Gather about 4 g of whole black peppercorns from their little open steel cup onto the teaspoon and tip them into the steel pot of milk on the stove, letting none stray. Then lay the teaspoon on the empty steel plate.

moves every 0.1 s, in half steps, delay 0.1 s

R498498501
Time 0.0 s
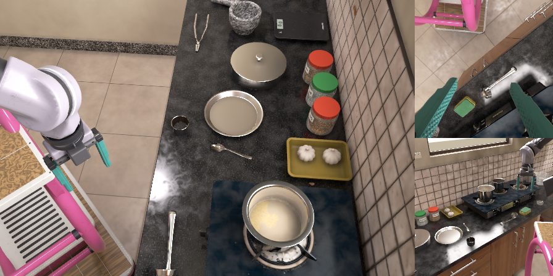C556 R435674344500600500576500565080e355555341

R504504505
R512512513499498498500
R530526527499494498500
R550542543496490498500
R566560555495486496500
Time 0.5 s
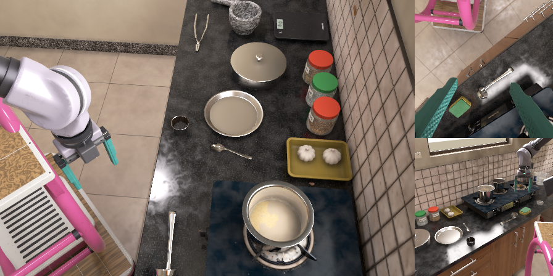C556 R440678348501600499575500567080e360556342

R576570568495484494460
R581574572495484494460
R584574572495484494470
R585576574497484492500
R584576572497484492500
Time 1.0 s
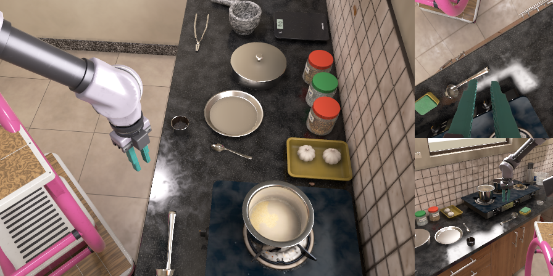C556 R461697365505600495564501577020e384568351

R584576572497484492500
R584574572497484492500
R585574574497484492500
R585574574497484492500
R586574571497482492500
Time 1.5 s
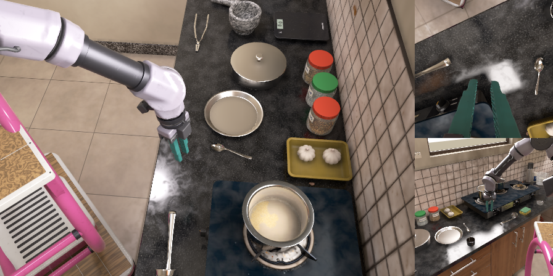C556 R483717384510599493553501585020e405588363

R586574571497482492500
R586574571498484491500
R585574574498484491500
R580570567498484491500
R571562562498486491500
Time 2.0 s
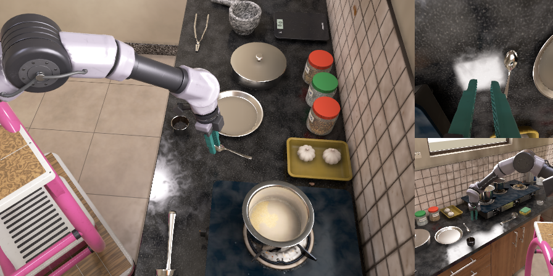C556 R506738403517598492539501592020e420616376

R556546545500490493500
R537528530499492496500
R521512514
R508502507500498497500
hold
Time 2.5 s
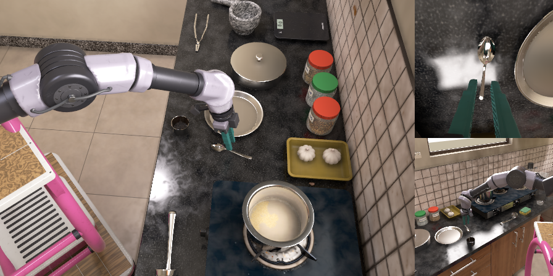C556 R517747412520598492533500595020e426638382

hold
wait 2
R496496498
R494494499
hold
R497496500
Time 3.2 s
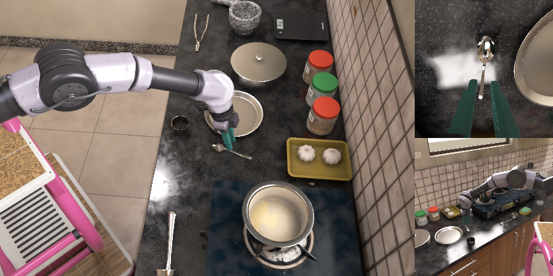C556 R517747412521597493532500595020e426637382

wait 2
R502504499500500500495
R506512495
R512522493502500499500
R517528492
R511528494
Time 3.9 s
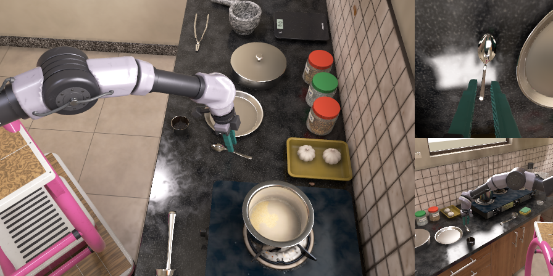C556 R518750411521597493533500595020e427641381

R505524496
R503518500
R500514500
R498506501
hold
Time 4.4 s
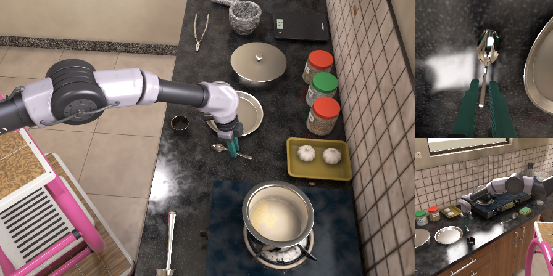C556 R520756410521597493532499595015e428648381

hold
R497496500500500500485
hold
hold
hold
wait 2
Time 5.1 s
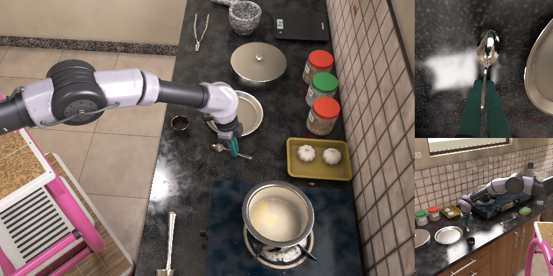C556 R520757410521597493532499595006e428648381

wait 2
R497488500
R497478500501500502500
R497464500502500503500
R497456500501500504500
R497458500
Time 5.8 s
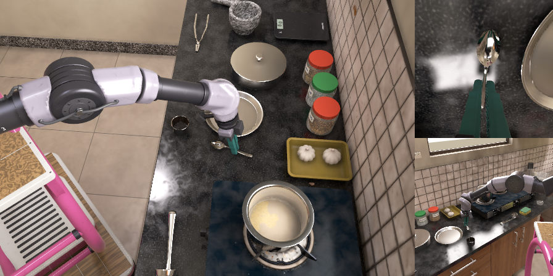C556 R520752410520598494532499595006e428646380

R497472500500500503500
R497484500
hold
hold
hold
R493496498500508500500
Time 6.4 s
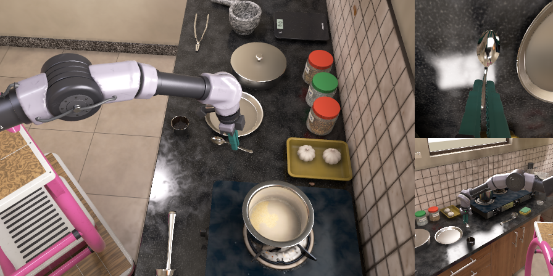C556 R520747411518598494532500595006e428643380

R488496494500518500500
R478496491500532500500
R469496488499546498500
R463494488499554498500
R464494485499554498500
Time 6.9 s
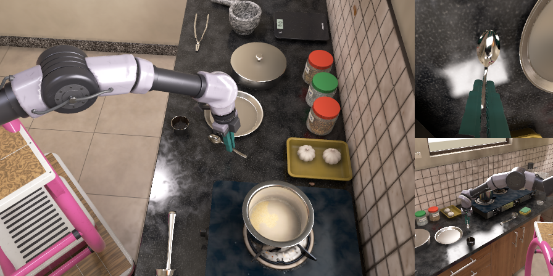C556 R515747409517598489557500582006e426639382

R462494483500556500500
R461494484498556501500
R462494486498556501500
R462496486497556500500
R461496484497556500500
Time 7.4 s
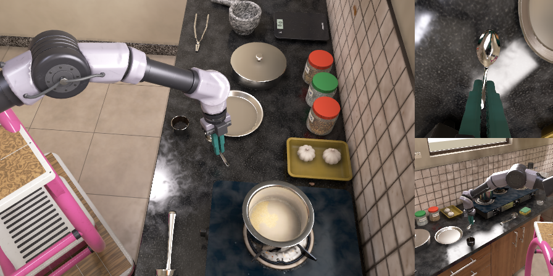C556 R506746404509598482590500544006e422634387

R460494487499554498500
R462494486500554500500
R460494487498556501500
R462496486498556501500
R460496487498556501500
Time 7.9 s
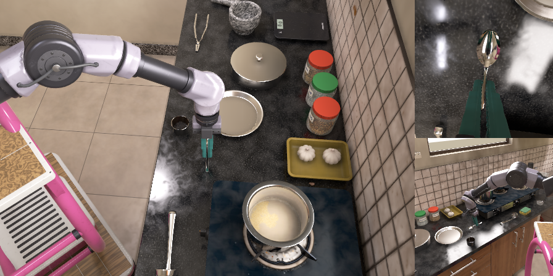C556 R497746401500598478600500500006e419631391

R460496487498556501500
R462500489500552500500
R472520493500538500500
R484540495500522500500
R492546496498510501500
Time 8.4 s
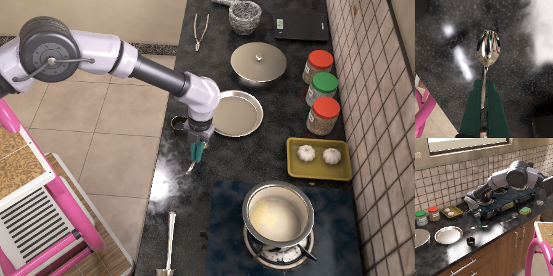C556 R488749398489597480589500454006e417629393

R496534498
R498522501
R498514501
hold
R499500498502500499510
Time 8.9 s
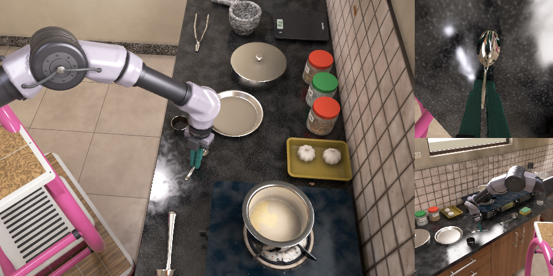C556 R488757398489597480587500452006e419636394

R499498498502500499509
hold
hold
hold
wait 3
R498480501
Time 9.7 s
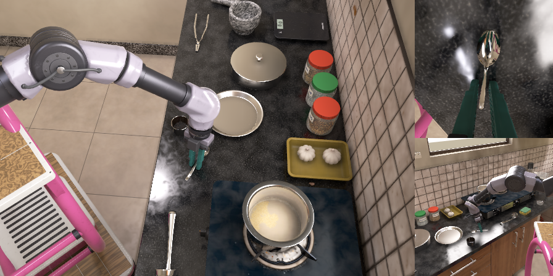C556 R488757398489597481587500452015e419636394

R497462502502498499500
R496450511511492494500
R493452518520484490500
R495464526530478487500
R493484530535474486540
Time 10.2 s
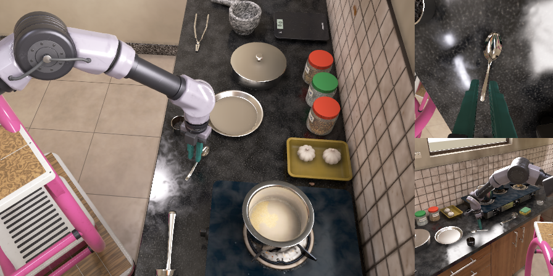C556 R487747401495599490591500459015e417625391

R491494532536474488540
R490494533536474488540
R492494529536476491540
R490494527534476495540
R490494527532478496525e531506402
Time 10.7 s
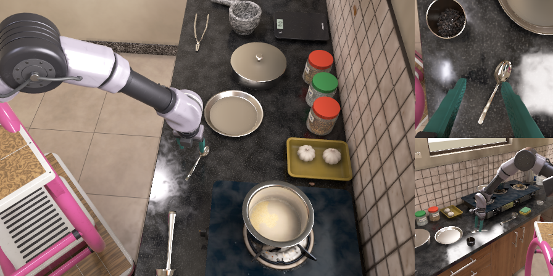C556 R486746409504598521598500481055e420613373

R490494527532478496500
R490492527533478498500
R488492527534478499500
R486492525534478499500
R486492525534478502500
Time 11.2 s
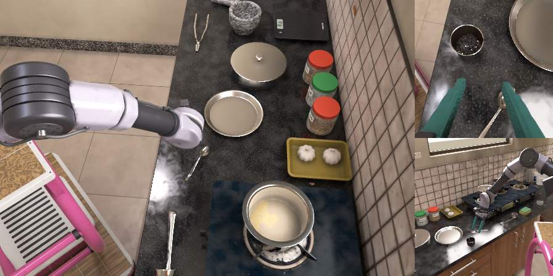C556 R483745416499587549600500501063e428618349

R486492528535476504500
R484492529539474506500
R483490530540472507500
R482488529540472510500
R484488525534476509500
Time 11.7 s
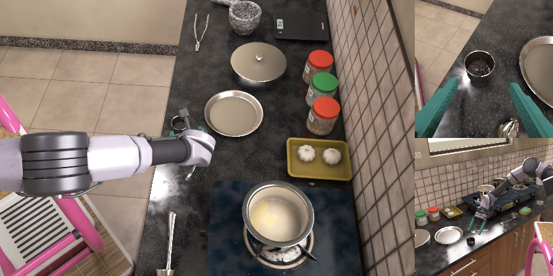C556 R480743424481567572597500525078e433636331

R489492516525484506500
R493494508512492503500
hold
hold
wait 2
R497498502
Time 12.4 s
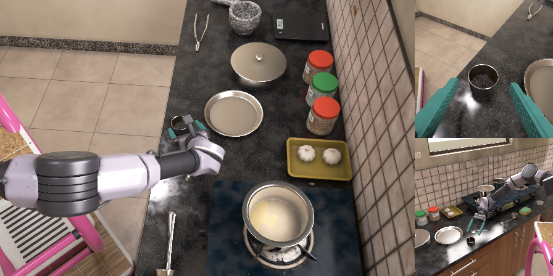C556 R478742426471555579594500535078e435649328

R496500505
hold
R498498501
hold
hold
R495506506
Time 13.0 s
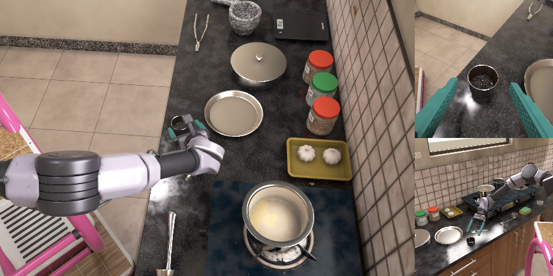C556 R478742427471555579594500535078e435649328

R491518514
R486532525
R487538532
R485536534
R486530531
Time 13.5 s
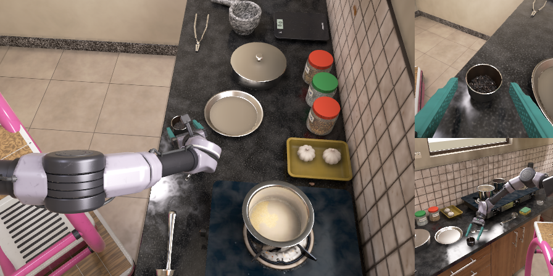C556 R476749433471554579594500535078e436654332

R489522526
R490514523
R494506512
hold
hold
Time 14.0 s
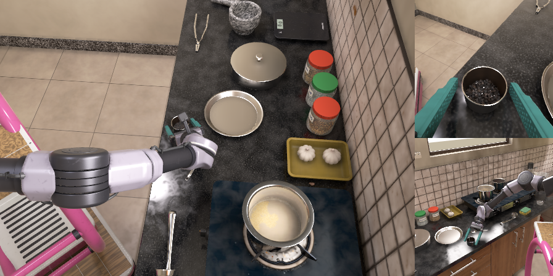C556 R474754438471555579594500535078e436658336

R497498500500500500493
hold
hold
hold
R498496501500500500493
hold
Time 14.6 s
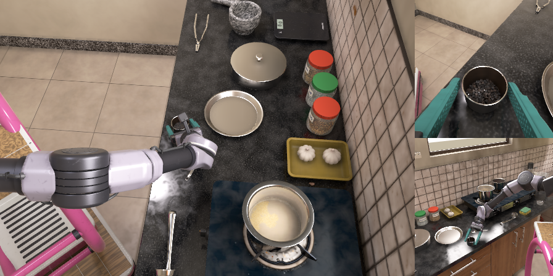C556 R474754438471555579594500535064e436658336

R500498500500500500493
R499498498
R497498500500500500493
hold
hold
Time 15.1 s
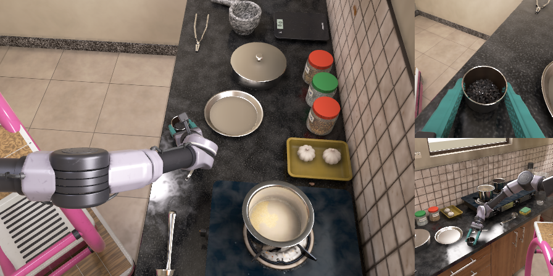C556 R474754438471554579594500535055e436658336

hold
R498498501500500500493
R497496500500500500504
R497486500
R499472498499500498500
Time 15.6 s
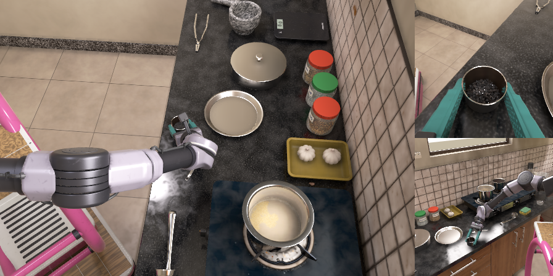C556 R474754437471554579594500535055e436659336

R505458494495496496500
R511450484488490494500
R519460476481484492500
R524472472474480489500
R526484468473478488500
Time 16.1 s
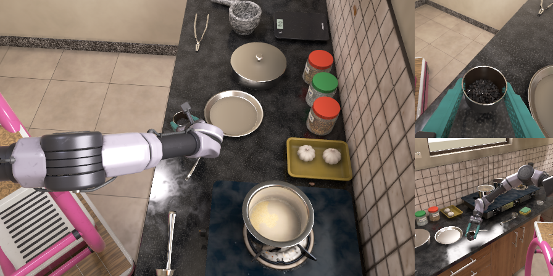C556 R477745434468563570591500542055e436648339

R526488468474478485500
R528492464474478485500
R528492467475478484500
R529492466477480482500
R529494466477480482500
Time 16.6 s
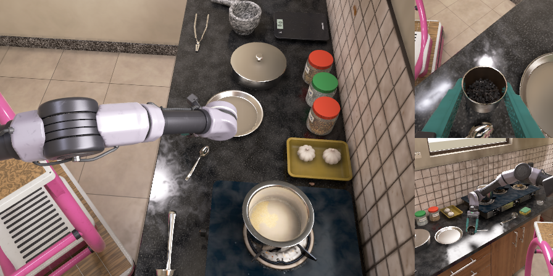C556 R485742425466582547581500559055e434641352

R529498466476478481500
R530500467477478480500
R532498466479480478500
R532500466479480478500
R532502466480478477500e494492519
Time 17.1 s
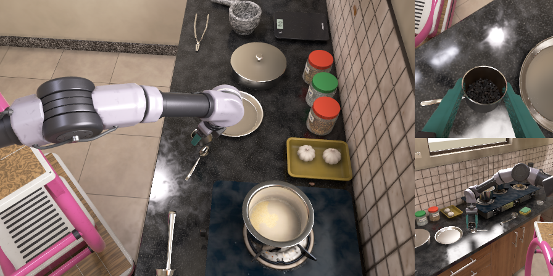C556 R493742415475594524568500573055e432638361

R533506468480478477500e495492516
R535508466482480476500
R533510470484480475500
R524510475487484480500
R517506482490488487500
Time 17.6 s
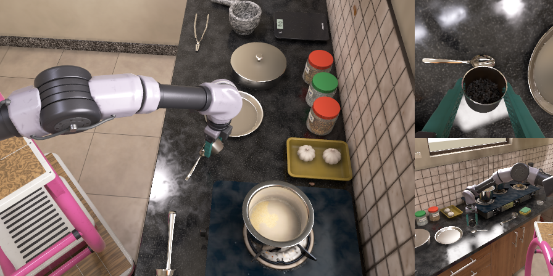C556 R503745407493600505553500585055e431636365

R508502491495494494500
hold
R497496500
hold
hold
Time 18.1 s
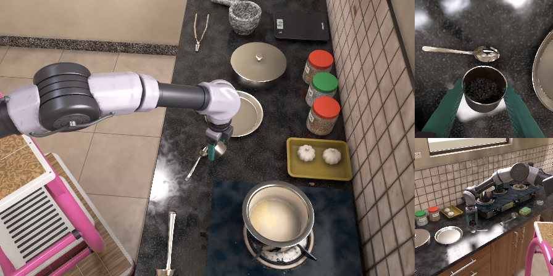C556 R504746406497600502550500587055e430635366

hold
hold
hold
hold
R498500501498500494500
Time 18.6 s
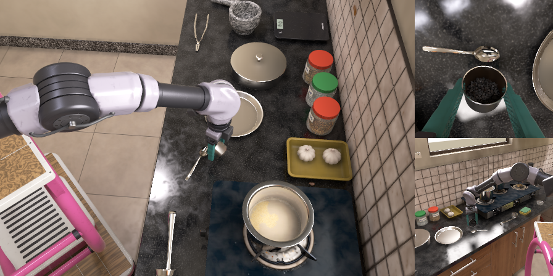C556 R504746406497600502550500587055e430635366

R497504502493500488500
R495508504488500481500
R494510502485500476500
R495510504484500472500
R494512505484500472500
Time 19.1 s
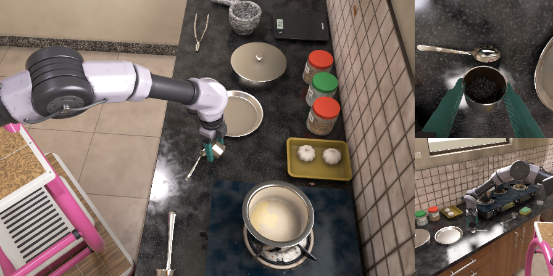C556 R504749406511599493550500587055e428630371

R494508505485502474500
R494502502485500474500
R494498502486500475500
R494498502488500477500
R494498502488500481500
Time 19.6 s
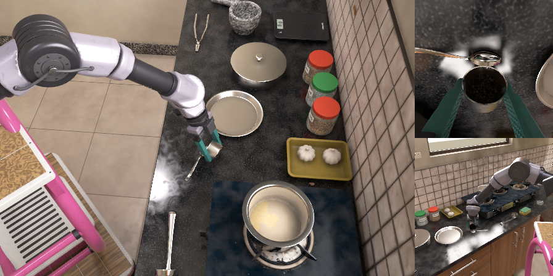C556 R503751407533592481550500587055e419625387

R494494502490500483500
R494494502488500481500
R494494502488500481500
R494496502490500483500
R496494501491500484500
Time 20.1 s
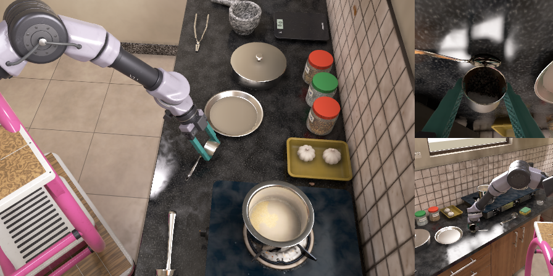C556 R502750407548584473550500587055e410625403

R496494501491500484500
R496492501491500484500
R496494501493500488500
R496494501497500492500
R499498498500500500500
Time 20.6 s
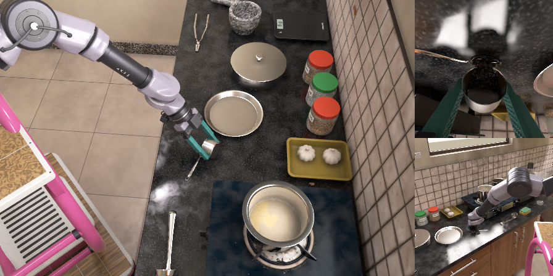C556 R501749408557575467550500587055e400630416

R500500500504500509500
R502500499508500514500
R500500497509500516500
R500500497510500517500
R500500497510500517500
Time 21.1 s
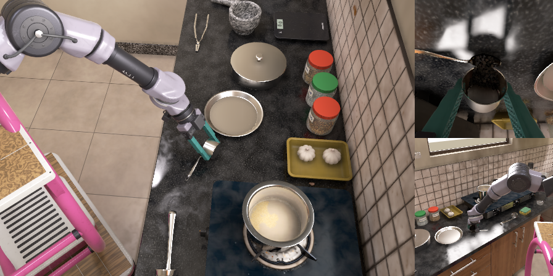C556 R502750408550582471550500587055e405627409

R500500497510500517500
R502500499509500516500
R502498499507500510500
hold
hold
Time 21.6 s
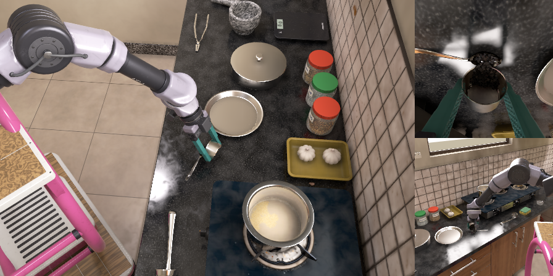C556 R503751407540589478550500587055e414624395

hold
hold
hold
R499496498
hold
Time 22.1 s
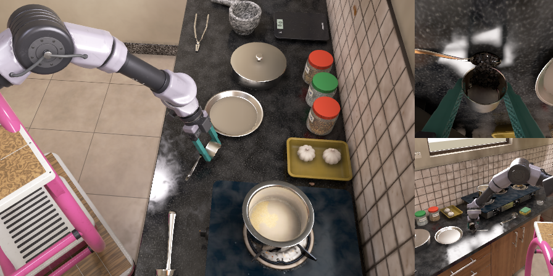C556 R503751407540589478550500587055e415624395

hold
hold
R496496501495500494500e490502517
R496496501492500486500
R494494502490500483500
R494494499490500483500
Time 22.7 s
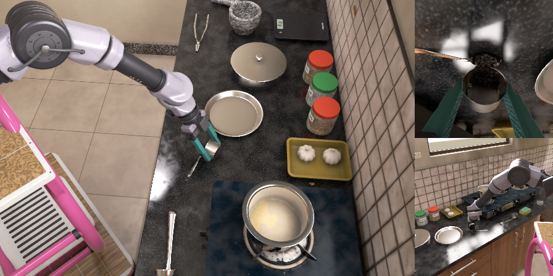C556 R502750407545586475550500587055e412624399

R494494502490500480500
R494494502490500480500
R495492504490500483500
R496494501492502486500
hold
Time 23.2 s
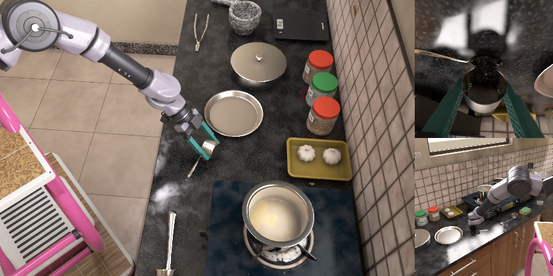C556 R502749407557575467550500587055e401629414

R497496500499500498500
R500498497502500506500
R500500497506500511500
R502500496508500514500
R500500497509500516500
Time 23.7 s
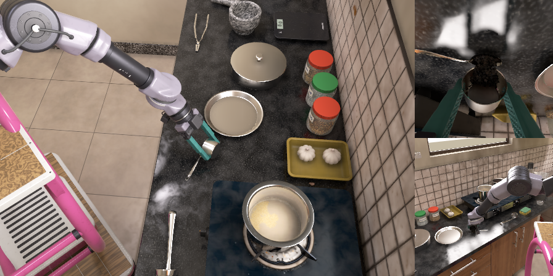C556 R502750407555577468550500586055e402629414

R502500499510500517500
R500500500510500517500
R502500499510500517500
R500500497510500517500
hold
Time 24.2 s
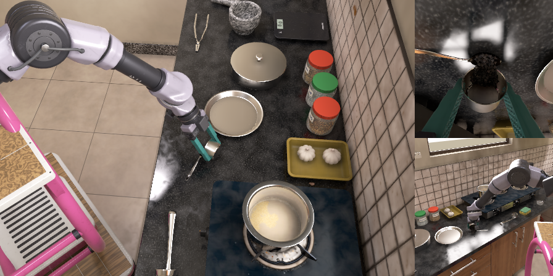C556 R503750407542587475550500586055e412625399

hold
hold
hold
hold
hold
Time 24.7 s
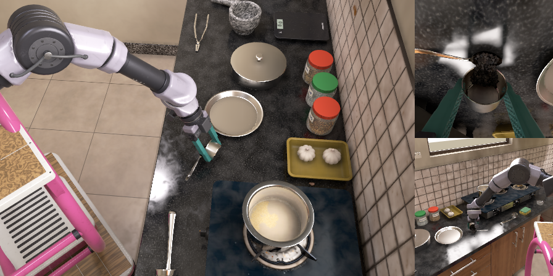C556 R503751407540589477550500586055e415624395

hold
R498498501505500506500
R498498501508500514500
R500496497514500522500
R499494498516500528500
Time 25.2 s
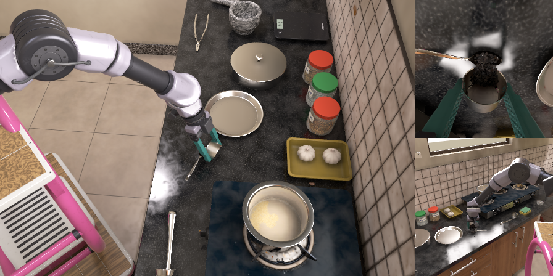C556 R503751407534592480550500586055e417624391

R502486496518500531500
R500480500520500533500
R500474500520500533500
R495474504520502533500
R482478513520510530500
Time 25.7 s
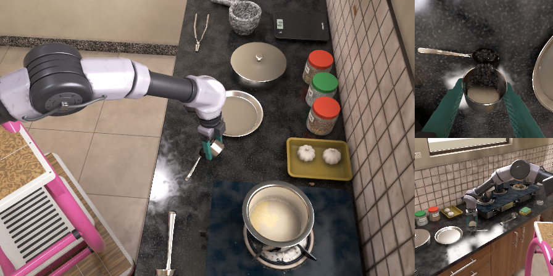C556 R503747407506600496550500586055e427629372

R471480522520518527500
R464482529518520524500
R464484532518520524500
R462490533518520524500
R463494530521522524500
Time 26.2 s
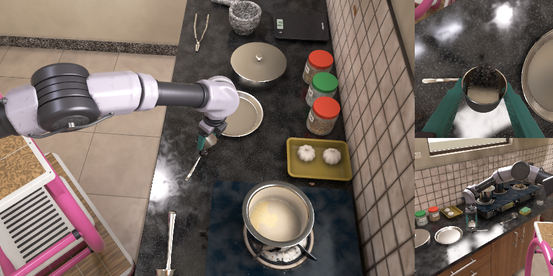C556 R496743414484598514564500577055e430634365

R464494532522522523500
R466494531521522522500
R465496534523520520500
R465498534524520519500e510518457
R467500532524520519500
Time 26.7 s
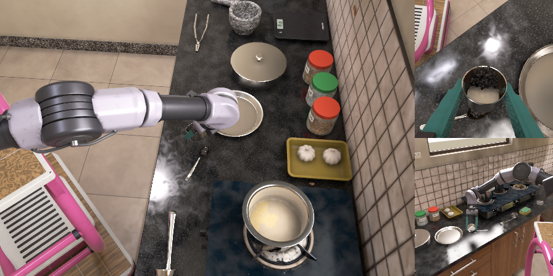C556 R487742422470588537577500564055e433638358

R468498534526522518500
R470500533528522517500
R468504531528522517500
R470506533526520515500
R470510533527520512500
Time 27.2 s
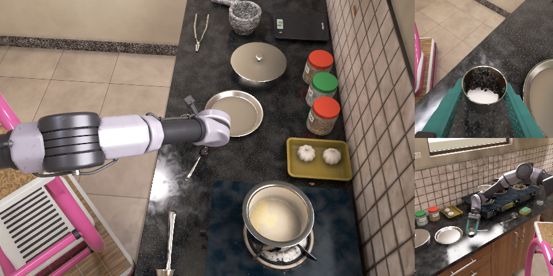C556 R479743431466571562588501548055e435643346

R471516532528520511500
R475524526526520511500
R483532518516512508500
R493534508507504502500
R497528502
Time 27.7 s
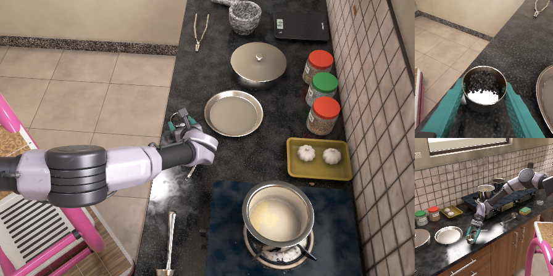C556 R474750437470555578594501535055e436654335

R497520500500502500523
R497510500
hold
hold
hold
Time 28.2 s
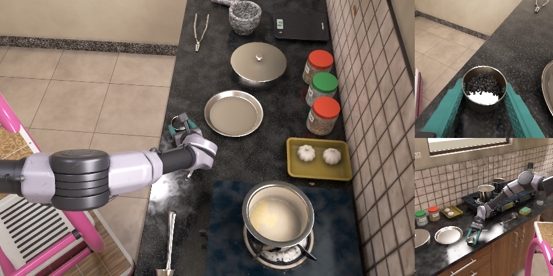C556 R474754437471554579594501534069e436659335

hold
hold
hold
hold
R503486490
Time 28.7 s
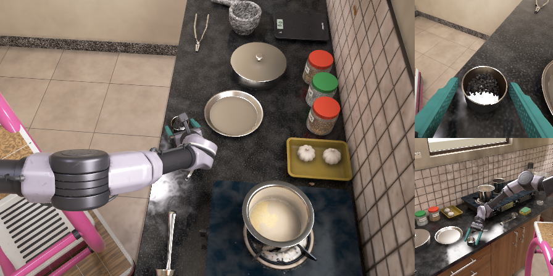C556 R474754437471554579594501534078e436659335

R507470480
R512444466
R513426458499502498500
R518436444498518497500e486436435
R519462438495536496460e479442416
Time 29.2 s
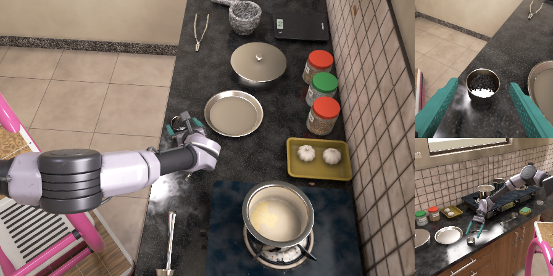C556 R477742430473555579595500532078e436650330

R521490432492548499460e476454411
R521506432490554497460e474466415
R522516429490558497500
R520516427489558498466
R520516427488558501500
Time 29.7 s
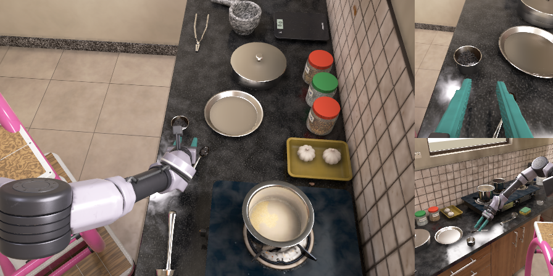C556 R483742411512561578599499486038e429639308

R520516433490554500500
R514512445493542500500
R510506463494526499500
R504502485496514501500
R501500494
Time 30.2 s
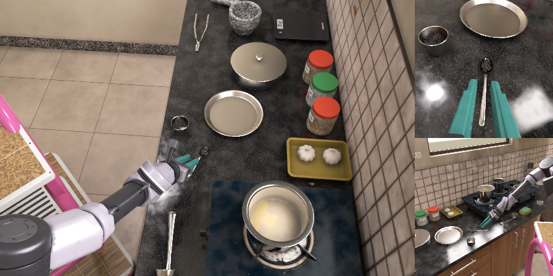C556 R486745398537566565588498453020e424642292

hold
hold
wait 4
R500498503
hold
hold
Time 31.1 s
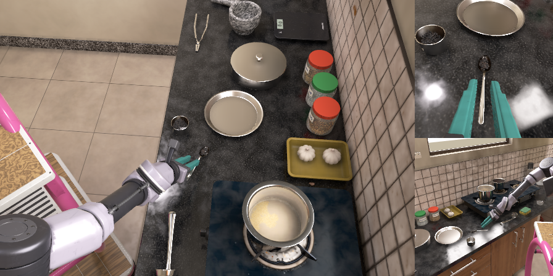C556 R487746397538567564587498450020e423642292

R498498501
hold
R498498501500500500495
R500504503
R502514506501500502500
R506524508504498505500
R507530510505498506500
R504530509504500505500
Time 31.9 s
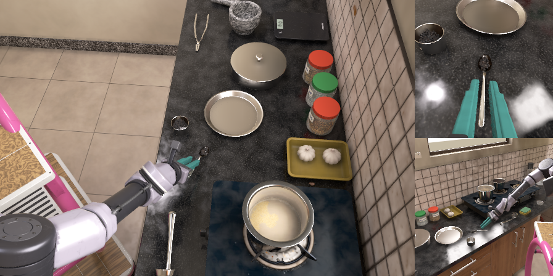C556 R488749398537567565587500451015e425645293

R500524507
R498518501
R498514501
hold
R498502501
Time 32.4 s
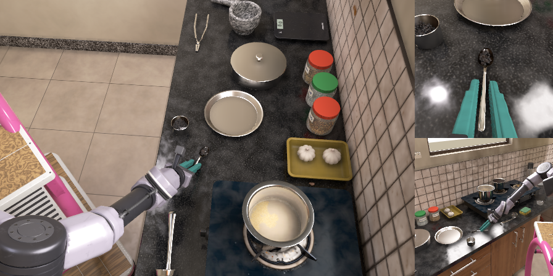C556 R488755399535567566587503451015e426651294

hold
R498498501500500500485
hold
hold
hold
hold
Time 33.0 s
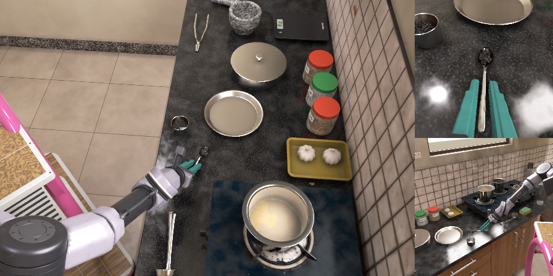C556 R488756399535567566587503451013e426651295

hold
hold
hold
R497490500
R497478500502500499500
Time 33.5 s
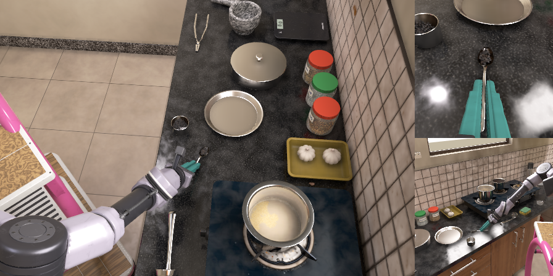C556 R488756399535567566587503451006e426651295

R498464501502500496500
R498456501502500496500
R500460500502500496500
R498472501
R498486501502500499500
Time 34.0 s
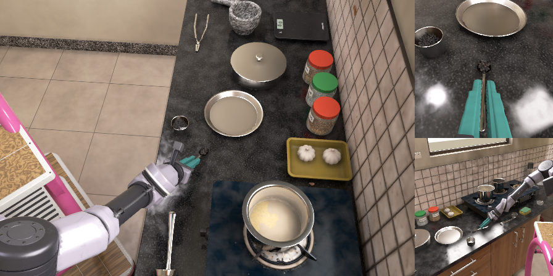C556 R488748399537565567587501451007e424647292

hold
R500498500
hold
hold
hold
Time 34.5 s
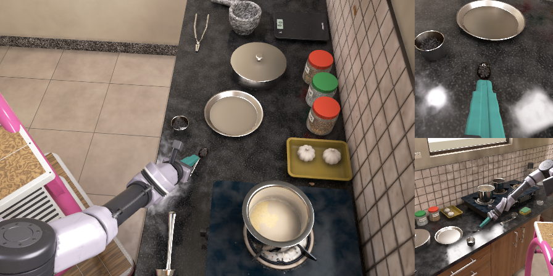C556 R488746399537564567587501451000e424646291

R498498501500500500520
hold
hold
hold
hold
hold
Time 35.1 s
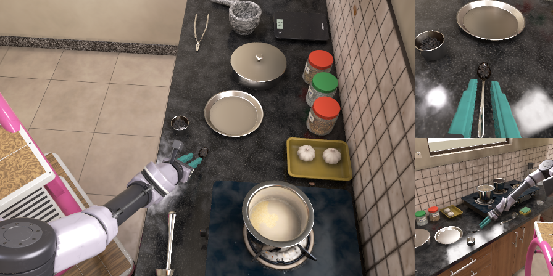C556 R488746399537564567587501451020e424646291

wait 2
R498510497501498504495
R495522494500498510500
R495530494501498512500
R496532495500498510500
R496530495
R496520501
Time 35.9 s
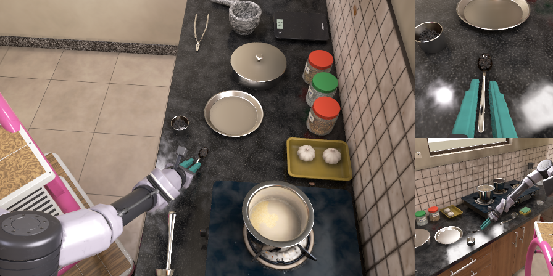C556 R488752398532566568587507452015e426646295

R496512501501500502500
hold
hold
R498496501500500500485
hold
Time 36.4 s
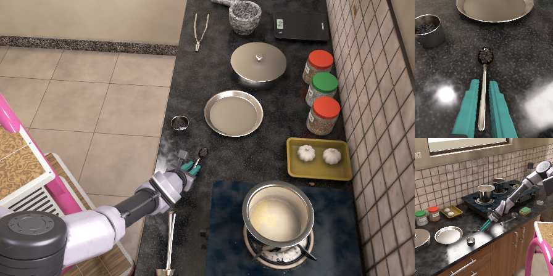C556 R488756398530567568587509452015e426648296

hold
hold
hold
hold
hold
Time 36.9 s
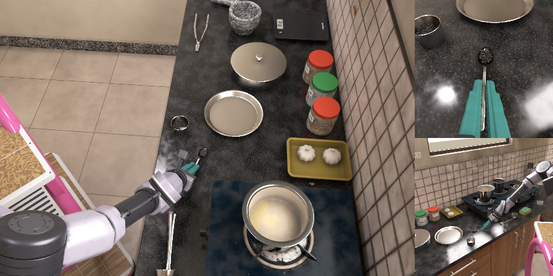C556 R488756398530567568587509452006e426648296

hold
R498490501500500497500
R498480501499500496500
R498466501500500493500
R498456501501500492500
R499460498501500492500
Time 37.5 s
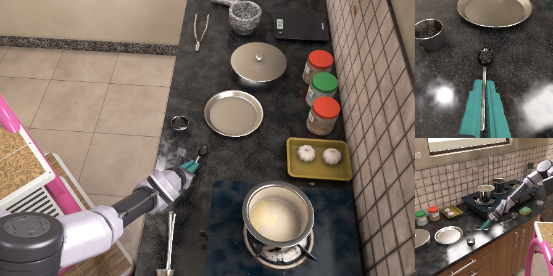C556 R488752398532566568588507452006e425647294

R499472498
R498484501
hold
hold
R498498501
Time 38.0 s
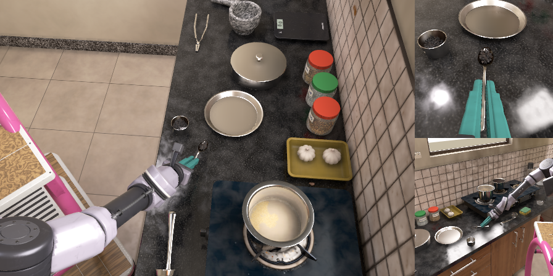C556 R488746398534564568588504452006e424644291

R500496500
R500490497
R502480493
R508464484
R514448475499500498500
R518432467
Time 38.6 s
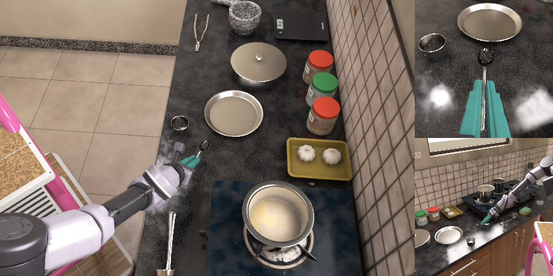C556 R489741395535564568588504452006e423640291

R520420463
R522416456
R526416451
R528420447
R529422446497500500500
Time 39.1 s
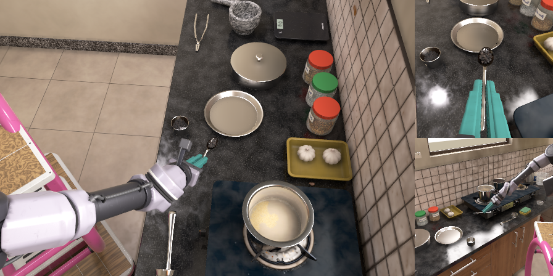C556 R495721383535564568588503452006e417618293

R532426443
R534428439
R535434434
R535436434e482474499
R538440431499500498500e486482498
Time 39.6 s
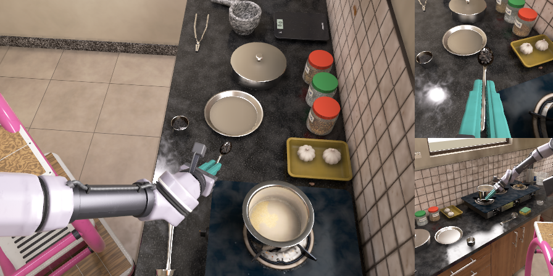C556 R504702367535565567588502452006e410603297

R539444428e492488499
R540450427497500500500e496496498
R542454423
R544462422
R544472419499500498500
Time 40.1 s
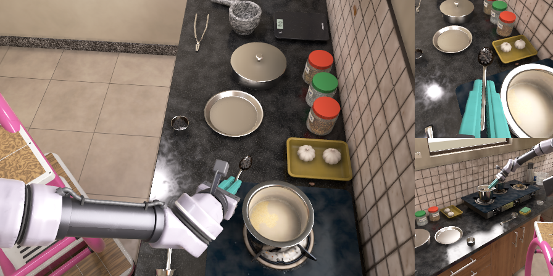C556 R516689347535566566588501452006e408601296

R544486419
R543500420499500498500
R537516430
R531520444499500498500
R521516464
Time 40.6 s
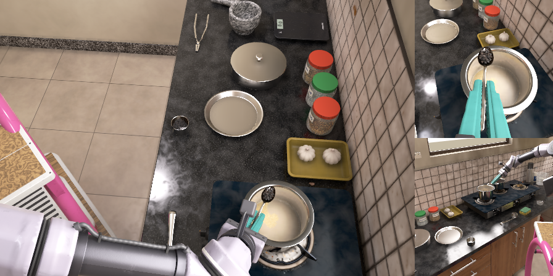C556 R526688329535566566588501452006e413611293

R512510479
R504504492
hold
R498496501
hold
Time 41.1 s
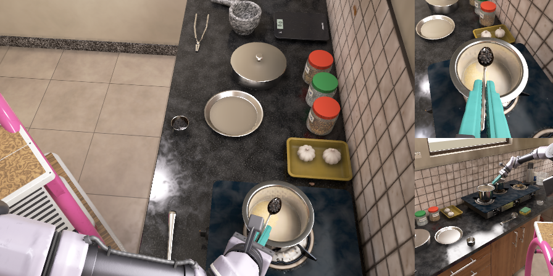C556 R529692323536567566588500452006e415617292

hold
hold
hold
R498496501
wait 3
R497496502491500502500
R497494502483500500500
R496492505473500500500
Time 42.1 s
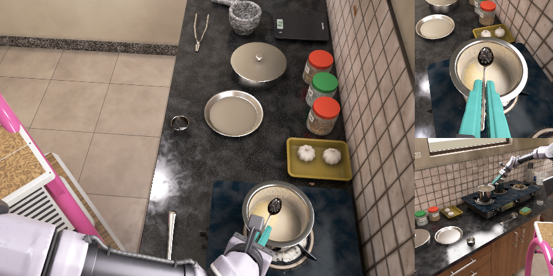C556 R529692323535568564588500452006e415616293

R495494504467500502500
R495490504462500503500
R496490501460500503500
R496490501460500503500
R497490502461500502500
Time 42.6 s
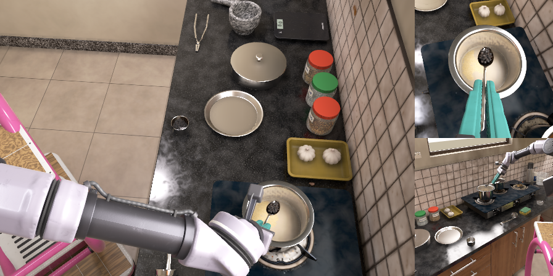C556 R529690323534584542588487454006e415605306

R496490505461502502500
R494492509460502503500
R496492511460500503500
R496492511462500503500
R496494511462500503500
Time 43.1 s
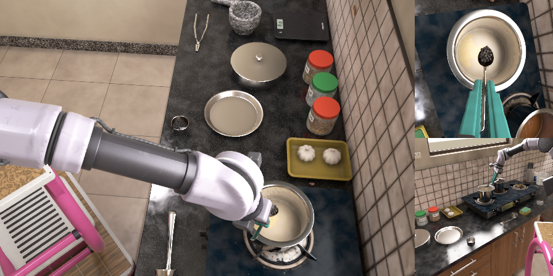C556 R528688324532594510588474461006e415598325

R496494511461500502500
R495492514461500502500
R496492515461502502500
R496492515462502503500
R496492515462500503500
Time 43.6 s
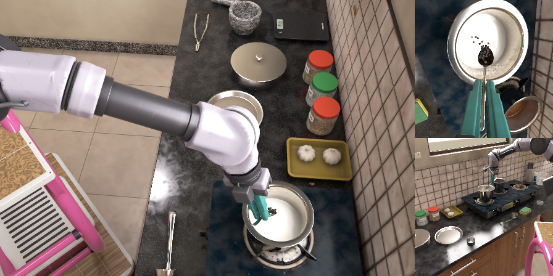C556 R528687327531593478589464472006e416597346

R497494512470500503500
R496494511478500501500
R497496502488500501500
R497496502
hold
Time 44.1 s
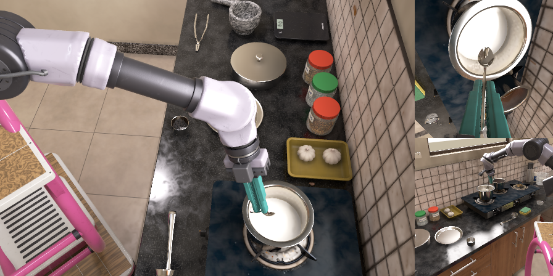C556 R527686330529586457590460481006e417601359

hold
hold
hold
R496498498
hold
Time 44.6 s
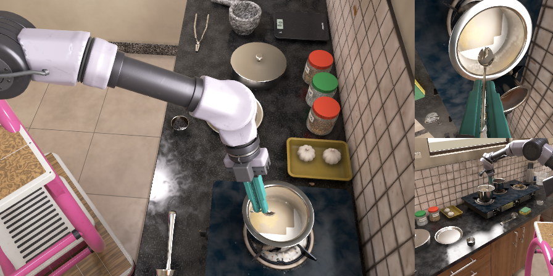C556 R527686330528586457590460481006e417601359

hold
hold
R498488497508500497500
R500478493518500497500
R498464484533500498500
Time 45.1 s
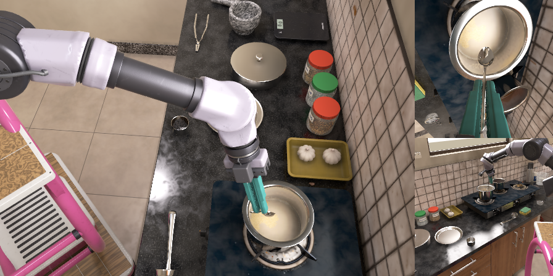C556 R527686330529586458589460480006e416600358

R493454490546500498500
R476450525552500496500e468450414
R457458572550498497500e454442439
R442490606548498497500e451444462
R435524616546500498500
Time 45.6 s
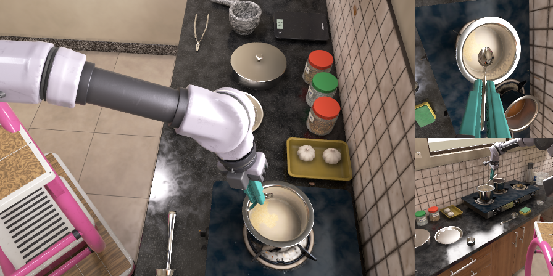C556 R523676334531595493589468466006e410589340

R435554616543500498500
R438568611540500497500
R442580603539500498500
R443588598537498500500
R447596592534498499500
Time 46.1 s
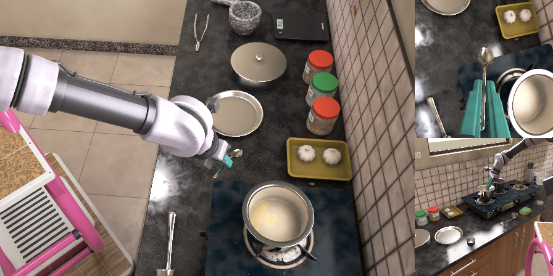C556 R508690363534590528588481456006e404583333

R450600587533500498500
R454604582530500497500
R456608575529500498500
R460610570526500498500
R462614563525500496500
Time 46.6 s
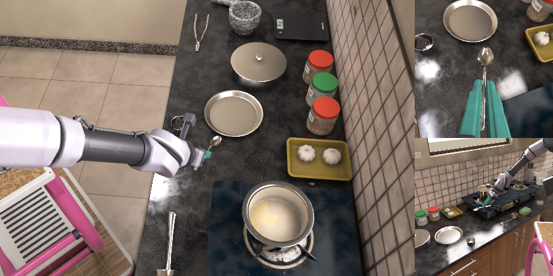C556 R496716385534579551588492453006e414599315

R465614556523500498500
R472612549520500497500
R478598534513500498500
R489578518
R493556508503500500500
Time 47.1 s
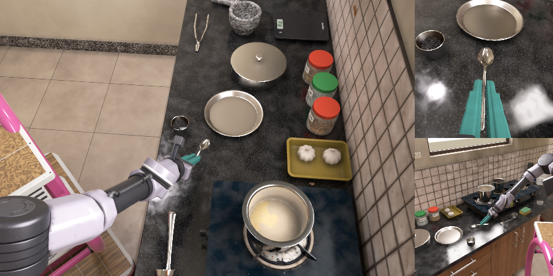C556 R489745398536568564588499452006e425638296

R495542504
R497526500
R498516501
hold
R498500501500500500510
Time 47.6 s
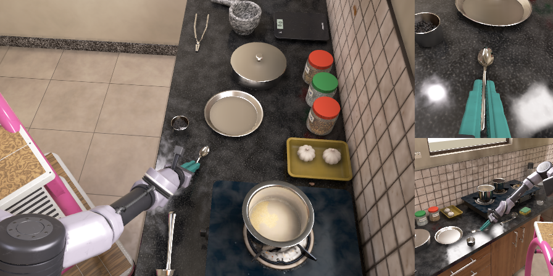C556 R488755399536567565588500452006e426649295

R497498500500500500509
hold
R498498501
hold
hold
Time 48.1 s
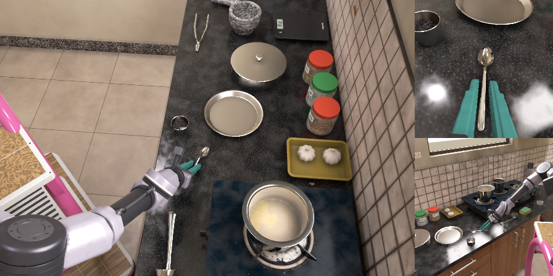C556 R488756399536567565588500452015e426650295

hold
hold
hold
hold
R500498503
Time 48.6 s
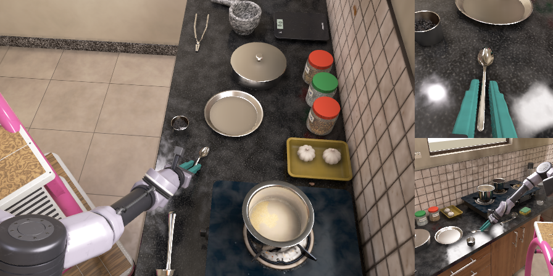C556 R488756399536567565588500452015e426650295

hold
hold
hold
R498486501
R497470502
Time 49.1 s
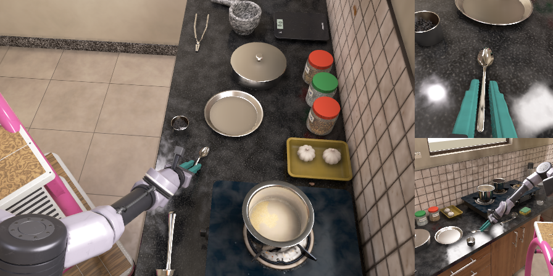C556 R488756399536567565588500452015e426650295

R494450509502492499500
R493442520502482499500
R488456537503468498500
R480478553508456497540e513508528
R476490558510450497540e517532530
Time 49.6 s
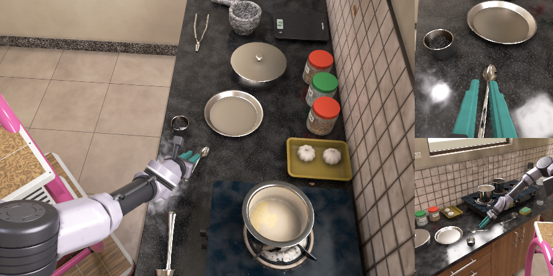C556 R487745403528566570593500463015e426640298

R476492558509450498540e520534540
R477490560509450498540
R476492558510450500540
R475492554510450503536
R476492548507454502500
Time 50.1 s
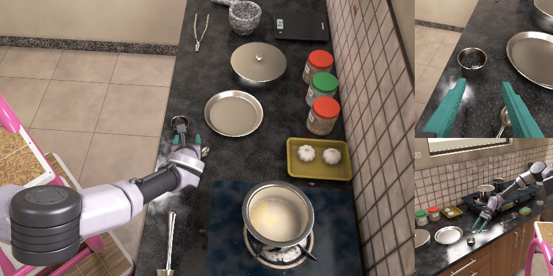C556 R482743417498559580600499503054e431649309

R482492536506466501500
R487494522504478502500
R493496510
hold
hold
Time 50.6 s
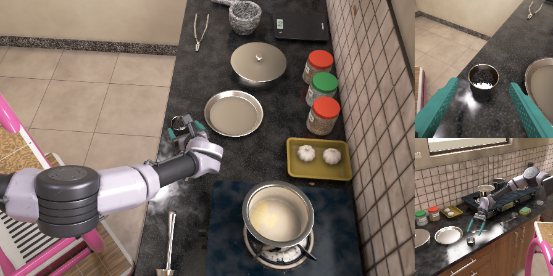C556 R478742426471555578594500534078e435655322

R498496501502500499500
hold
R497498500500500500500
hold
hold
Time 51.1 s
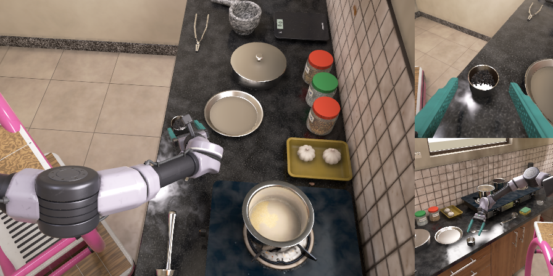C556 R478742427471555579594500535078e435655322

hold
R496506508
R494518515
R489532526
R488538531
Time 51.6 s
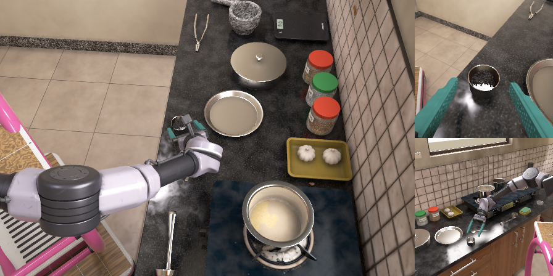C556 R477744428471555579594500535078e435656323

R485536534
R486528531
R489520526
R491516522
R494508512
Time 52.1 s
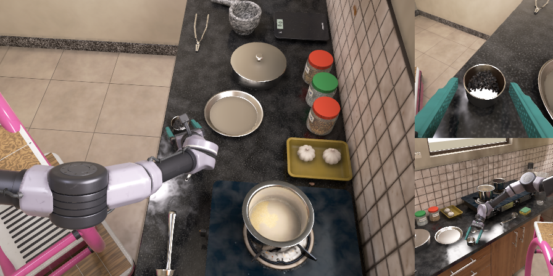C556 R474753436471555579594500535078e436663329

hold
hold
R498496501500500500493
hold
hold
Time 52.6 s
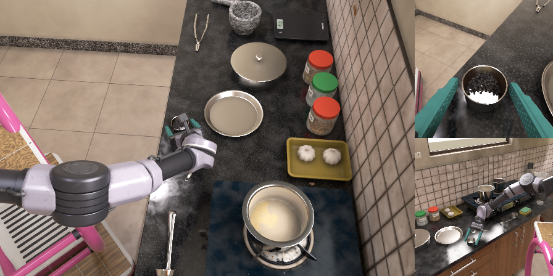C556 R474754437471555579594500535078e436664330

R499498498500500500493
R499498498500500500493
R497498500500500500493
R498496501500500500493
R498496501500500500493
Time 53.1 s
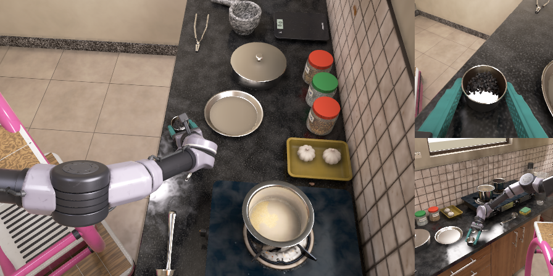C556 R474754437471554579594500535059e436664330

R497498500499500498493
R497498500
hold
R498498501502500499493
R498498501502500499504
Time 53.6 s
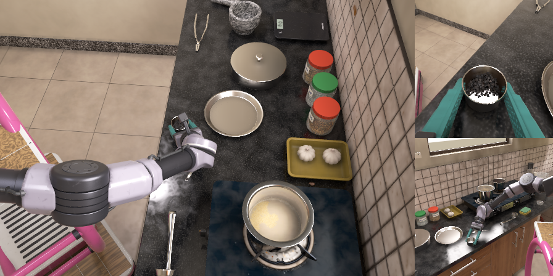C556 R474754437471555578594500535055e436664330

R497498500500500500500
hold
hold
R498498501
hold
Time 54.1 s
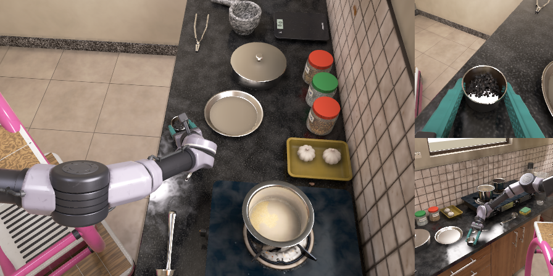C556 R474754437471555579594500535055e436664330

hold
R498486501
R499472498e500484493
R504456492493496498500e500464500
R512452483488490494500
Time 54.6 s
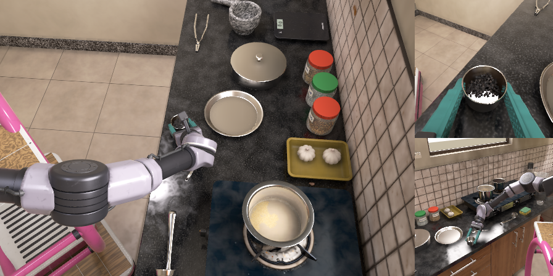C556 R474752437471555579594500535055e436662330

R518460477480484490500
R524474469476480488500
R526482468473478488500
R526488465473478488500
R528490467474478485500
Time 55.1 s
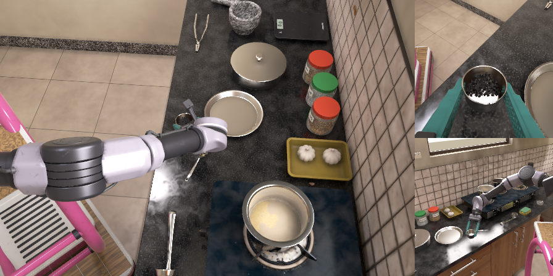C556 R479744431466570563588499547055e436649338

R528492467475478484500
R529494466474478482500
R529496466476478481500
R529496466478478481500
R529498466477480480500
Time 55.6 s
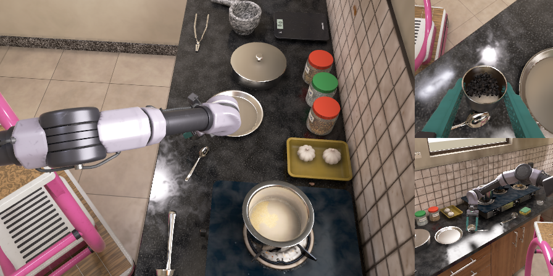C556 R487742422468586539577500564055e435643350

R532500466479480478500
R532498466479478478500
R534502465480478477500
R532504469480478477500
R532508466482478476500
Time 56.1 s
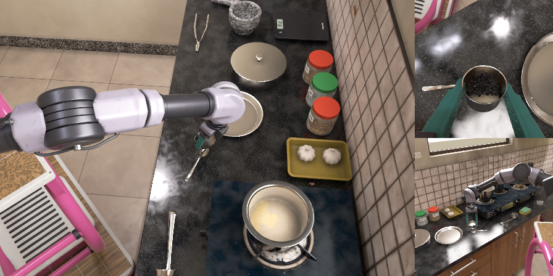C556 R495742413478596519564500576055e433639358

R532510469484480475500
R526508475487484480500
R517506482490490487500
R508502491495494494500
hold
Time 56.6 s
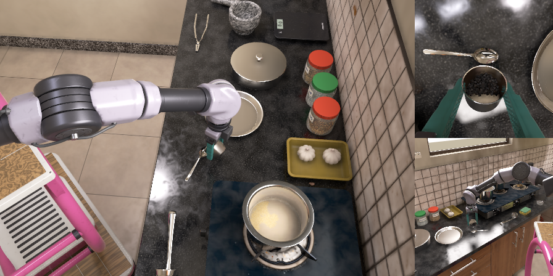C556 R504746405496600502550500587055e432637361

hold
hold
hold
hold
R496498498
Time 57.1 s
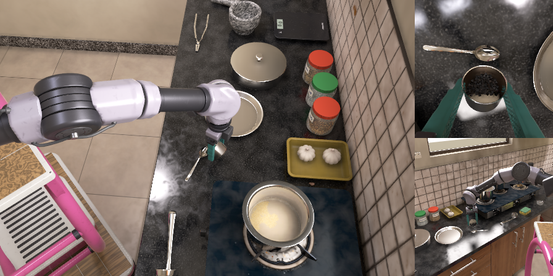C556 R504746405497600501549500587055e432637361

hold
hold
hold
R497500502497500492500
R497504502493500488500e495480504
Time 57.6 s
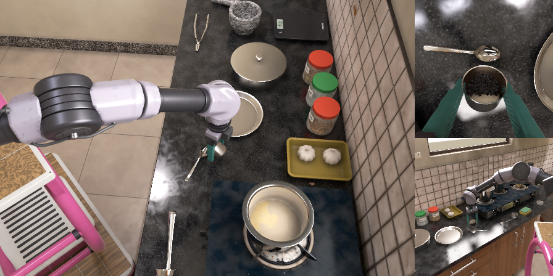C556 R504746405497600501549500587055e432636361

R495508504490500480500
R497512502485500474500
R494512505483500470500
R494510505483500470500
R492506503483500470500
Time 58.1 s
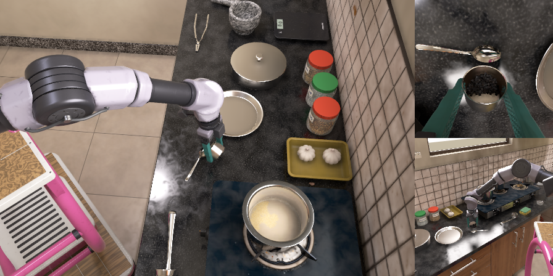C556 R504749406515598491549500587055e428629367

R492500503484500472500
R492496503485500474500
R494496502488500477500
R494496502489500478500
R496494501489502478500
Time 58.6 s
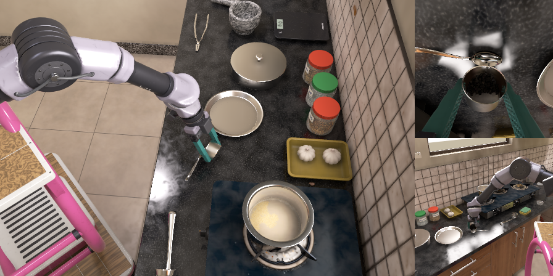C556 R502750406538590479549500587055e420623384

R494492502487502480500
R494492502487500480500
R494494502489500478500
R494494502489500478500
R494494502487500480500
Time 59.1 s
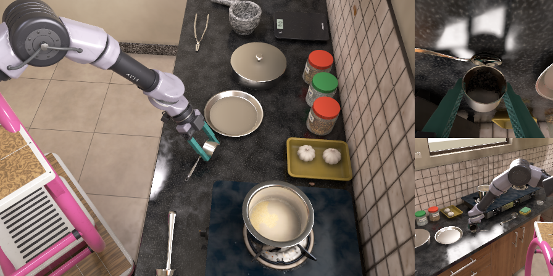C556 R501749407553579470549500587055e410624401

R494492502488500481500
R494492502492500486500
R496494501496500491500e486510521
R498498501498500497500
R499498498502500503500
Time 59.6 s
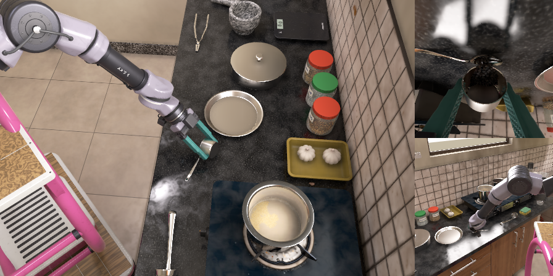C556 R500748407564568464549500587055e402629413

R500500497506500511500
R500500497508500514500
R502502499510500517500
R502502499512500519500
R502500496511500522500
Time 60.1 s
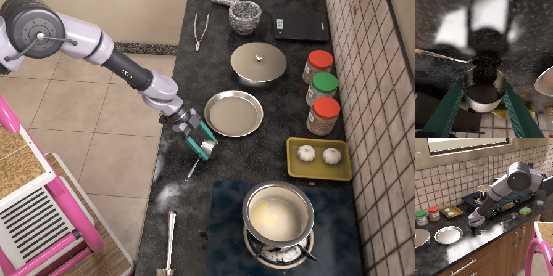C556 R501749407557575468549500587055e407626406

R502500496511500522500
R502502496513500520500
R502500499513500520500
R500498500508500514500
hold
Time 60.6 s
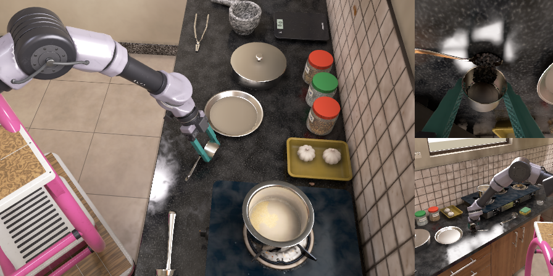C556 R502750407542588476549500587055e418623389

hold
hold
hold
hold
hold
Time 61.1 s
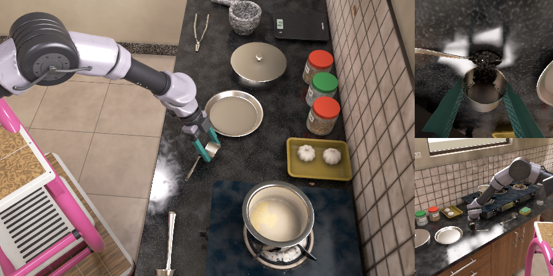C556 R502750407540589477549500587055e419623387

hold
hold
R499498498504500505500
R499498498507500512500
R500498497514500522500
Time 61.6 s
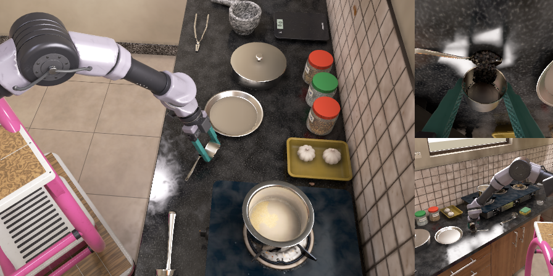C556 R502750407539590478549500587055e419623386

R500494500517500530500
R502486496518500531500
R500480500520500533500
R500476500520500533500
R495478504520504533500
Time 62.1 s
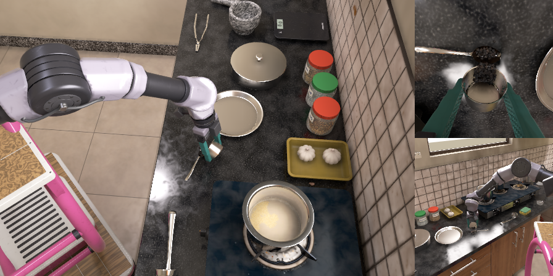C556 R503749406518598489549500587055e428628368

R482478513519510528500
R469480526518516527500
R463480530518520527500
R464486532519522526500
R464490529520522523500
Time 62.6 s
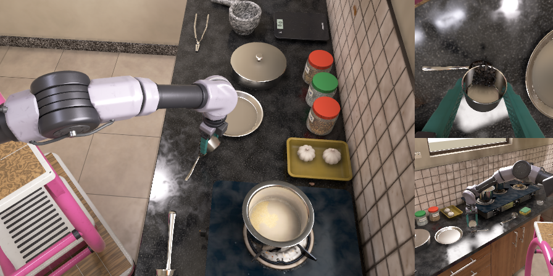C556 R498744411489599508558500581055e432635360

R462492533520522523500
R462494533521520524500
R465496534522520523500
R467498532523522520500e509522458
R467498532524522519500
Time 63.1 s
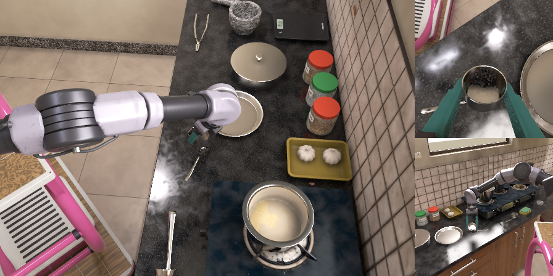C556 R489742419472592529573500569055e434639354

R467500532526522518500
R468500534526520518500
R470502533525520516500
R470502533526522515500
R468506534528522514500
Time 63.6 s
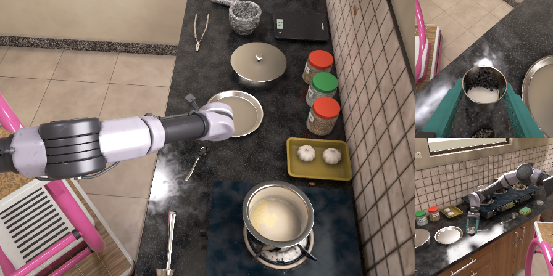C556 R481743428466577554585500553055e435645343

R470510533528522514500
R473516530528520514500
R475522526526518511500
R483532518516512505500
R493536508507506502500
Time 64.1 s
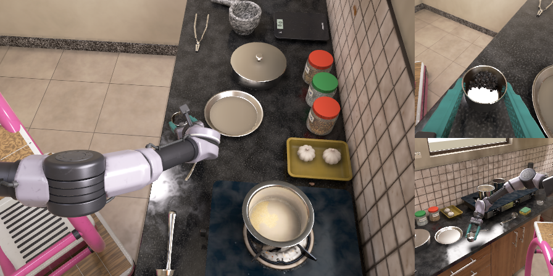C556 R474747436470557576593500537055e436657330

R498530501
R497520500500500500524
R497508500
R498502501
hold
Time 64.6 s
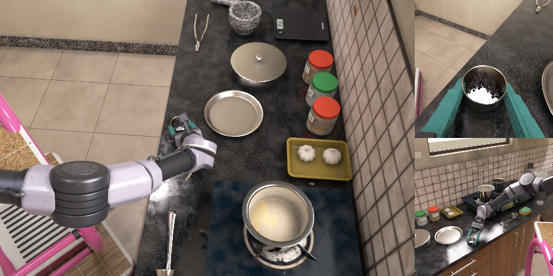C556 R473754437471555579594500535055e436664330

hold
hold
hold
hold
hold
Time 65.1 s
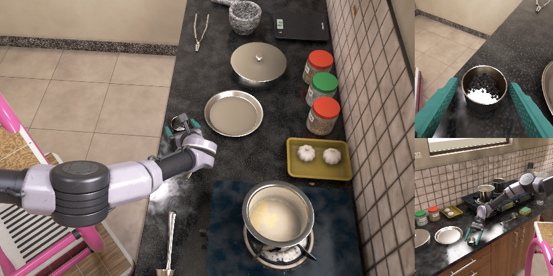C556 R474754437471555578594500535079e436664330

hold
R500486490
R504470479
R512444466e496462465
R515428456500504500500
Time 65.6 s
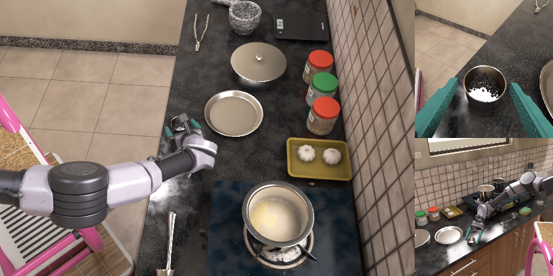C556 R474752435471555578594500534079e436662328

R518438444496518498500
R519462438493534498460
R520488433493548498460
R520508430492554496460
R520516427490558497500
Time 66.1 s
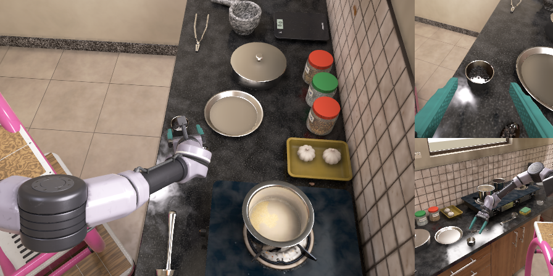C556 R480740420490558581599500513079e432647311

R520516427489558498500
R520516427487558500462
R518514431490554500500
R514510445493542500500
R508506464494526499500
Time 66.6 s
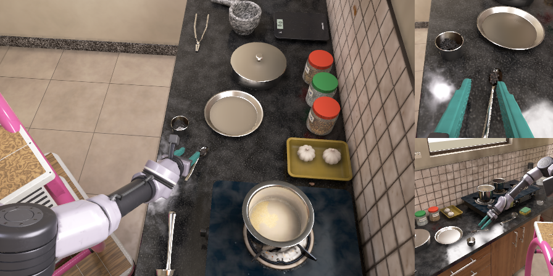C556 R485745401530565570593498462027e425641295

R504502485497512500500
hold
hold
hold
hold
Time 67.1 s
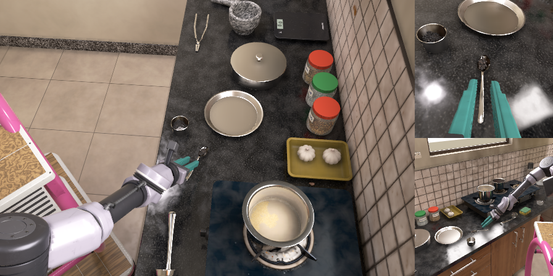C556 R486746396538567564587497452020e423641292

hold
hold
hold
R501498504
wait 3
R500502503496502495495
R499508506493502490500
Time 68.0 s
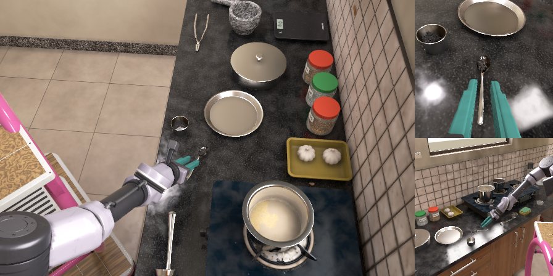C556 R487746397538567564587497452020e424641292

R498520511490500483500
R500526513488498477500
R503526510490500480500
R502524506493500488500e506526508
R501520502
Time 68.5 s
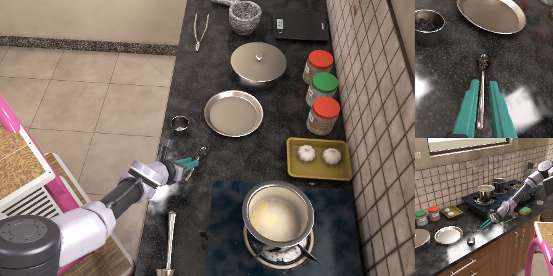C556 R487751399548565559586480452015e425648293

R503516500
R503508498
hold
hold
R498498501499500498485
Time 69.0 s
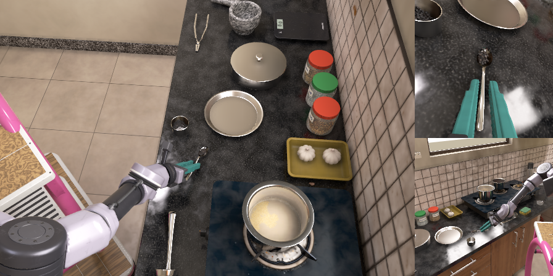C556 R488755399549565558585478453015e426651294

hold
hold
hold
hold
hold
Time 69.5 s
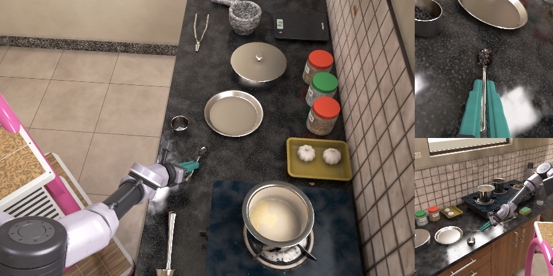C556 R488755399549565558585477453006e426651294

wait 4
R497496500
hold
hold
R500498500
hold
hold
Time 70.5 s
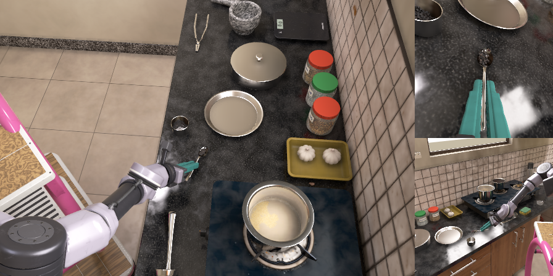C556 R488755399549565558585477453006e426651294

R498490501502500503500
R498480501506500505500
R498464501510500510500
R496456501512500513500
R497460502511500512500
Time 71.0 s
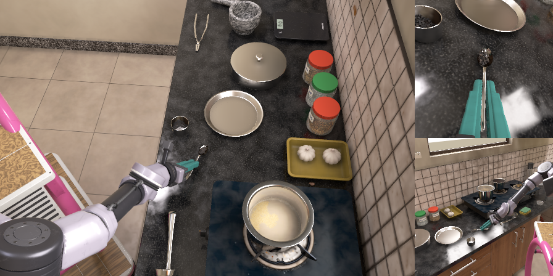C556 R488751399547565560586483452006e425649293

R498474501508500507500
R500484500
R498492501501500502500
hold
hold
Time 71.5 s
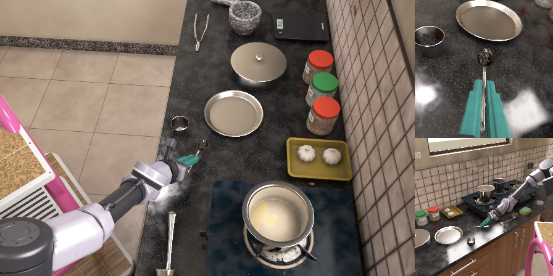C556 R488745399543564564587491451006e424644291

hold
hold
R499490496
R503480490
R510462483
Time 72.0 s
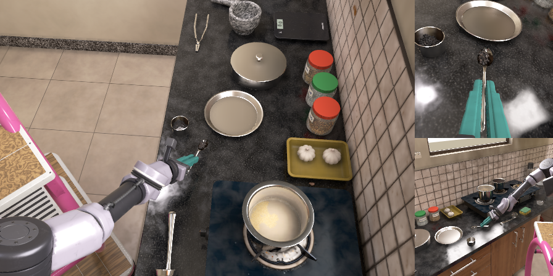C556 R488744398543564564587491451006e423644291

R514446475
R518430467
R520420460501498502500
R524414455
R526416451500500503500
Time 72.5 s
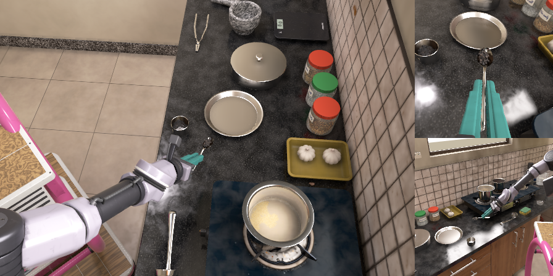C556 R492728390542564564587492451006e419630289

R529420448500500503500
R530424443
R533428438501500502500
R533428438500500503500
R535432436500500503500
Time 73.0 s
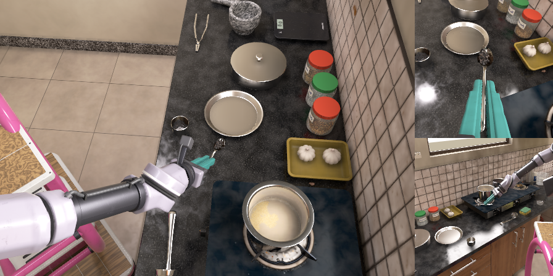C556 R501709375541565564587494451006e411612289

R537436432e479472496
R539440428501500502500e484484492
R539444428501500504500e489488496
R540448427e493494498
R542454423
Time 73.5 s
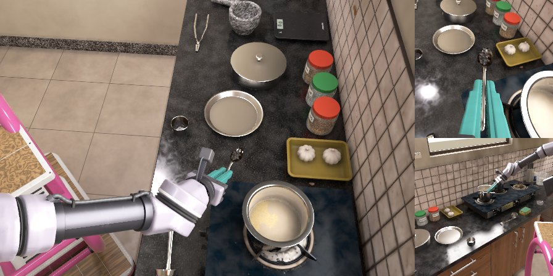C556 R510694358539566565587496451006e405604289

R543464420501500502500
R543472418501500504500
R545486416
R544500419500500503500
R538516431
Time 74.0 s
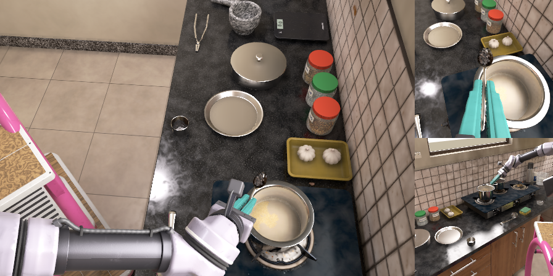C556 R523686334537567565587499452006e408608288

R529520446
R520518463500500500500
R512510479
R504504492
hold
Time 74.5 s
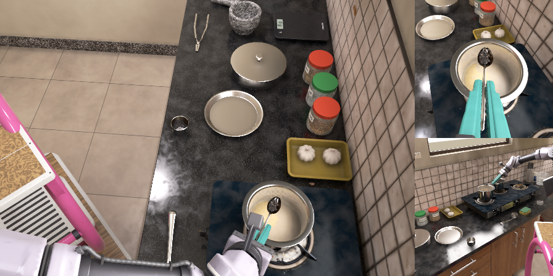C556 R529691323536567565588500452006e413619287

hold
hold
hold
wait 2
R498496504
hold
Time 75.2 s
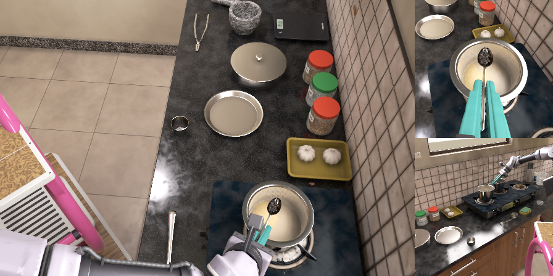C556 R529691323536567565588500452006e413619287

hold
hold
R498496501493500500500
R497496502484500502500
R496492505474500502500
R497492502466500501500
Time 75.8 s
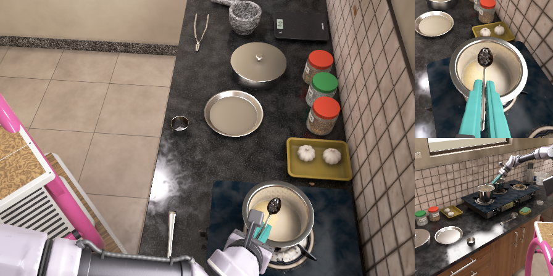C556 R529691323536570562588498452006e414617289

R497490502461502502500
R497490502460502503500
R495488504461500504500
R495490504461500504500
R496492505461500502500e503468568
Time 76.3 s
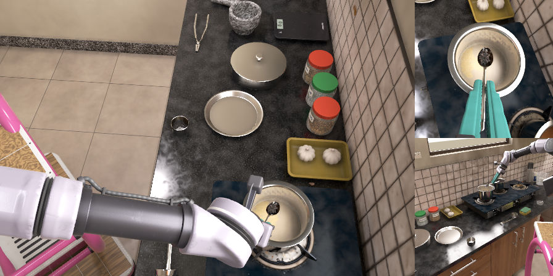C556 R529689324535586538587485454006e414604304

R497492510461500502500e504472569
R496494511460500503500e505478574
R495492514460500503500e507482580
R496492511462500503500
R497492512462500503500
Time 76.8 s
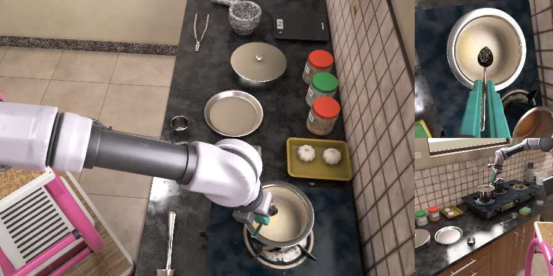C556 R528688325532595503588471463006e415598323

R497494512461502502500
R496494515461502502500
R496494515462500503500
R496494515465500504500
R495494514470500503500
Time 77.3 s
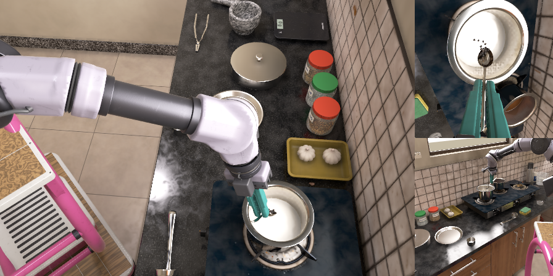C556 R528687329530591471589463474006e417598343

R497492510478500501500
R496494505487500500500
hold
hold
hold
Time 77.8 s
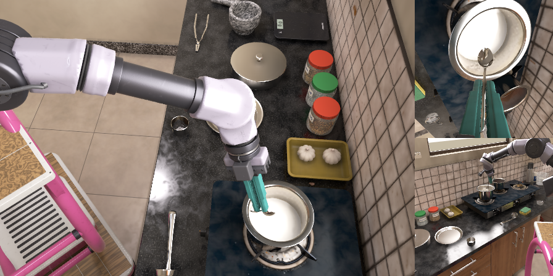C556 R528686331529585456589460480006e417600353

hold
hold
hold
hold
R498496497
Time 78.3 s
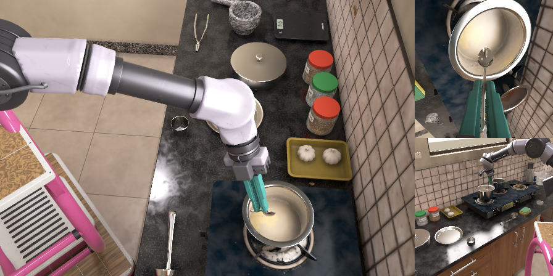C556 R528686331529585457589460480006e417600353

hold
hold
hold
R496490498507500500500
R498482494517500500500
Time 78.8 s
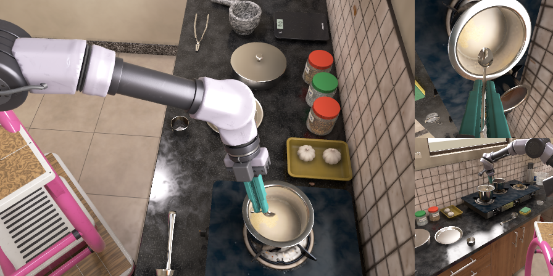C556 R528686330529585457589460480006e417600352

R499466486533500498500
R498456491545500496500
R494464529545500496500
R492484579542500496500
R490508617536498498500
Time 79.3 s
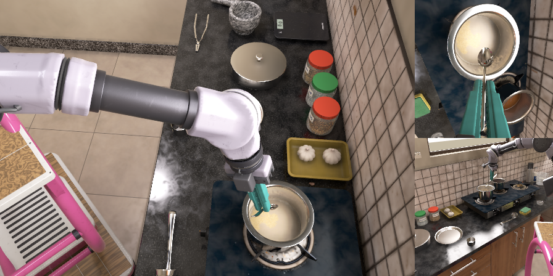C556 R528679330530594482589466469006e414594338

R489524626532500499500
R489536636530500497500
R488544631529500496500
R489550628528500497500
R488554627529500498500e518526504
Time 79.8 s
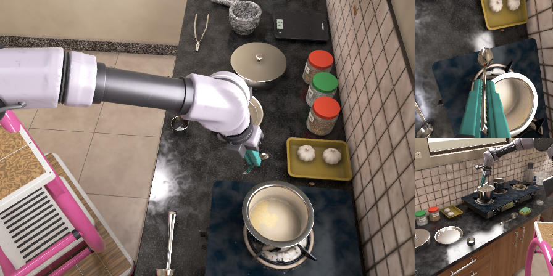C556 R525686363532594510588474460006e414594340

R489556626529498498500
R490558620528500497500
R490562623528500497500
R489564618528500497500
R490566613526500498500
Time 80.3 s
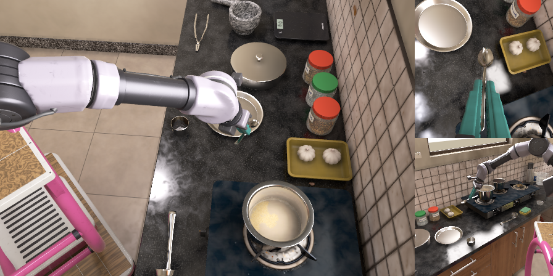C556 R523702396534588533588483455006e420603343

R489570616525500496500
R490572613525500496500
R490574610525500496500
R491578604525500496500
R491582602523500498500
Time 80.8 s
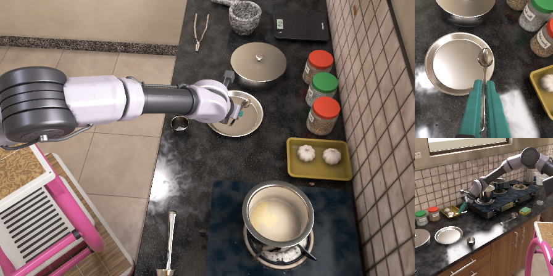C556 R521721425535578551587492452006e429620348

R492578589520500497500
R494566575518500497500
R496546551513500498500
R497528530509500498500
R497510512
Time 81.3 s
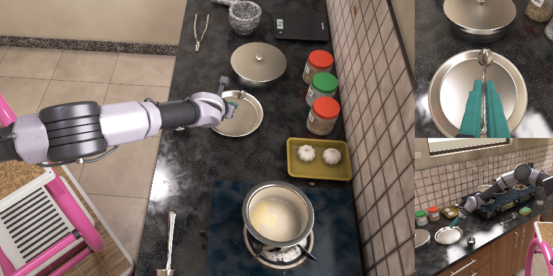C556 R519740447536568564587499451006e435644352

hold
R498496501
hold
hold
R497508500
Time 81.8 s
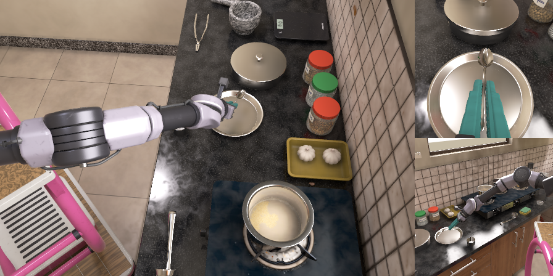C556 R519742449536567565587500451006e435647352

R497520500
R497536500
R497544500
R497540500
R498528501
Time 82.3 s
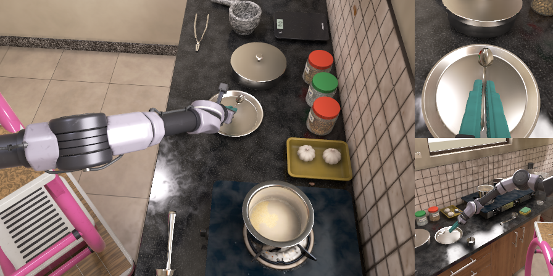C556 R519749449536567565587500451006e436653353

R500516500
R497512500
hold
R497498500500500500510
hold
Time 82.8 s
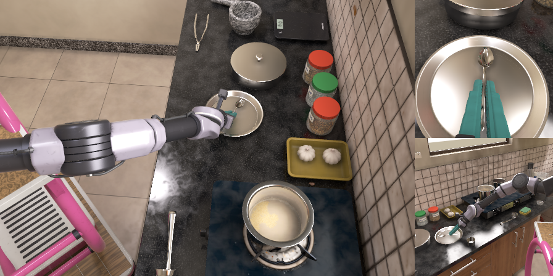C556 R519754449536567565587500451006e436658353

hold
hold
hold
hold
hold
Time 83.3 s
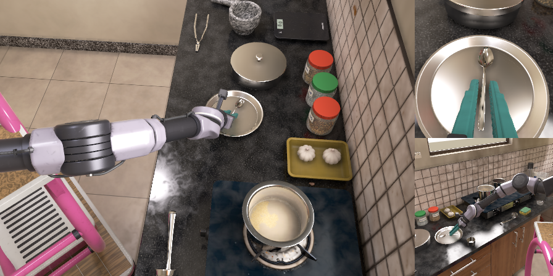C556 R519754449536567565587500451016e436658353

hold
R500486500e501496492
R497474500
R492466493496500501500
R486464488491500504500
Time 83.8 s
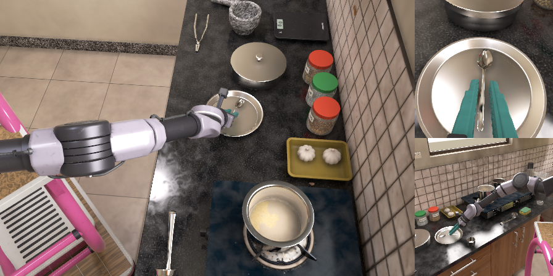C556 R519752448536567565587500451016e436657352

R481466482488500507500
R479472478486500508500
R472484473483500510500
R468496467477500512500
R464502462475500514500
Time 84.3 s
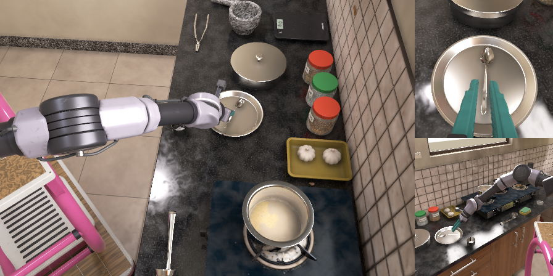C556 R515745444532576557587500451016e434641356

R463502460474500515500
R461504454472500516500
R459502456470500517500
R457502452468500517500
R454502449466500518500
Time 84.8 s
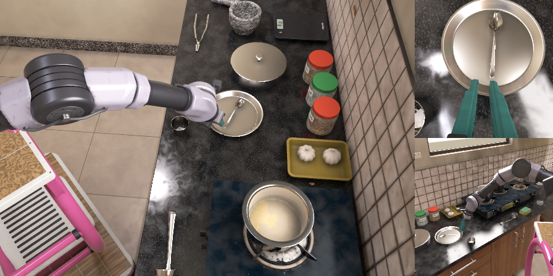C556 R506747432521590537587500451016e428629367

R452504446464500519500
R452504446464500519500
R452514449466498518500
R458524454470500517500e492518533
R473536470481500512500e503530520
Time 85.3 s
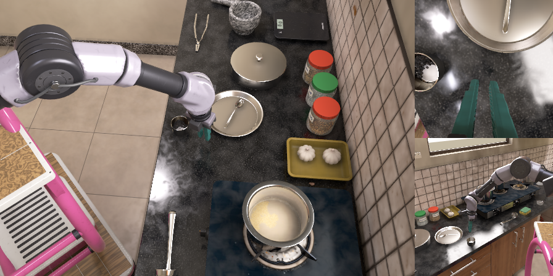C556 R494748419505599509587500451016e423624379

R489542488e507534510
R494534499e506528505
R496520501
R498504501
hold
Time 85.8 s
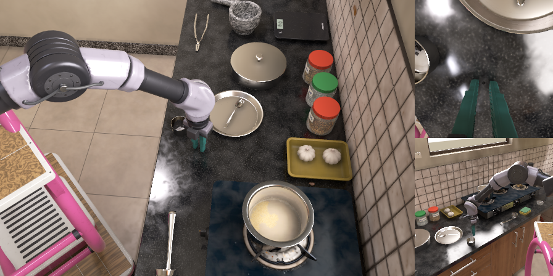C556 R491757415500600500587500451016e424631382

hold
R497498500500500500491
hold
hold
hold
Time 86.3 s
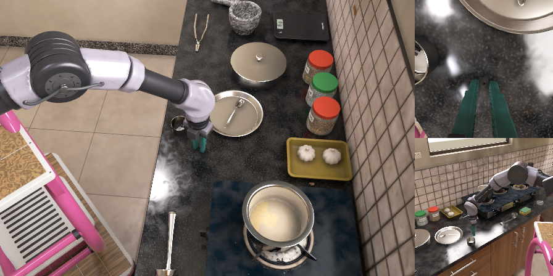C556 R491758415500600500587500451016e424631382

hold
hold
hold
hold
hold
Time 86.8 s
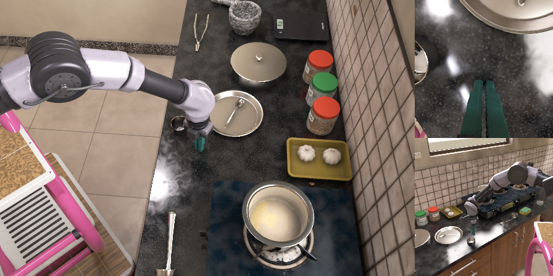C556 R491758415500600500587500451004e424631382

hold
hold
R497488500
R498474501
R497454502
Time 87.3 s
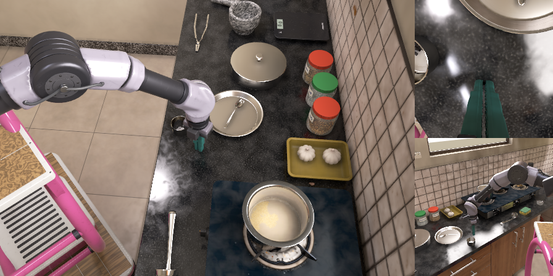C556 R491757415500600500587500451004e424631382

R492442509
R473450528
R458470547
R450486560
R448494561
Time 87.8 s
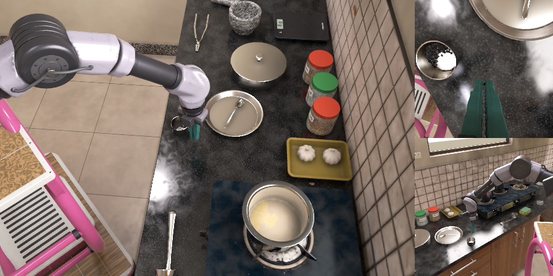C556 R486747421500600501587500451004e419621385

R447500560
R454504552
R471510534
R485516514
R494512502
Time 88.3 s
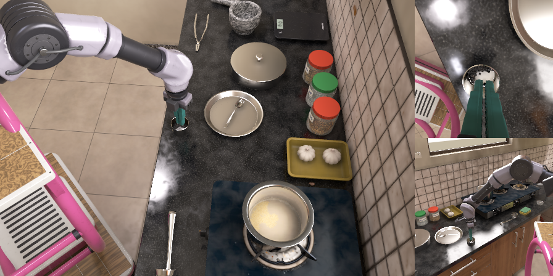C556 R475747434500600500587500451004e413620394

hold
hold
hold
R499498498500500500511
hold
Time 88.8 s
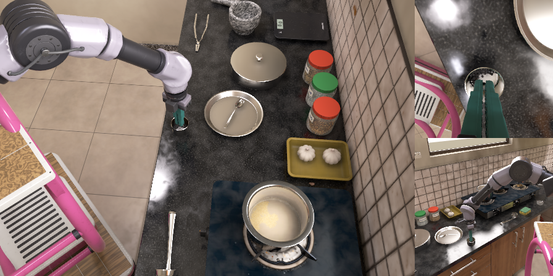C556 R474749435500600500587500451004e413621395

hold
hold
hold
hold
R498490501
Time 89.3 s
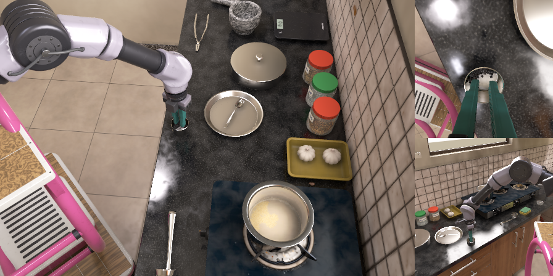C556 R474749435500600500587500451015e413621395

R498478501e498488494
R494458499e493470490
R490434493e484450485
R478416487500500500540e474430482
R462408476499500498540e462416476
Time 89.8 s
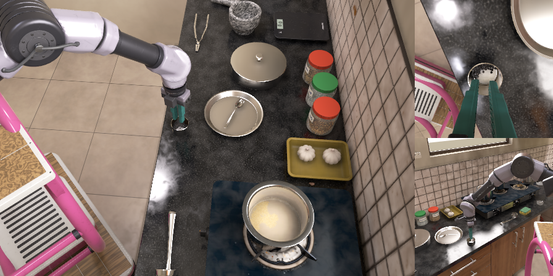C556 R474742434500600500587500451015e412615393

R453410470498500501540
R453414470498500501540
R461430474500500500540
R471452484500500500525
R484476489
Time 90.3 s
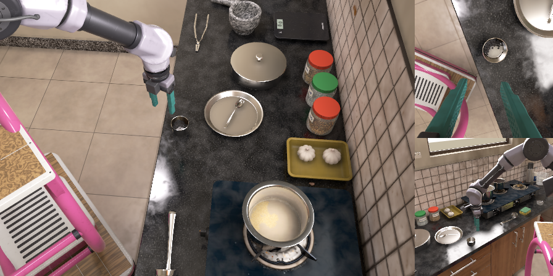C556 R464721428501600500587500452050e401594386

R493488498
hold
hold
hold
hold
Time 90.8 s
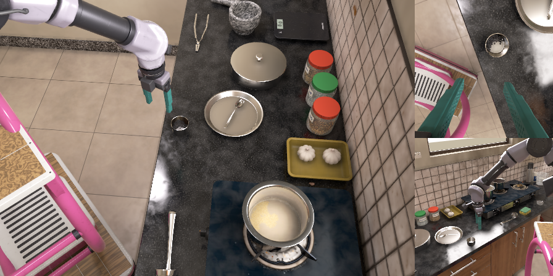C556 R462717427500600500587500451060e399591385

hold
hold
hold
hold
hold
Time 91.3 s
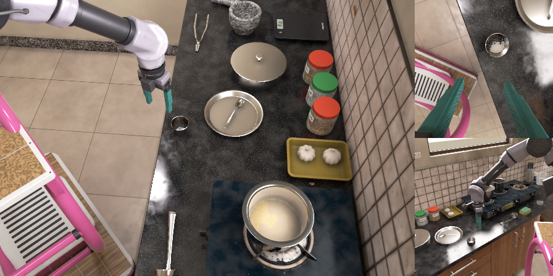C556 R462717427500600500587500451060e399591385

hold
hold
R497498500
hold
hold
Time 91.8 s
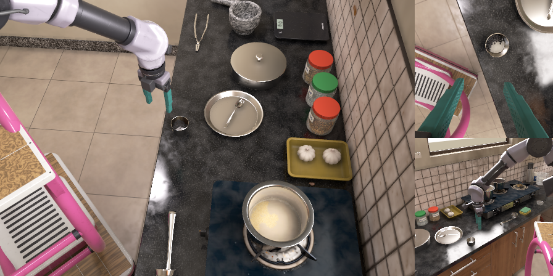C556 R462717427500600500587500451060e399591385

hold
hold
hold
hold
hold
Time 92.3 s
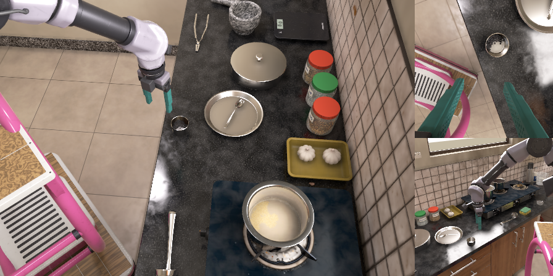C556 R462717427500600500587500451060e399591385

done
